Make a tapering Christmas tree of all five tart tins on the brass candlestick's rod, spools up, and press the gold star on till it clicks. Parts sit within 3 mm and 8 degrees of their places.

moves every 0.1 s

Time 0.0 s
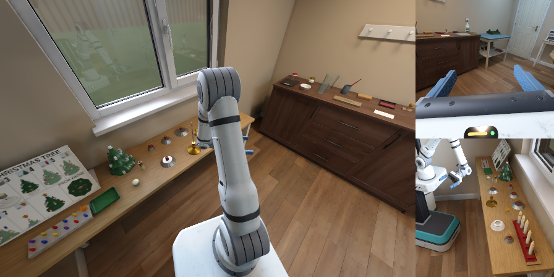C544 R556625367600507494495483402110e508537333

hold
B503500498
B510500493
B520500485
B530499475
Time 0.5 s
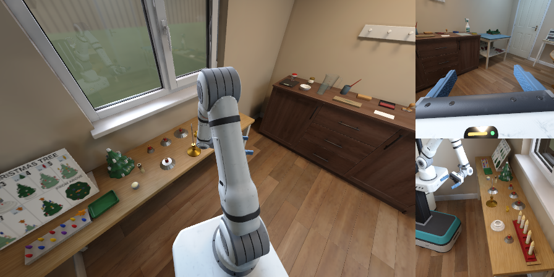C544 R556625368600507494495483402110e508537332

B538499467
R501500500 B543498461
R501500500 B545497459
B545497458
B542496462
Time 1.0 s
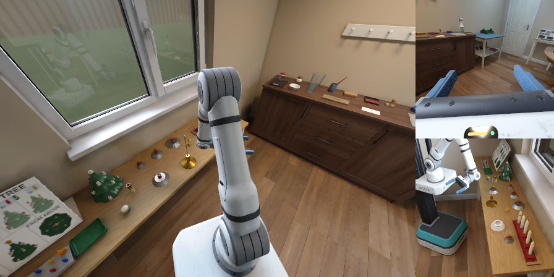C544 R556625367600507494495482402110e508537331

B536495467
B528495477
B517494492
R499499499
hold
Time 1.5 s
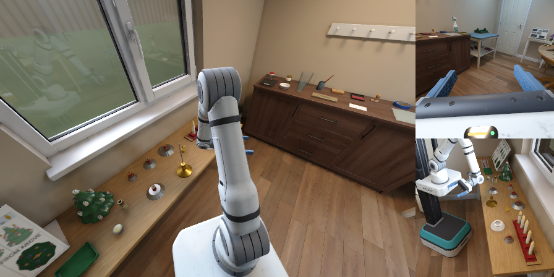C544 R556625367600507494495482402110e508537333

hold
hold
R500500500
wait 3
R498500501500499502500 B500500500
R495501502500498504500
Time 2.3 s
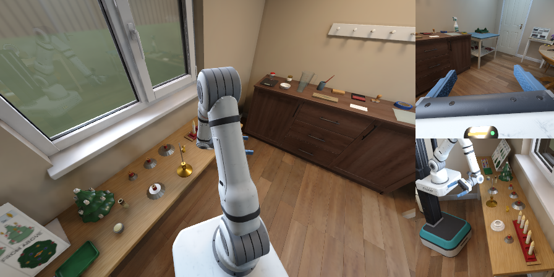C544 R556625368600508494496482402110e508536333

R489502503501497508500
R484503506501495511500
R479504509501493514500
R476505509501492517500
R473505511501492518500
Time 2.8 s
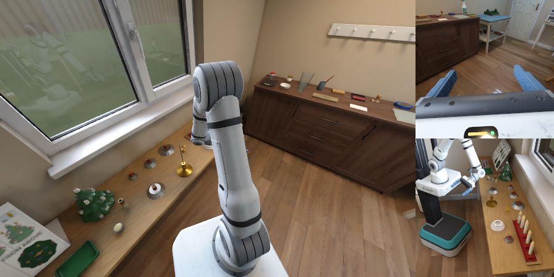C544 R547627371596528504509484402110e507531324

R471504511501492518500
R469504511500491518500
R468505512499490518500
R466505513498490518500
R463504513498490518500
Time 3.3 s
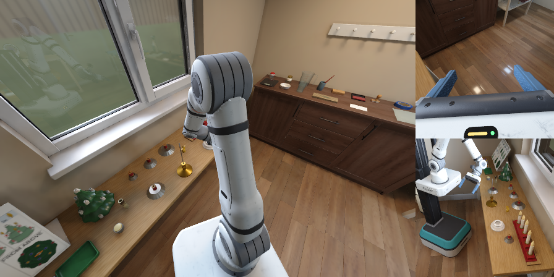C544 R531629377581556518528489405110e508524313

R460504513498489517500
R457504513497488516500
R454505515496488515500
R451505517496487514491
R447505518496485513500
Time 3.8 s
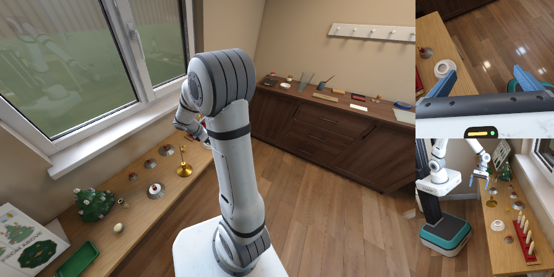C544 R508632384558577528549495413110e506523309

R444505518496484512460
R442505518496484510460
R442506518496484508460
R442507518497484506500
R443509518497483505500
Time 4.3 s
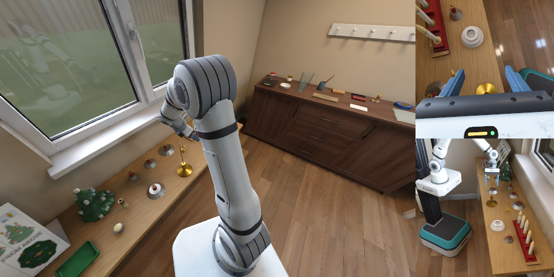C544 R479634394536586536572499431073e499526312

R444512517498482503500
R445515517499480501500
R448518516501480500500
R452522515503480499500
R457525513505481499500
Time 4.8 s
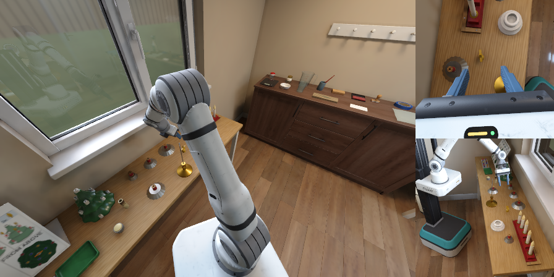C544 R452642402521587544591500458060e487535319

R461527512506481498500
R465528512507481498500
R469529511508481498500
R472529511509482499500
R474529510510482500500
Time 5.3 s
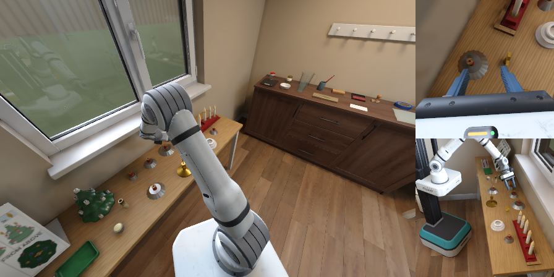C544 R434656408506580559599500490060e477545325

R475529511511483500500
R478530511510484500500
R482531515508487501500
R487530517506490501500
R493524516504494501500
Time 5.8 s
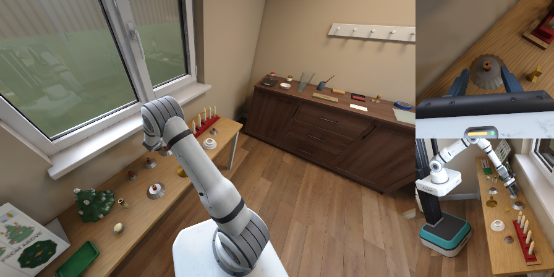C544 R424671415489571570599500515060e469557332

R497516511
R499506506501500500500
R500502502
hold
hold
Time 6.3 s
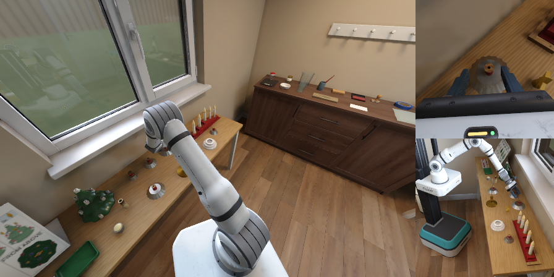C544 R423675418488570571599500517060e468561334

R502503503
R502508507
R503515513
R504522517500500500497
R503525516
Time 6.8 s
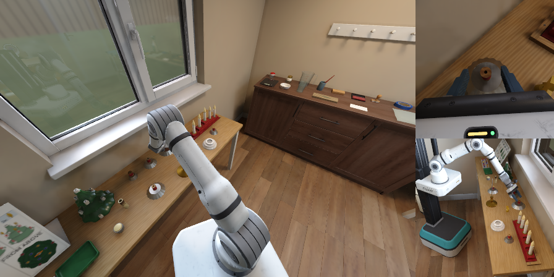C544 R424682424488570571599500517058e468566338

R500525511
R499519507500500500493
R500513504
R500506502
hold
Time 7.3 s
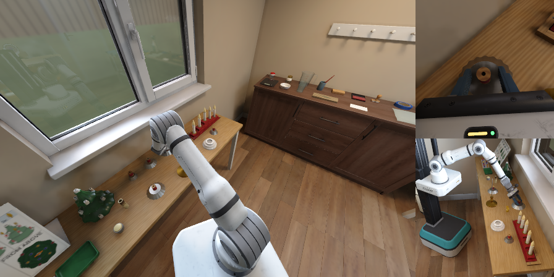C544 R424690426488570571599500517050e466574342

hold
R500500500500500500460
R500500500500500500460
R500500500500500500460
hold
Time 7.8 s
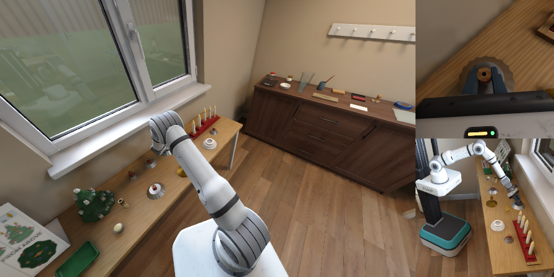C544 R424690427488570571599500517022e466575342

hold
hold
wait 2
R500494500
R501488499
R501476498
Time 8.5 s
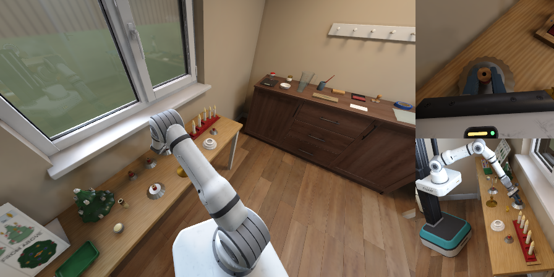C544 R424687426488570571599500517022e467573342

R502467495
R504457487500501500500
R507453478500503500500
R510453472500503500500
R510455468500503500500
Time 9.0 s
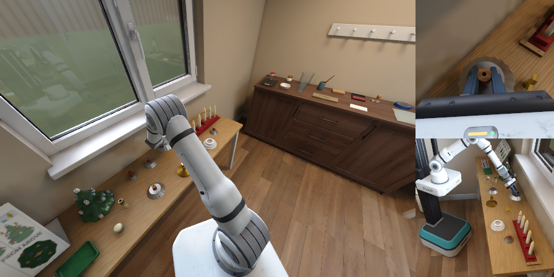C544 R427665417490569571599500514021e472555332

R511456467500503500500
R512456466500504500500
R512457465
R512458464500503499500
R512459463500503499500
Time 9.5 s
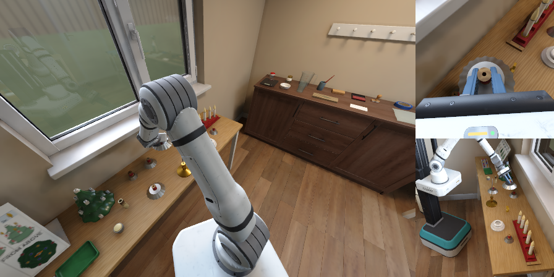C544 R433643399494569572600500509021e481536315

R513459463499504500500
R514459464499504500500
R514460465
R512465468500503500500
R511471473
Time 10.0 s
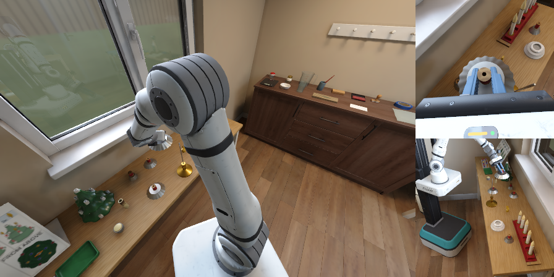C544 R439623382497569572600501503021e495522298

R508480481500502499500
R505488488
R502494495
hold
hold
hold
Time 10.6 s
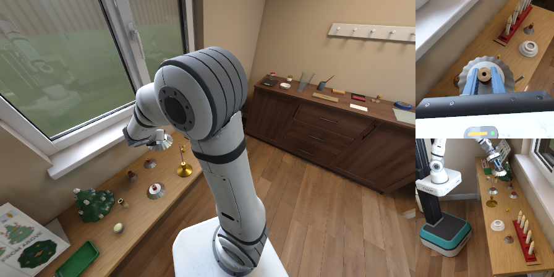C544 R441619378499569572600500502021e500520292

R505501501
R511501501
R521501502
R528502503
R534502504
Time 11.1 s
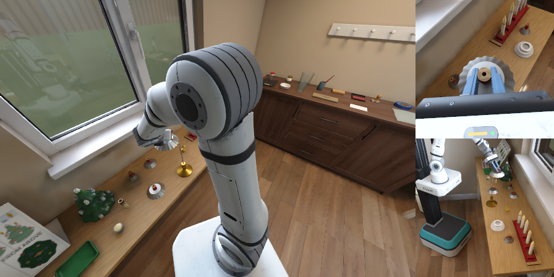C544 R450620379498569572600500502021e504518291

R535503504
R533504504500501500500
R529506503
R520510502
R511514501
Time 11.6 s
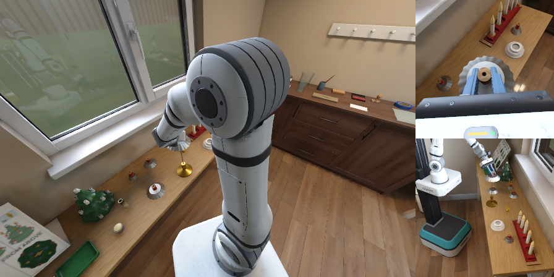C544 R464623380499569572600500501021e510517290

R503516501
R500515500
R500512500
R500509500
R500507500
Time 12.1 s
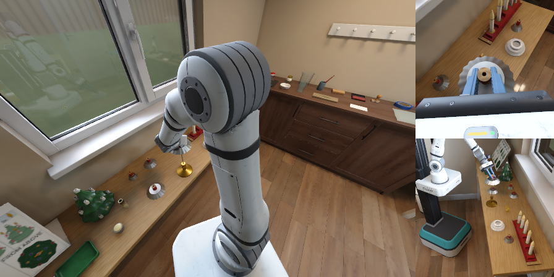C544 R465630380499569572600500501021e507518294

R500506500
hold
hold
hold
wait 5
R501504500
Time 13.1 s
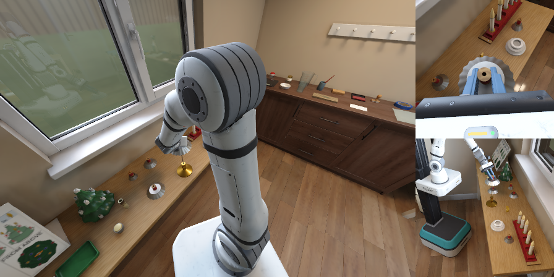C544 R465631381499569572600500501021e506519295

R501510500
R501520500
R501529500
R501535500
R500537500
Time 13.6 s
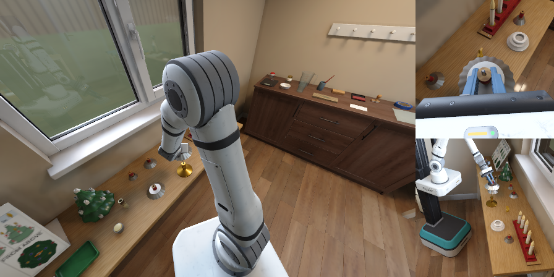C544 R465643380499569572600500501021e499522302

R500537500
R501537500
R501537500
R501537500
R501537500
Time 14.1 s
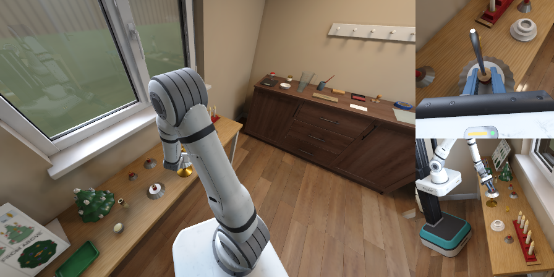C544 R465662380499569572600500501021e487532315

R501536501
R501531501
R501525501500500500500
R501517500
R501511501
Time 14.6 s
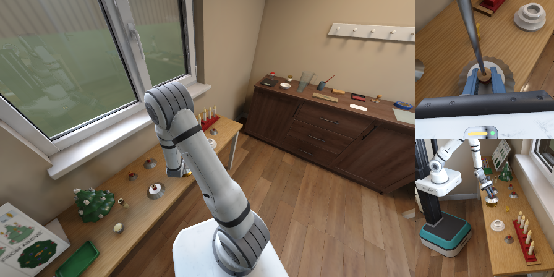C544 R465675380499569572600500502022e478543324

R501505501
hold
hold
R501502500
R501500500499500500519
hold
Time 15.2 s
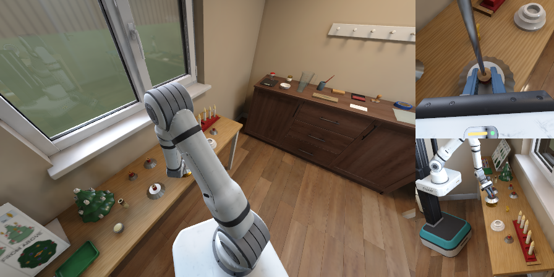C544 R465675380498569572600500502021e478543324

hold
hold
hold
hold
R500499500
R500497498
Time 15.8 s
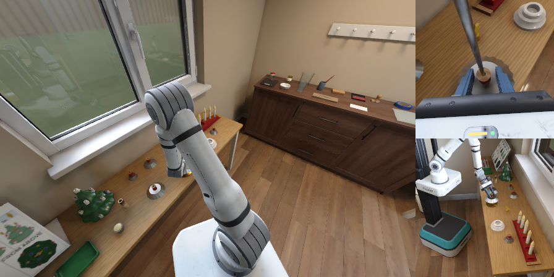C544 R465675380498570572600500502040e478543324

R500493494501500500510
R500486488
R500480483500500500517
R501477480
R501478481500500499504
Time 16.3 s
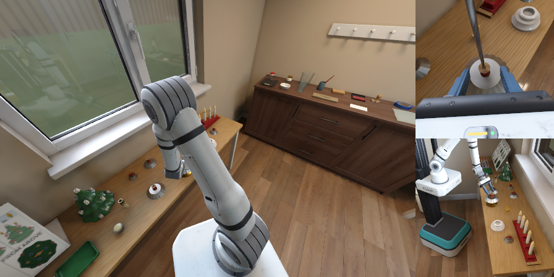C544 R465668374498569572600500502057e481536317

R500484485
R500490491
R500495496
hold
hold
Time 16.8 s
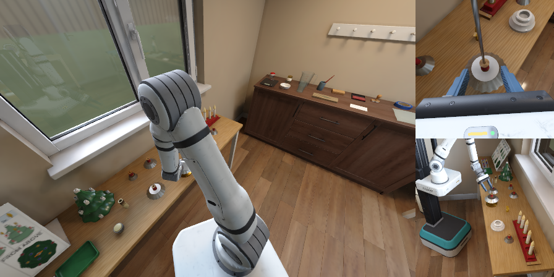C544 R465663370499569572600500502061e484532311

hold
hold
R496500496498499500500
R490499491497497500500
R480498482494495500500
R472498473492493500500
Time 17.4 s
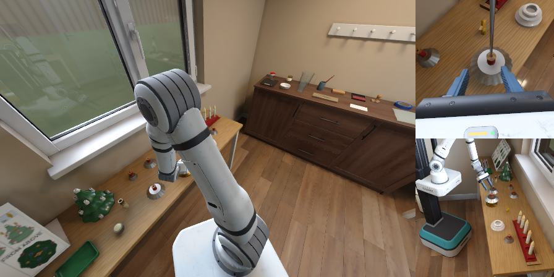C544 R460662365496574568600500507061e483531308

R463498466490490499500
R458499461489487498500
R455502459488486498500
R455507458489485498500
R456516462489484497500
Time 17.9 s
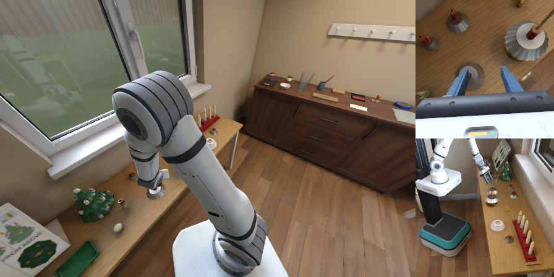C544 R438664345485585551596499529061e481529298

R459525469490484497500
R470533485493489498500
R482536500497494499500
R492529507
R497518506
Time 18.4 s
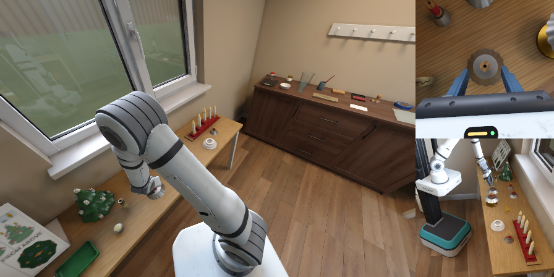C544 R427679341481589542591499542061e467539301

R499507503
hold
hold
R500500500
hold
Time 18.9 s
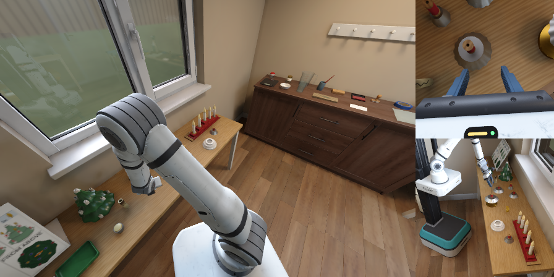C544 R427680341481589542591500542061e466540302

hold
R499500500
R495500502
R488500504
R477500508
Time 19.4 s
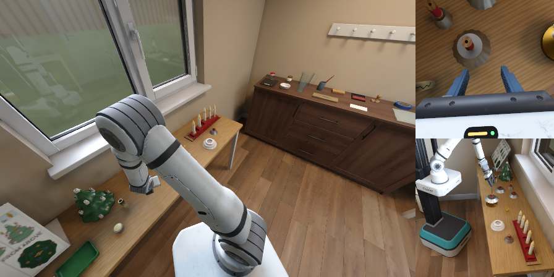C544 R423680342481589542591500542061e465541303

R468500513
R469506517
R475513519
R483519520
R488521520500500501490
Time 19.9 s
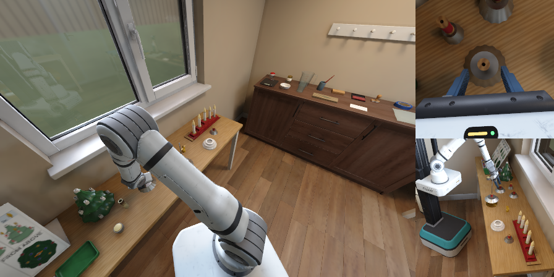C544 R411686351481589541591499542061e458549307

R493518515
R495512511
hold
hold
R500499500
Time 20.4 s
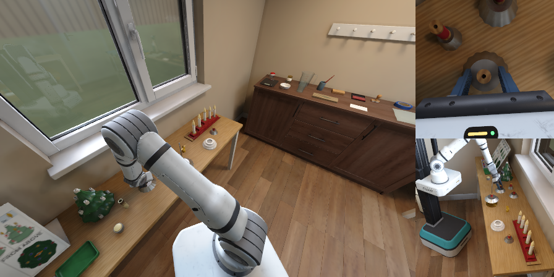C544 R409690355481589541591500542051e456555311

R500500500500500500460
R500500500500500500460
R500500500500500500460
R500499500500500500467
hold
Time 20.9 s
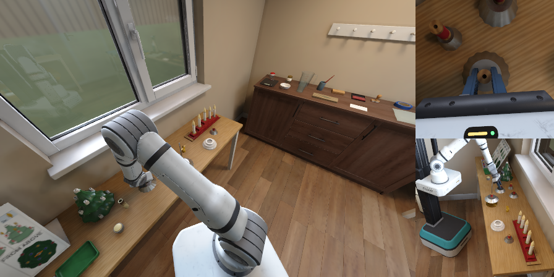C544 R409690355481589541591500542022e456555311

hold
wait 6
R500495499
R500488499
R501477500
R504467501500502500500
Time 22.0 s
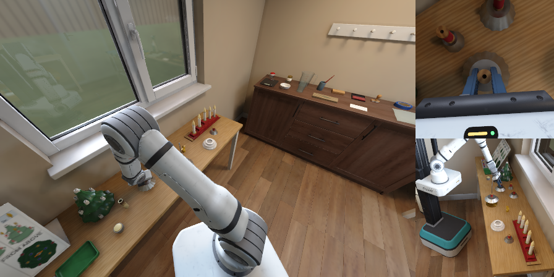C544 R409684355481589541591500542022e458551310

R511457502500505500500
R517452502500508500500
R522450503500510499500
R525450504499510499500
R527451505499510500500
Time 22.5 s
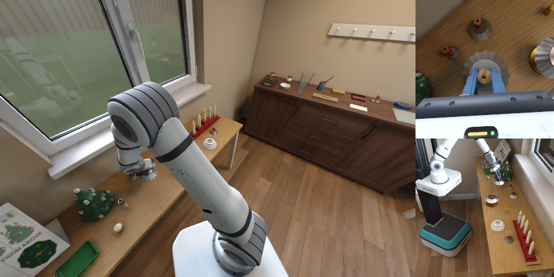C544 R419659357487589543596500528022e473535303

R529451505500510500500
R529452505500510499500
R529452505500510499500
R530452505500510500500
R529453505500510500500
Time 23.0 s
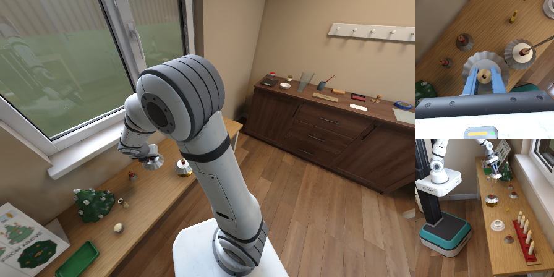C544 R434635359494589545599501511022e493522294

R526459504500509499500
R521466504500507499500
R515476503500505500500
R510484502500503500500
hold
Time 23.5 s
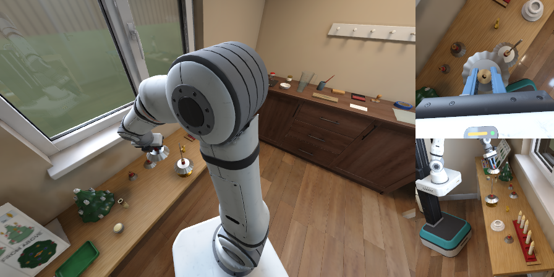C544 R442621360499589545600500502022e505518288

hold
R500500500
hold
R501499501
R504500504
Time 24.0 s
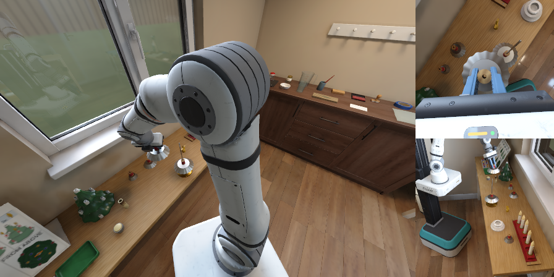C544 R442621361499589545600500502022e505517288

R509500508
R518500515
R525500521501501500500
R529501524
R529500525
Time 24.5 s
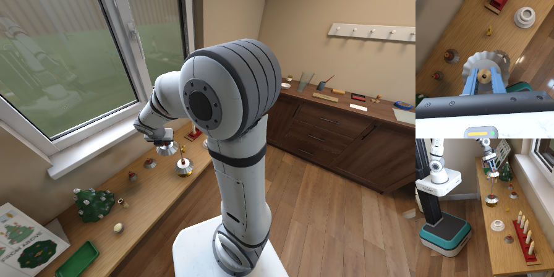C544 R453622370499589545600500501022e508517289

R529500525
R528501524
R523505519
R516510513
R508514507
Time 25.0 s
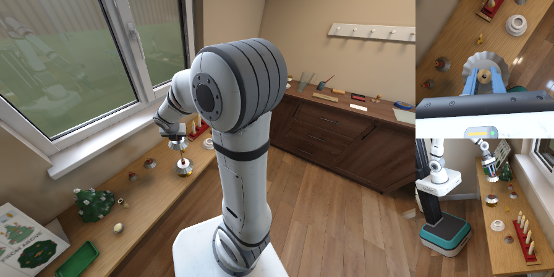C544 R464625379499589546600500501022e510517293

R503516503
R500515500
R500512499
R500509499
R500506500
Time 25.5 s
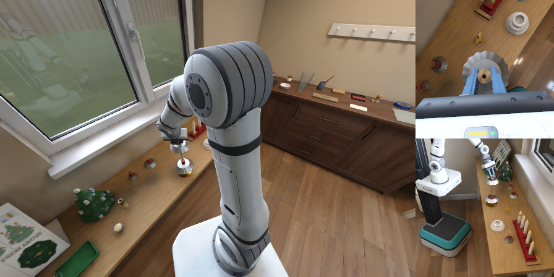C544 R465631380499589546600500501022e508518296

R500504500
hold
hold
hold
R501504500
R501509500
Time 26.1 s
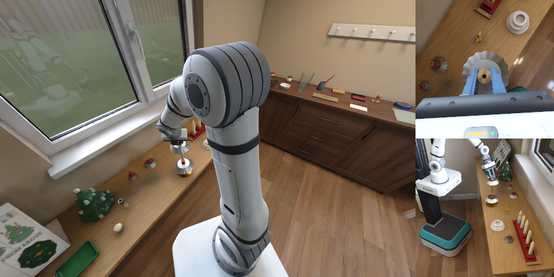C544 R465632379499589546600500501022e507519297

R500519501
R500527501
R500534501
R500536500
R500536500
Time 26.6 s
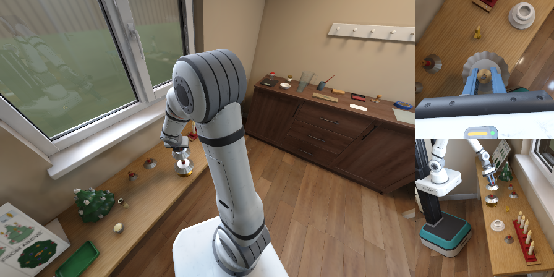C544 R465646380500589545600500501022e501523305

R500536501
R501536501
R501535501
R500529501
R500523501
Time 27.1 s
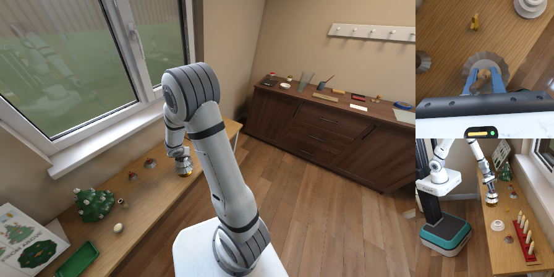C544 R465664379499589545600500501022e493531316

R500515501
R501510501
hold
hold
hold
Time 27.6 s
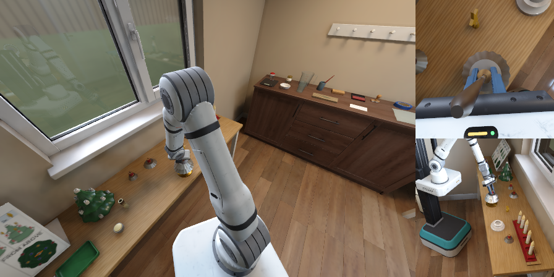C544 R464668380499589546600500501022e490533319

R500502501
R500501500499500499518
hold
R500500500500500500500
hold
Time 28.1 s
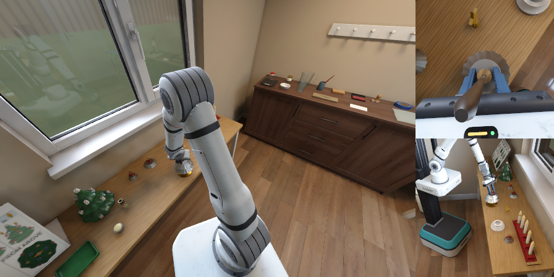C544 R464668379500589545600500501036e490533319

R500500501
hold
R500499500
R500496499
R500491497500500500510
R500483493
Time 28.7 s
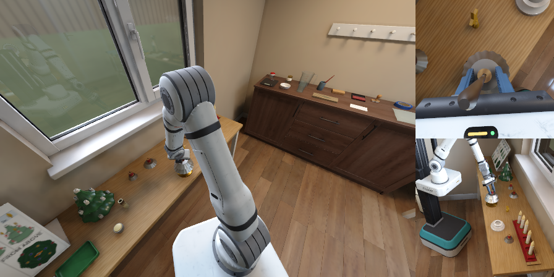C544 R464666379500589545600500501040e491532317

R500476489500500500518
R500472487
R500472488500500500505
R500479491
R500487494
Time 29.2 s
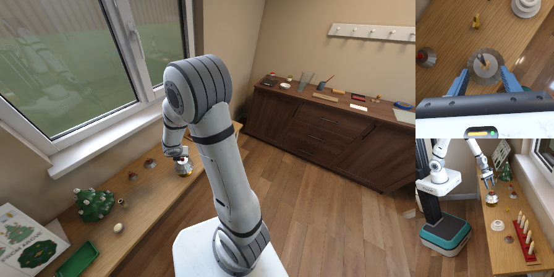C544 R464654373499589546600500501060e498524307

R500495497
hold
hold
R496500499
R489500497499499500500
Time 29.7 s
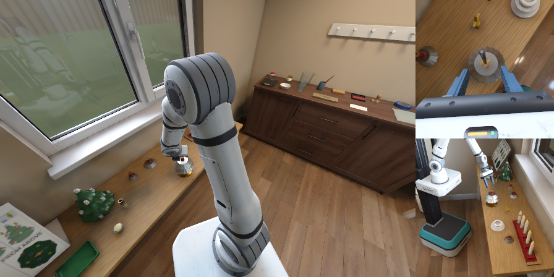C544 R463652372500589545600500501060e498524305

R478502495499498500500
R468503495499496500500
R457505497499495500500
R450506500498494500500
R446509505498492500500
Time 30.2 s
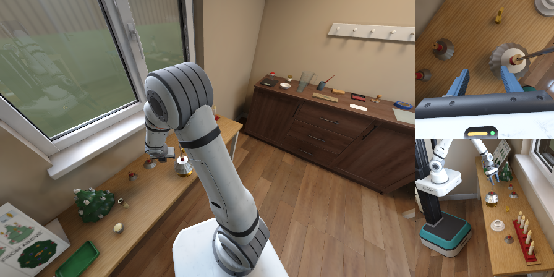C544 R444655371496590543600500509060e489528307

R446510510499491500500
R448511515500491500500
R450513517500491501500
R451516520500490501500
R453519521500490501500
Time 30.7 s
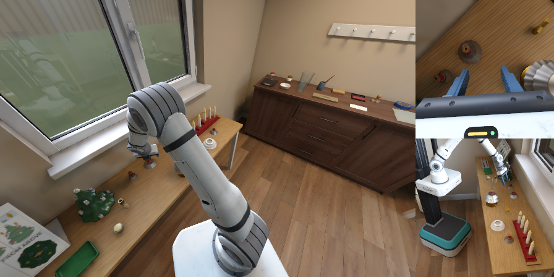C544 R417662380490591541597500525060e474539314

R457525522500490500500
R464530521501491500500
R476533519501493501500
R487532515
R496524511
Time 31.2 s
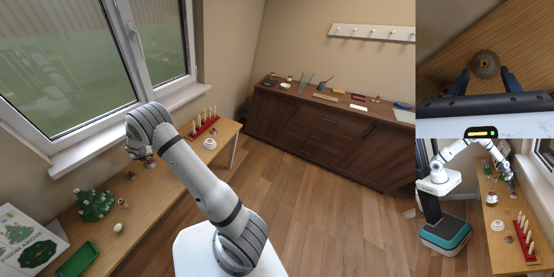C544 R404677389485591540593500536060e463556323

R498515506
R499506503
hold
hold
hold
R499504502
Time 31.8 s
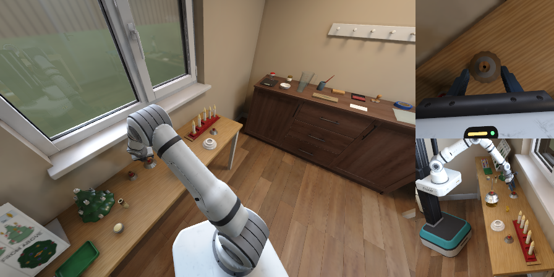C544 R403680390485590540593500536060e461559325

R498510505
R497518508
R497522508500500500490
R498520506
R499514504
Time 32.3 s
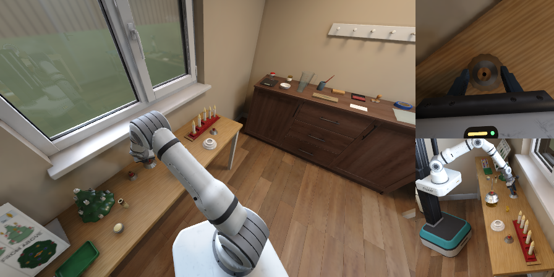C544 R402689393485590540593500536055e459567329

R499507502
R500503501
hold
R500499500500500500460
R500499500500500500460
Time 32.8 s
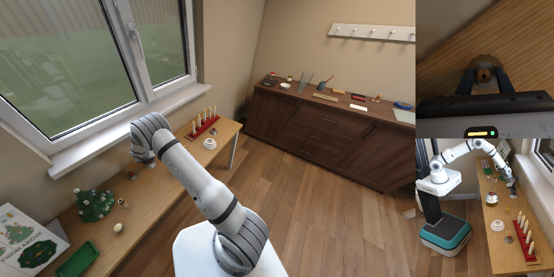C544 R402690394485590540593500536037e458568330

R500499500500500500460
hold
hold
hold
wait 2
R500495500
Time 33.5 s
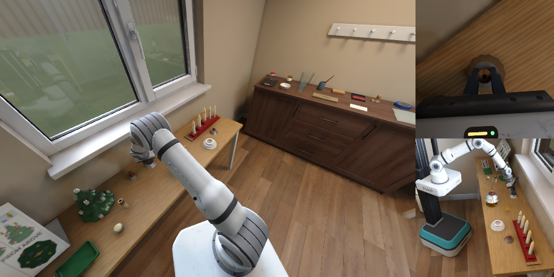C544 R402690394485590540593500536021e458568330

R500489499
R502478499
R504469497500501500500
R511460494500504500500
R517455490500506500500
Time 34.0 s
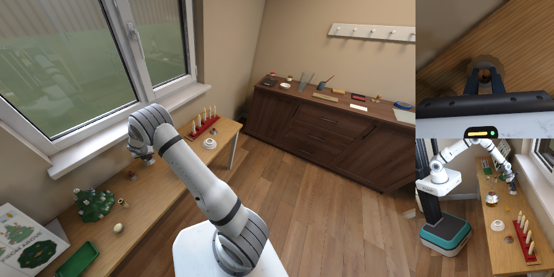C544 R405676392486590541595500533021e462559326

R523454486500507500500
R527455484500507499500
R528456483499507499500
R529457482499507500500
R530458482500507500500
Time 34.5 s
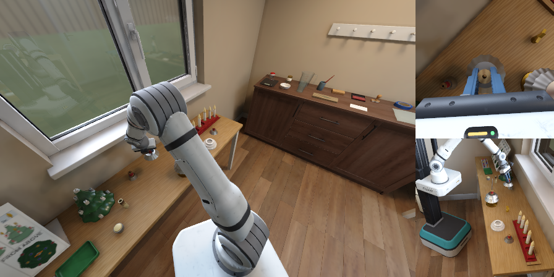C544 R419653384490590542598501521021e475540315

R531459482500508499500
R531459482500508499500
R531459482499507500500
R532459481499507500500
R531461482500507499500
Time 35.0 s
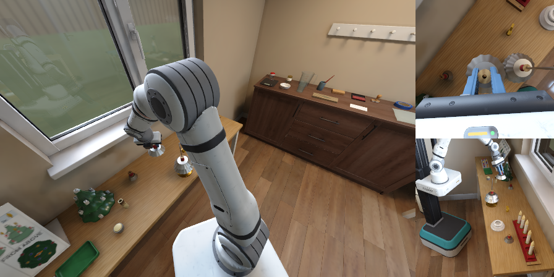C544 R434632374496590542600500508021e491525302

R527466484500506499500
R522471487500505500500
R516480491499504500500
R510488494
R504495498500501499500
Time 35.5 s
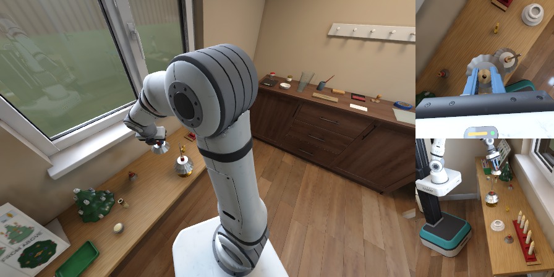C544 R443621369499591542600500502021e503519293

hold
R500499500
hold
hold
R504500502
R509500505
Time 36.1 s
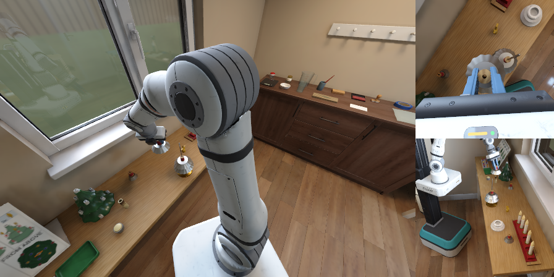C544 R444621369500590543600500502021e503519292

R518500509
R525500512
R530501514
R531500515
R530501514
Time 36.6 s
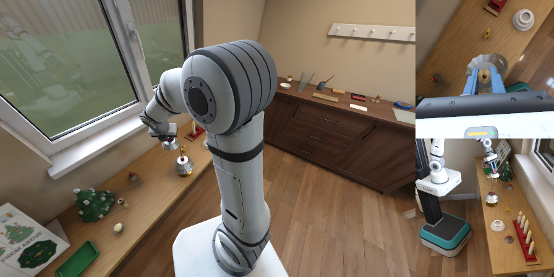C544 R456621375499591543600500502021e508518292

R528502513
R519508509
R510513505
R503516502
R501515501
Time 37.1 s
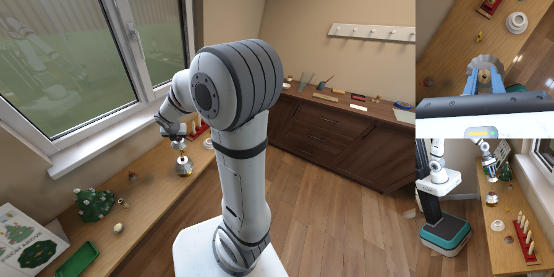C544 R464626379499590543600500502021e510518294

R501512500
R500509500
R500507500
R500506500
hold
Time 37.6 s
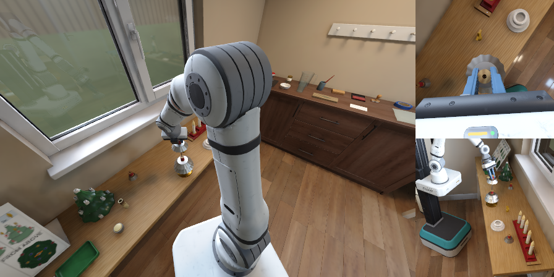C544 R464631379499590543600500502021e508519297

hold
R500500500
hold
R500501500
R500504500
R500509500
R500518500
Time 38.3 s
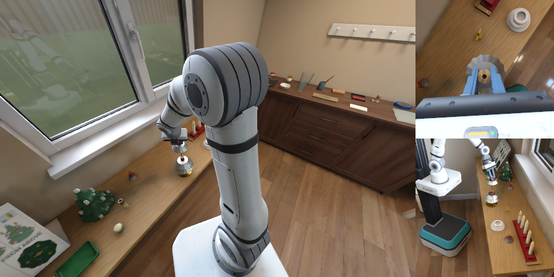C544 R464633379499590543600500502021e507519298

R500526500
R500532500
R500534500
R500535500
R500534500
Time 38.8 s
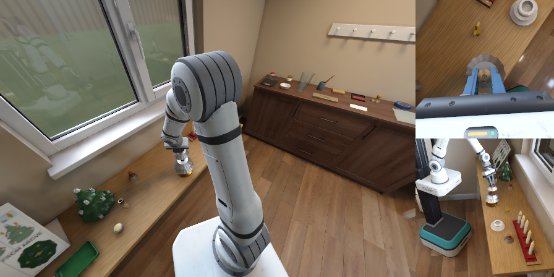C544 R464649379500590543600500502021e500524307

R500528500
R500522500
R501515500
R501510500
hold
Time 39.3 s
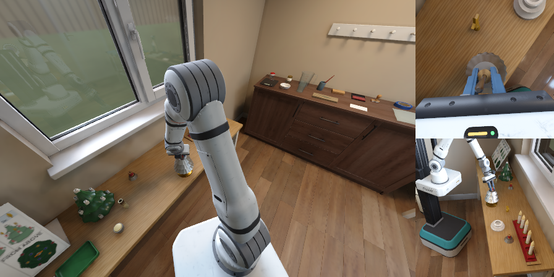C544 R465659379499590543600500502021e495528313

R500503500
hold
hold
R500501500
R500500500500500500520
hold
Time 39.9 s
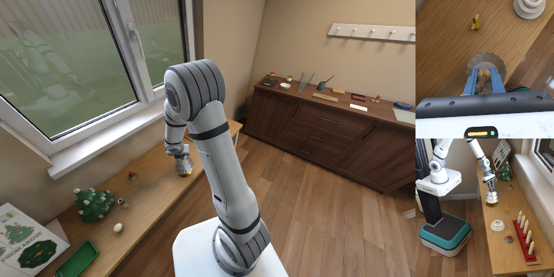C544 R464659379499590543600500502021e495528313

hold
hold
hold
hold
R500499500
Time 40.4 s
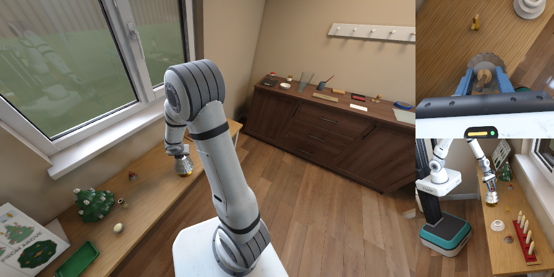C544 R464659379499590543600500502041e495528313

R500496499
R500491496500500500510
R500482492
R500475490500500500517
R500472488
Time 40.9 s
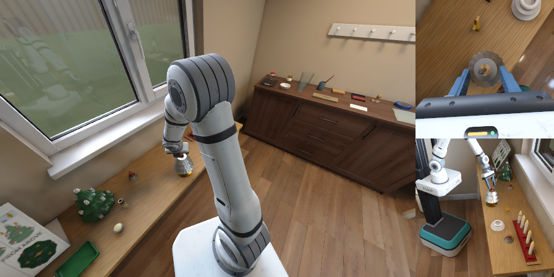C544 R464651376499590543600500502058e499525308

R501473488499500500504
R501479491
R500487495
R500495498
R500498499
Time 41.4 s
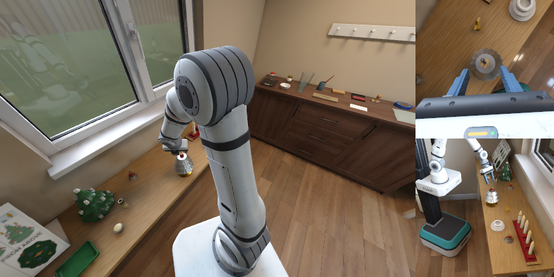C544 R465643373499591542600500502060e504520300

hold
hold
R500499505500501500500
R502499512
R504498523499502500500
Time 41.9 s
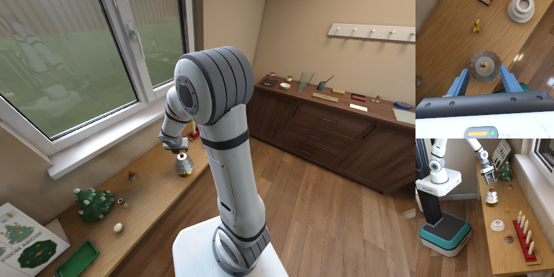C544 R465643376500591542600500501060e504521301

R507496533499503500500
R511496542498505500500
R515497548498505500500
R519499552499505500500
R522502551500504500500
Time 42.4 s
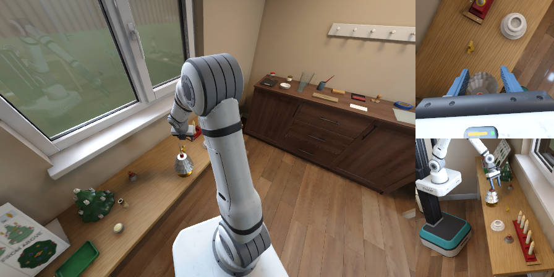C544 R472642399503592539600500492060e503525313

R524506550500504500500
R526508549501504500500
R527511548502505500500
R528513547502505499500
R528514546502504499500
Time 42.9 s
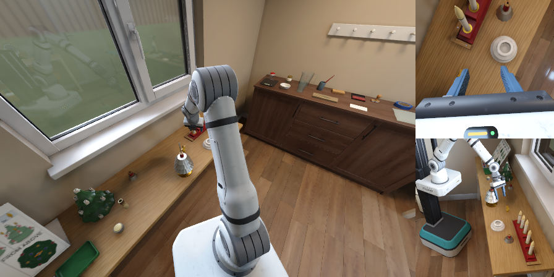C544 R485647423506592540599500485060e505535330

R528515546502504499500
R529516545502504500500
R529517545502504500500
R529519545503504500500
R528520544503504499500
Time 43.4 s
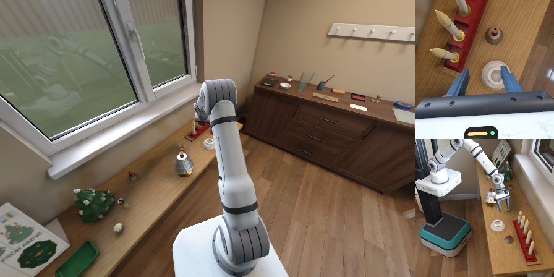C544 R500656446509590542598500478060e510548346

R527522543503504499500
R526524542503504499500
R524529540503503499500
R521533536503503499500
R515534528
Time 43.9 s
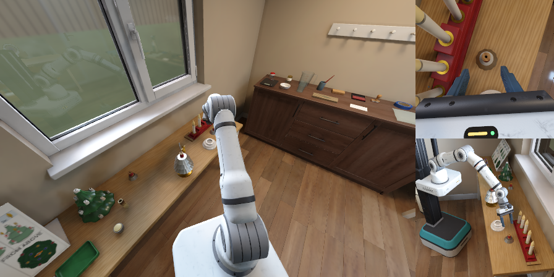C544 R512671467513589544596500472060e514568361

R509532521
R504524513
R502515507501500500500
R501506503
hold
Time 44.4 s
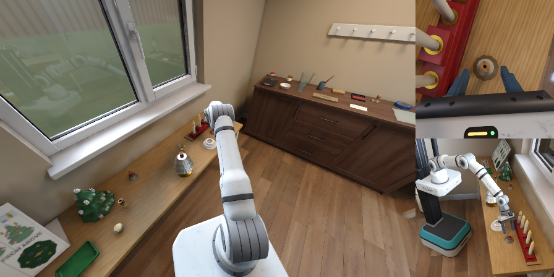C544 R514680472513588545596500472060e515580366

hold
hold
R501504502
R502509505
R503518508
R503522510500500500490
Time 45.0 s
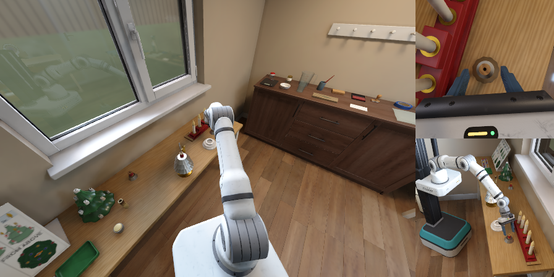C544 R515684474513588545596500472060e515584368

R502521508
R501515505
R501507502
hold
hold
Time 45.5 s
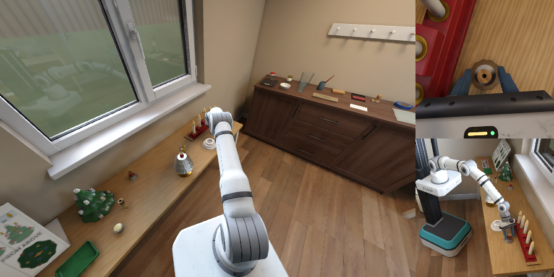C544 R516691476513588545596500472050e516592370

R500499500500500500460
R499499500500500500460
R500500500500500500460
R500500499500500500461
hold
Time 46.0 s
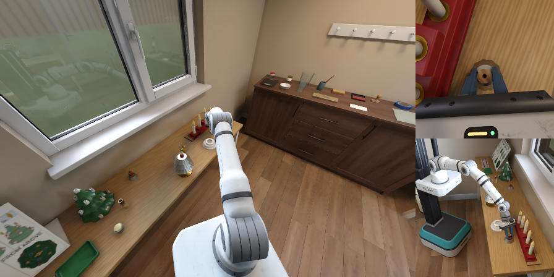C544 R516691476513588545596500472022e516592370

R500499500
hold
hold
hold
R500494500
R500488499
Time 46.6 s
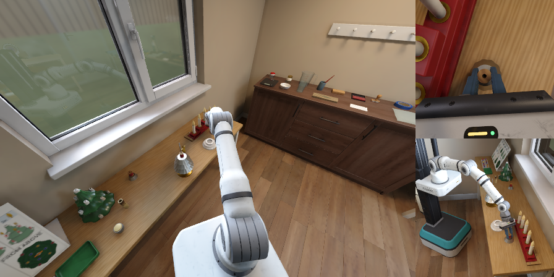C544 R516689476513588545596500472022e516591369

R499476497
R498468492
R496459483500498500500
R493458472500497500500
R491459464500496500500
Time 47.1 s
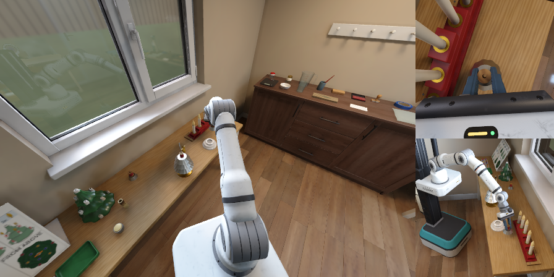C544 R513671468512588546597500474022e515574363

R489463460500496500500
R487467457499496500500
R485469455499496500500
R485472453499496500500
R485474452499497500500
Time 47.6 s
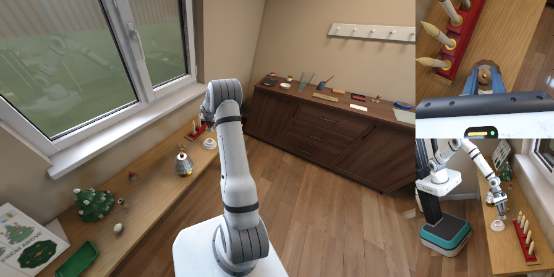C544 R507655445509588547598500482022e514548347

R484475452499496500500
R484476452500496500500
R484477452500496500500
R484477451499496500500
R483477451499496500500
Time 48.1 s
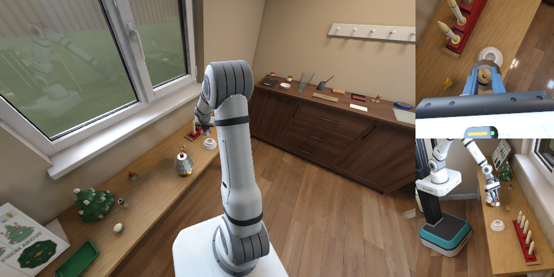C544 R499643420505588547599500488022e513531327

R483478451499497500500
R483478451499497500500
R483478451499496500500
R483478451500496500500
R483478451500496500500
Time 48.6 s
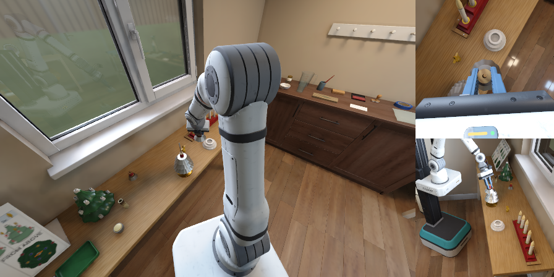C544 R490632396503588548600500495022e514520305

R482478451499496500500
R482479452499496500500
R484481457499497500500
R486484465499497500500
R490489476
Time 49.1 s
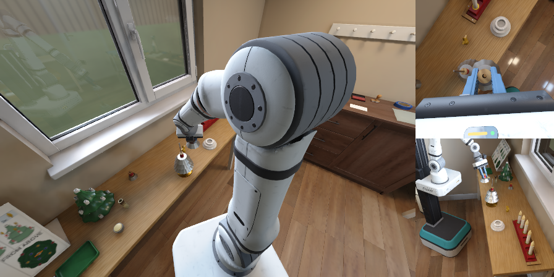C544 R483622374500588547600500501022e520515284

R494494485
R497497493
hold
hold
hold
R495500502
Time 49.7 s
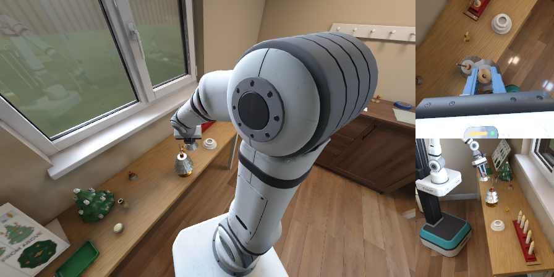C544 R482621372500588547600500501022e522514280

R489500505
R480501509
R473501512
R469501513
R469502513
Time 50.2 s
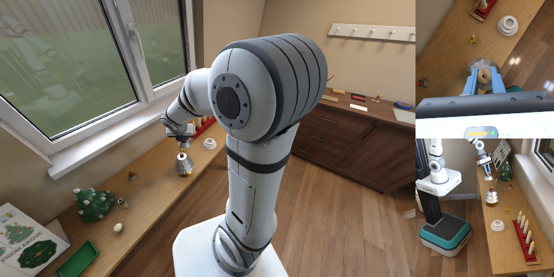C544 R471621376500588547600499501021e516516287

R477507510501499501500
R486512506
R494516502
R498516501500500500500
R500514500
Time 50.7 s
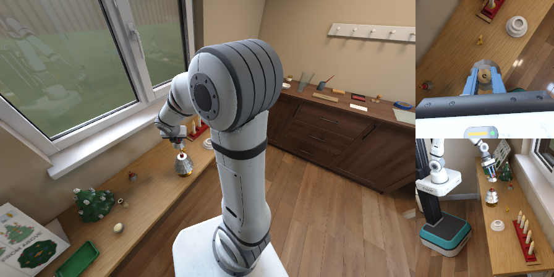C544 R464627379499588548600500501021e509518294

R500510500
R500507500
R500506500
R500504500
hold
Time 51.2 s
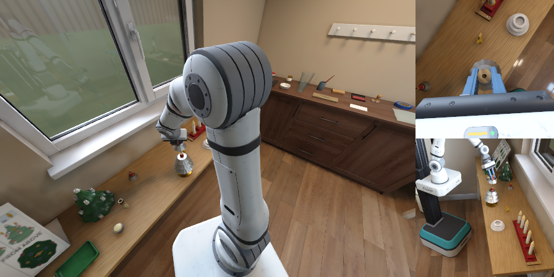C544 R464631379499588547600500501021e508519296

hold
hold
R500504500
R500509500
R500517500
R501524500
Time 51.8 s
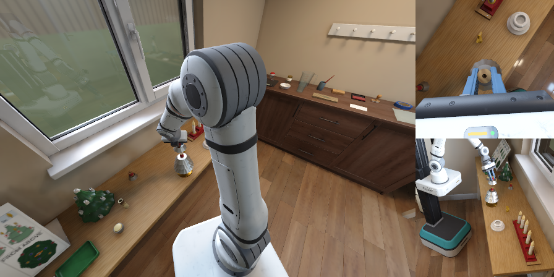C544 R464635379499588547600500501021e506519298

R500530500
R500531500
R500527500
R500520500
R500513500
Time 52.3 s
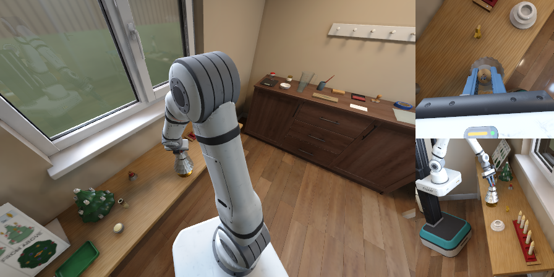C544 R464649379499588547600500501021e500524306

R500509499
hold
hold
hold
R500502500499500500519
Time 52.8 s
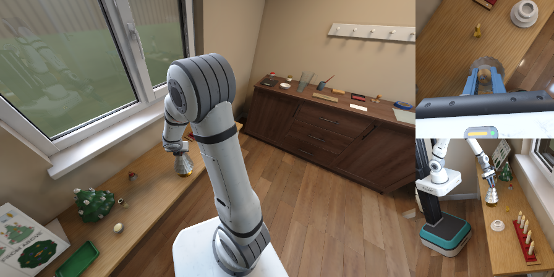C544 R464650379499588548600500501021e499524307

hold
hold
hold
hold
hold
R500499500
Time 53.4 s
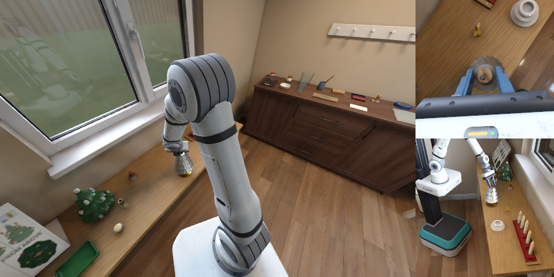C544 R464651379499588547600500501040e499524308

R501495498
R501488494500500500510
R500479490
R500473488500500500517
R501472487
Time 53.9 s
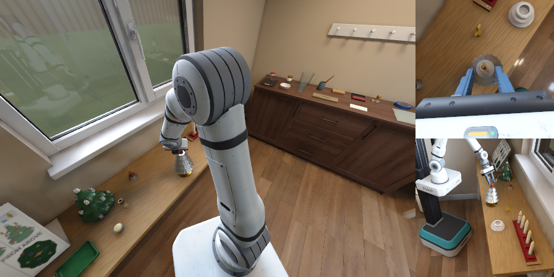C544 R464642375499588547600500501040e503521301

R501476488500500500520
R500483492
R499491496
hold
hold
hold
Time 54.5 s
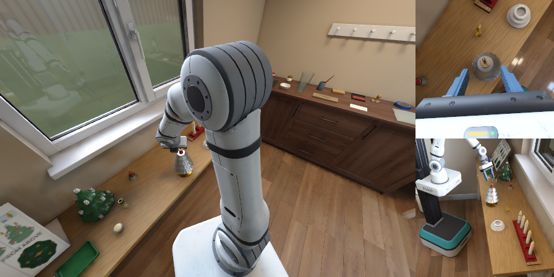C544 R464636372499588547600500501060e507518295

R495501498500499500500
R488502495500498500500
R476506491499496500500
R465509487498495500500
R454513485498493500500
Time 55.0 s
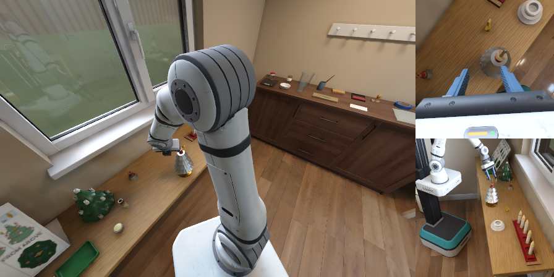C544 R453639368497589546600500507060e503519296

R447515485498491500500
R444518487498490500500
R444520490499489500500
R444521492499489500500
R444521492499489500500
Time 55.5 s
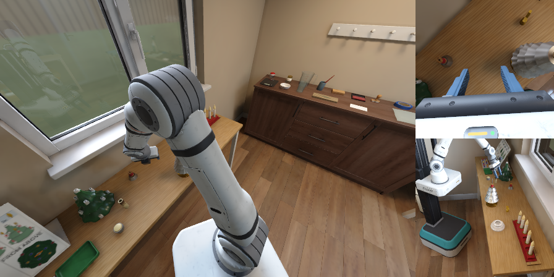C544 R425648363490590542597499525060e486527301

R444522494499489500500
R445524495499488501500
R446526496499488501500
R447528497500488501500
R450532499500488500500
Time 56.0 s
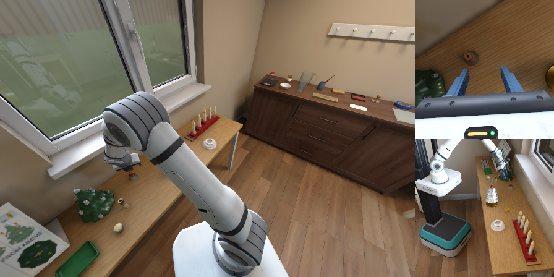C544 R397662360482590538590500544060e467541306

R455536502500488500500
R467538506500492501500
R480537509500496501500
R491528509500498501500
R496518507
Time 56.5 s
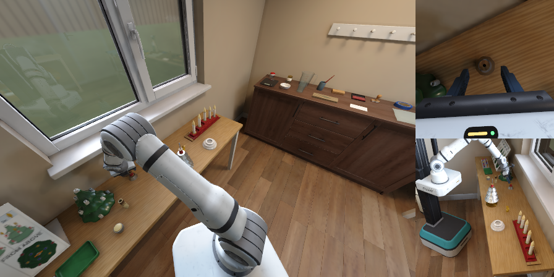C544 R385679363478591536585500553060e454557311

R498508503
hold
hold
hold
R499504502
R497509504500500500497
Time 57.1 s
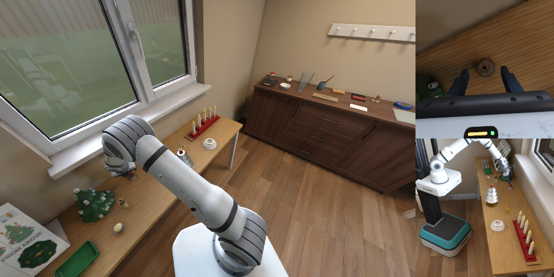C544 R384681365477591536585500553060e453559312

R496518507
R495522507
R497520506500500500493
R498514504
hold
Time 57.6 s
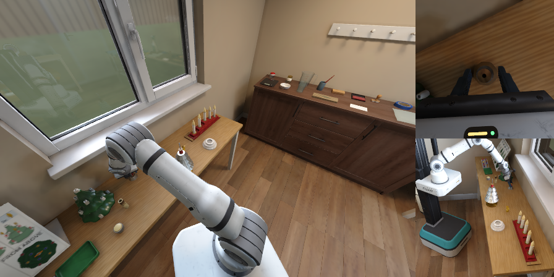C544 R382690367477591536585500553050e449567315

R500502500
R500500500
R500500500500500500460
R500500500500500500460
R500500500500500500460
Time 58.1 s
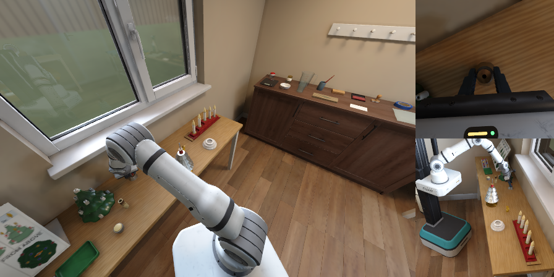C544 R382690367477591536585500553028e449567315

R500500500500500500467
hold
hold
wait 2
R501495500
R501488500
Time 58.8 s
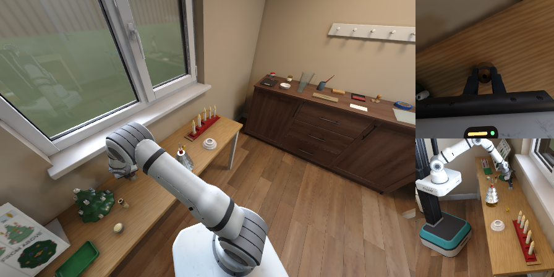C544 R382689367477591536585500553021e449567315

R502477500500501500500
R506467500500502500500
R516460501500504500500
R527457502500506500500
R535457502500508500500
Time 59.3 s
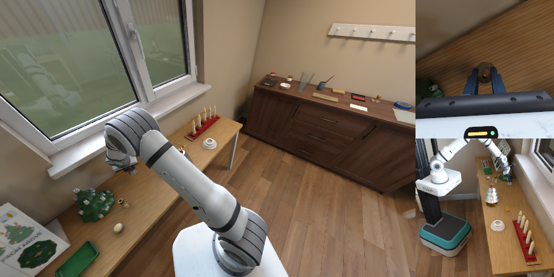C544 R390671368479590537588500547021e457554313

R539459502500508499500
R541462502500508499500
R542463503500509500500
R543464503500509500500
R544464503500508499500
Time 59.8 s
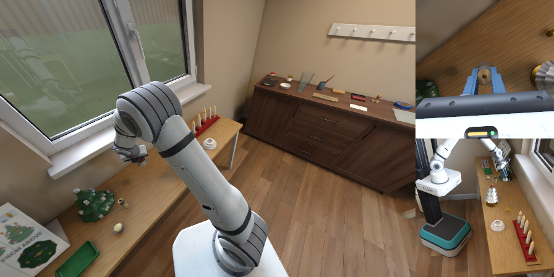C544 R411652369485590540594500534021e474536308

R544465502500508499500
R544465502500508499500
R544465503500508500500
R544465503500508500500
R544466503499508500500
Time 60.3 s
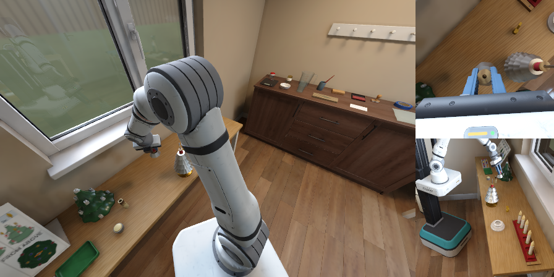C544 R434634370491590542598501520021e493524300

R543466503499508499500
R539470503500507499500
R532475502500506499500
R522483501500504499500
R513489501
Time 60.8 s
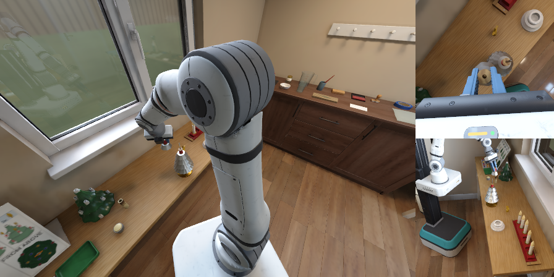C544 R450621371496591542599500511021e507518292

R506495501500501500500
hold
R500500500
hold
R501500500
R504500502
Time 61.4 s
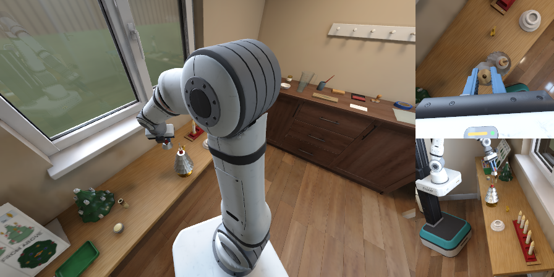C544 R451621371496591542599500510021e508517291

R509500505
R516501510
R523502514
R526503516
R524504514
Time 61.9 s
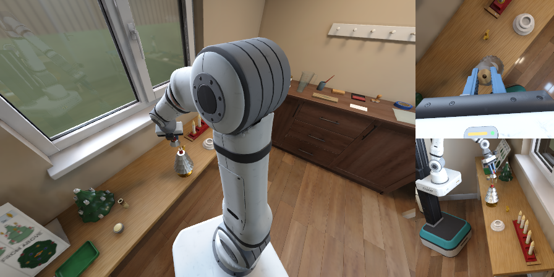C544 R461622377495591542599500510021e511517292

R516508510
R508513505
R503516502
R501515500
R500512500
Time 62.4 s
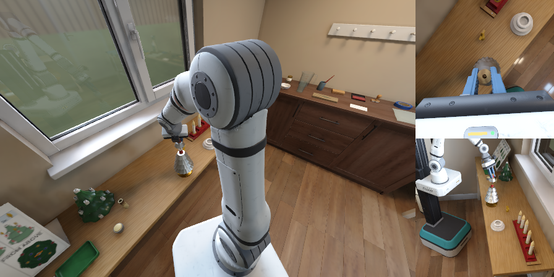C544 R464629379496591542600500510021e510518295

R500509500
R500507499
R500506499
hold
hold
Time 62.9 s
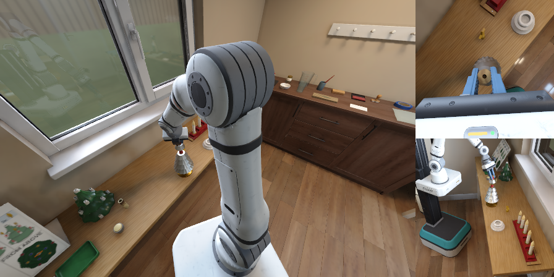C544 R464632379496591542599500510021e509518297

hold
R500503500
R500508500
R500515500
R500520500
R500520500
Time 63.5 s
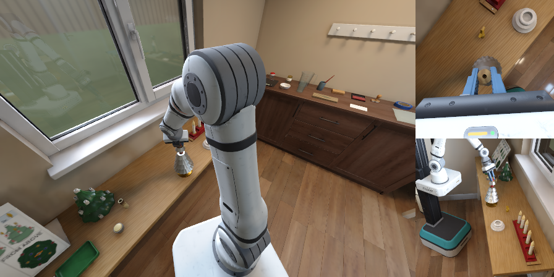C544 R464637379496591542599500510021e506520300

R500517500
R501512500
R500508500
hold
R500503500
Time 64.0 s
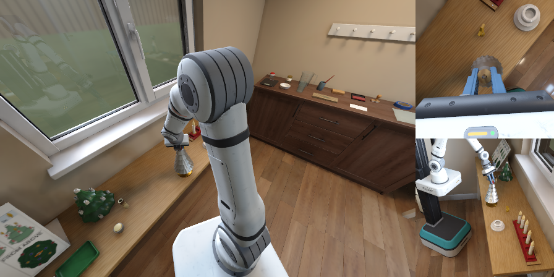C544 R464642379496590542599500510021e504521303

hold
R500503500500500500500
hold
hold
R500502500
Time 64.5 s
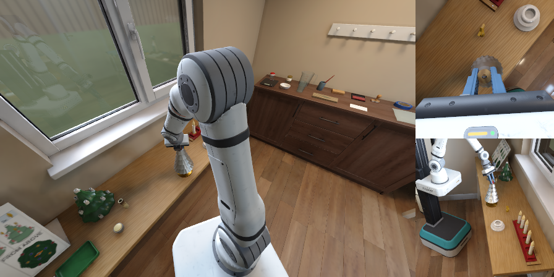C544 R464642379496590543599500510021e504521303

R500501500499500500519
R500500500
R500500500500500500500
hold
hold
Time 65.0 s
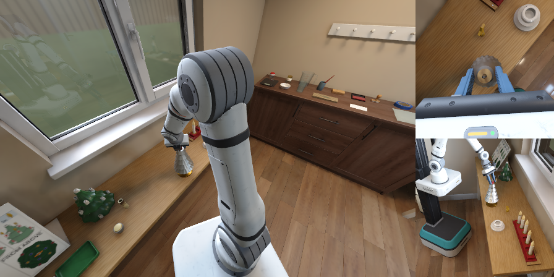C544 R464642379496590542599500510040e504521303

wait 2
R501496498
R501491496500500500510
R501482493
R501476490500500500517
R501472488
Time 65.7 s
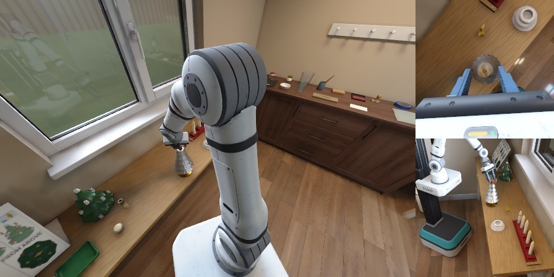C544 R465636376496590543599500510055e508519297

R501473488500500500505
R501479491
R501487495
R500494498
hold
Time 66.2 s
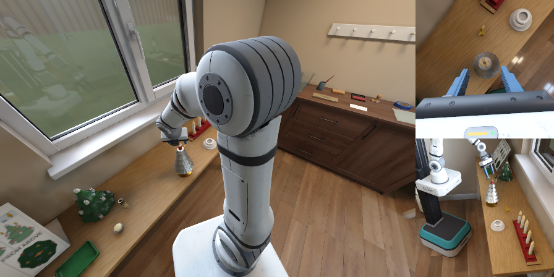C544 R465626373496590543599500510060e513516290

hold
hold
R500501505499501500500
R499503511499502500500
R498507521498503500500
R498511529498505500500
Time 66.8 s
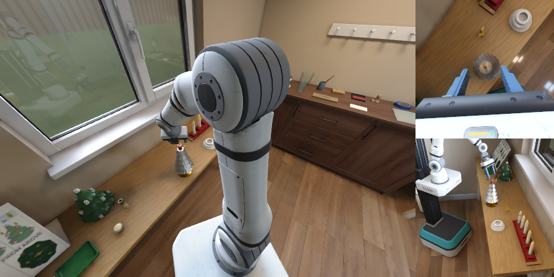C544 R464628377497591541600500508060e510517294

R497515539497507500500
R495520544496509500500
R493525546496510500500
R492529543497511500495
R491534539497512500500
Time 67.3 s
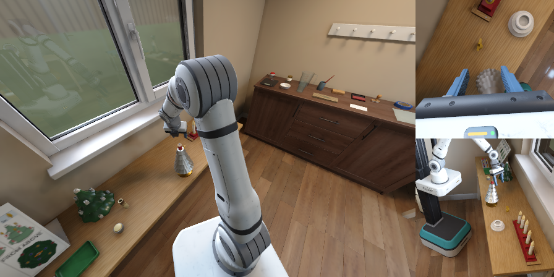C544 R462639398503594535600500492060e499527315

R490538535498512500490
R489543530500513500500
R490546524501513500500
R491549517503514500500
R493550513504514499500
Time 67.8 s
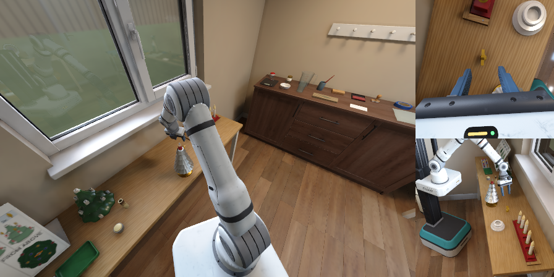C544 R457661412511594532595500469050e487545334

R496545509504511499500
R498537508503507499500
R501525506502504500500
R502515504
R501506502
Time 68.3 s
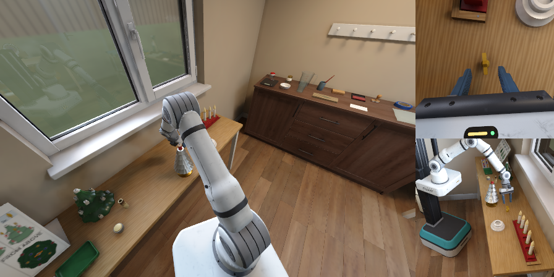C544 R456678416516592535591500457050e481557341

hold
hold
hold
R501503502
R502507504
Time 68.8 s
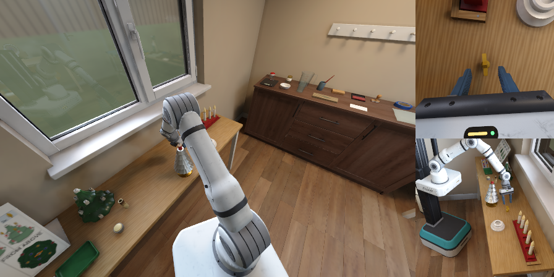C544 R456679417516592535591500458050e481558342

R504514507
R505519508500500500494
R504522507
R503521506500500500488
R502516504
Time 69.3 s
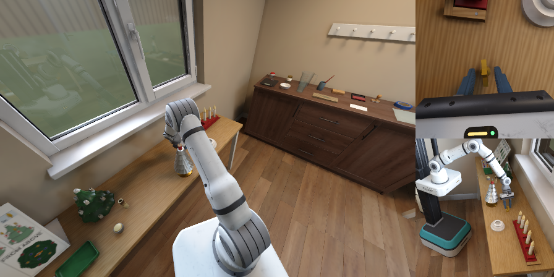C544 R458689420516592534591500457036e481565347

R502511503
R500505502
hold
hold
R500499499500500500464
hold
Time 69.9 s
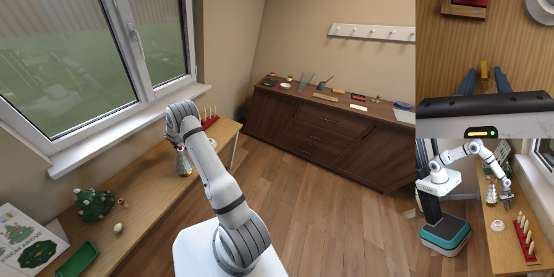C544 R458691421516592535591500458036e480567348

hold
hold
hold
hold
hold
hold
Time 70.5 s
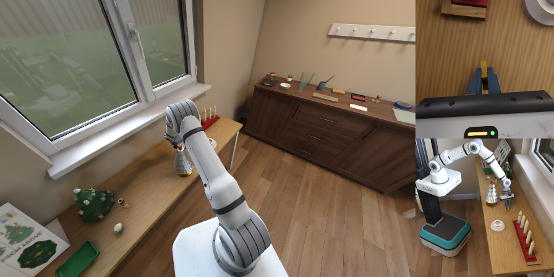C544 R458691421516592534591500458010e480567348

R500495500
R500487500
R500475499
R499463497500501500500
R496453492500504500500
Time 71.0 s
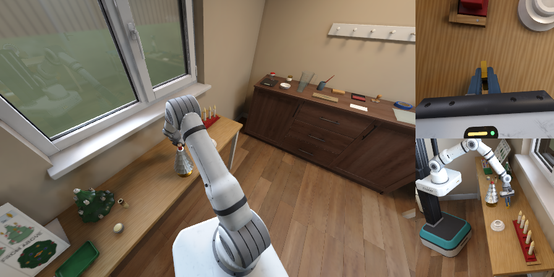C544 R458679420517592535590500457010e482561345

R494447488500506500500
R493445484500506500500
R493446480499506500500
R494448475499506500500
R496450472500506500500
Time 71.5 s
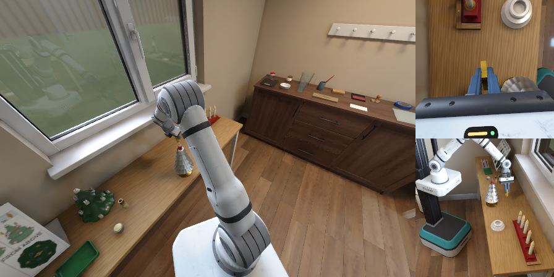C544 R455652410520592533585500447010e485544331

R498451468500505500500
R500453466499504500500
R501455463499504499500
R503457463500504499500
R503462465500503500500
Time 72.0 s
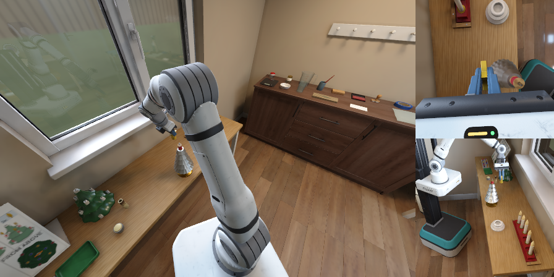C544 R455629393522592532581500441010e492530314

R504469470499503500500
R503479479
R502487487
R501494494
hold
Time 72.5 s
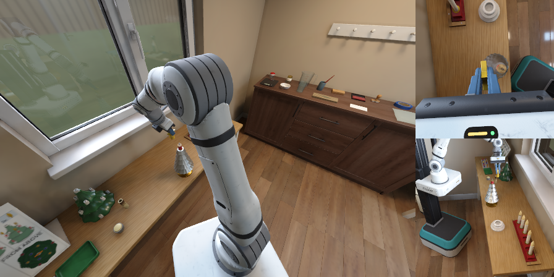C544 R456621384523592530580500440010e497524305

hold
hold
hold
R504500497
R509500494
R516500490
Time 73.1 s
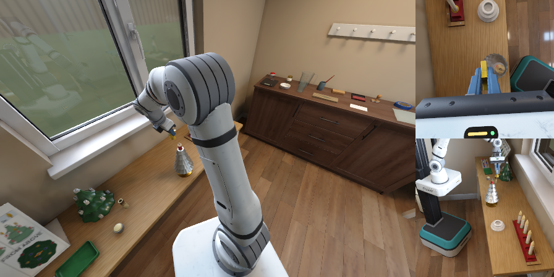C544 R458621383523592530580500440010e498523304

R521500487
R519502488
R514503491
R507506496
R503507499
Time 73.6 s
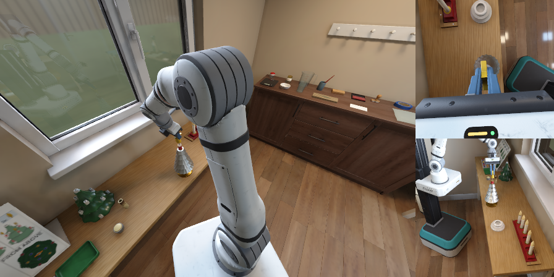C544 R465622379523592530580500440010e503521300

R501508500
R500507500
R500506500
R500505500
hold
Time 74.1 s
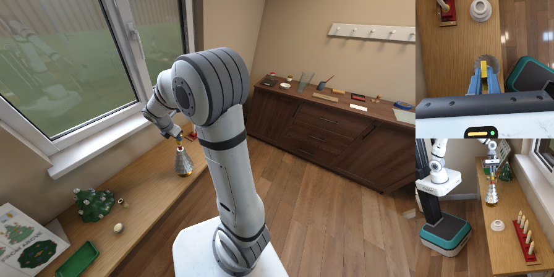C544 R465626379523592530580500440010e502521301

hold
hold
R501503499
R501506499
R501508500
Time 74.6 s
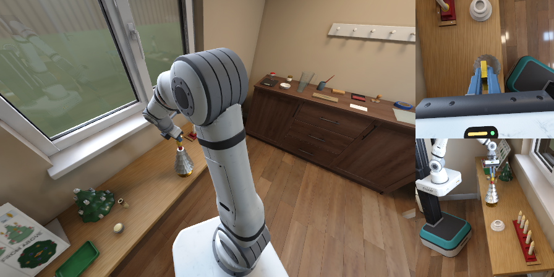C544 R465627379523592530580500440010e502521301

R500508500
R500508500
R501510499
R501512499
R501514500
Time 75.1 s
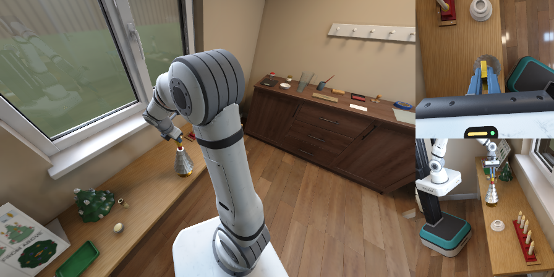C544 R465629379523592531580500440010e501522303

hold
hold
R501510499
R501506499
R501501499
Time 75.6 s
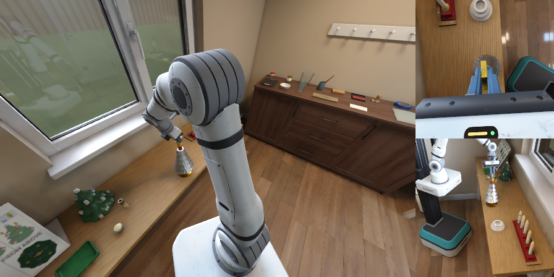C544 R465628379523592531580500440010e501522302

R501498499
R501497500
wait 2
R500497499
hold
R500499499
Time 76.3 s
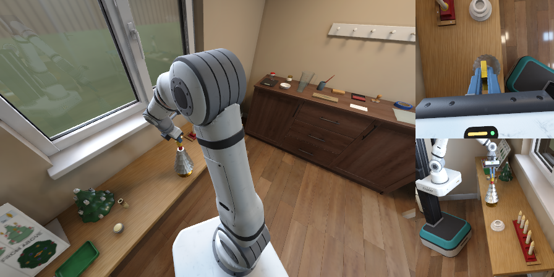C544 R466628379523592530580500440010e501522302

R500500499
R500501499
R501501499500501500526
hold
hold
R500500500
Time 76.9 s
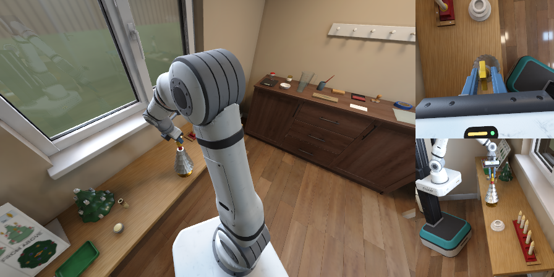C544 R466629378524592530579500439028e501522302

hold
hold
R500499500500500500503
R499496499
R498491498500499500514
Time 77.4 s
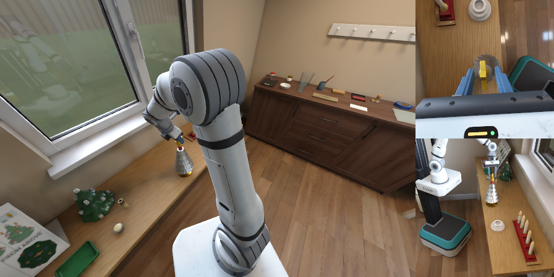C544 R465628378524592530579500439043e501522302

R496482495
R495473492500500500518
R493464490
R492459489500500500518
R492461490
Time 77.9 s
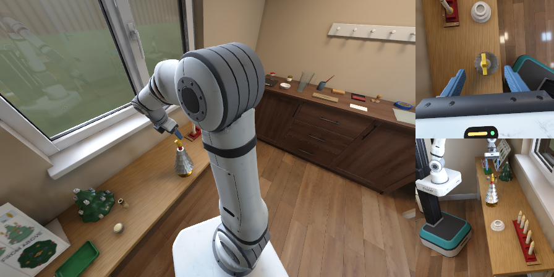C544 R462611374523592531580500440076e505519295

R494467491500500500506
R496478494
R497486496
hold
hold
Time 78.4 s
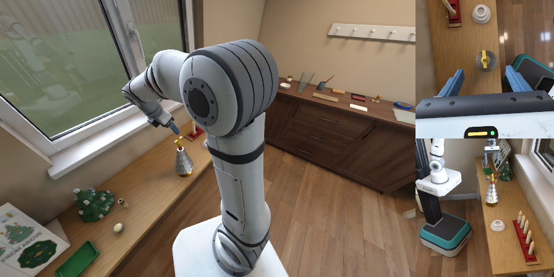C544 R460603372523592531580500440080e508517291

R500500500
hold
hold
hold
hold
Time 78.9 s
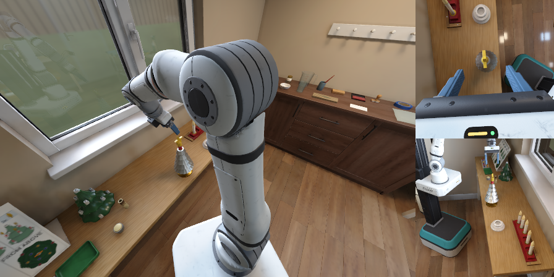C544 R460603372523592531580500440080e508517291

hold
hold
hold
hold
hold
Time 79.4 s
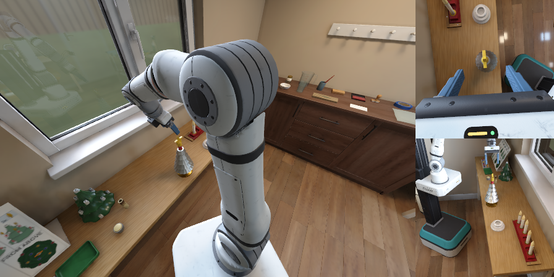C544 R460603372523592531580500440080e508517291

done
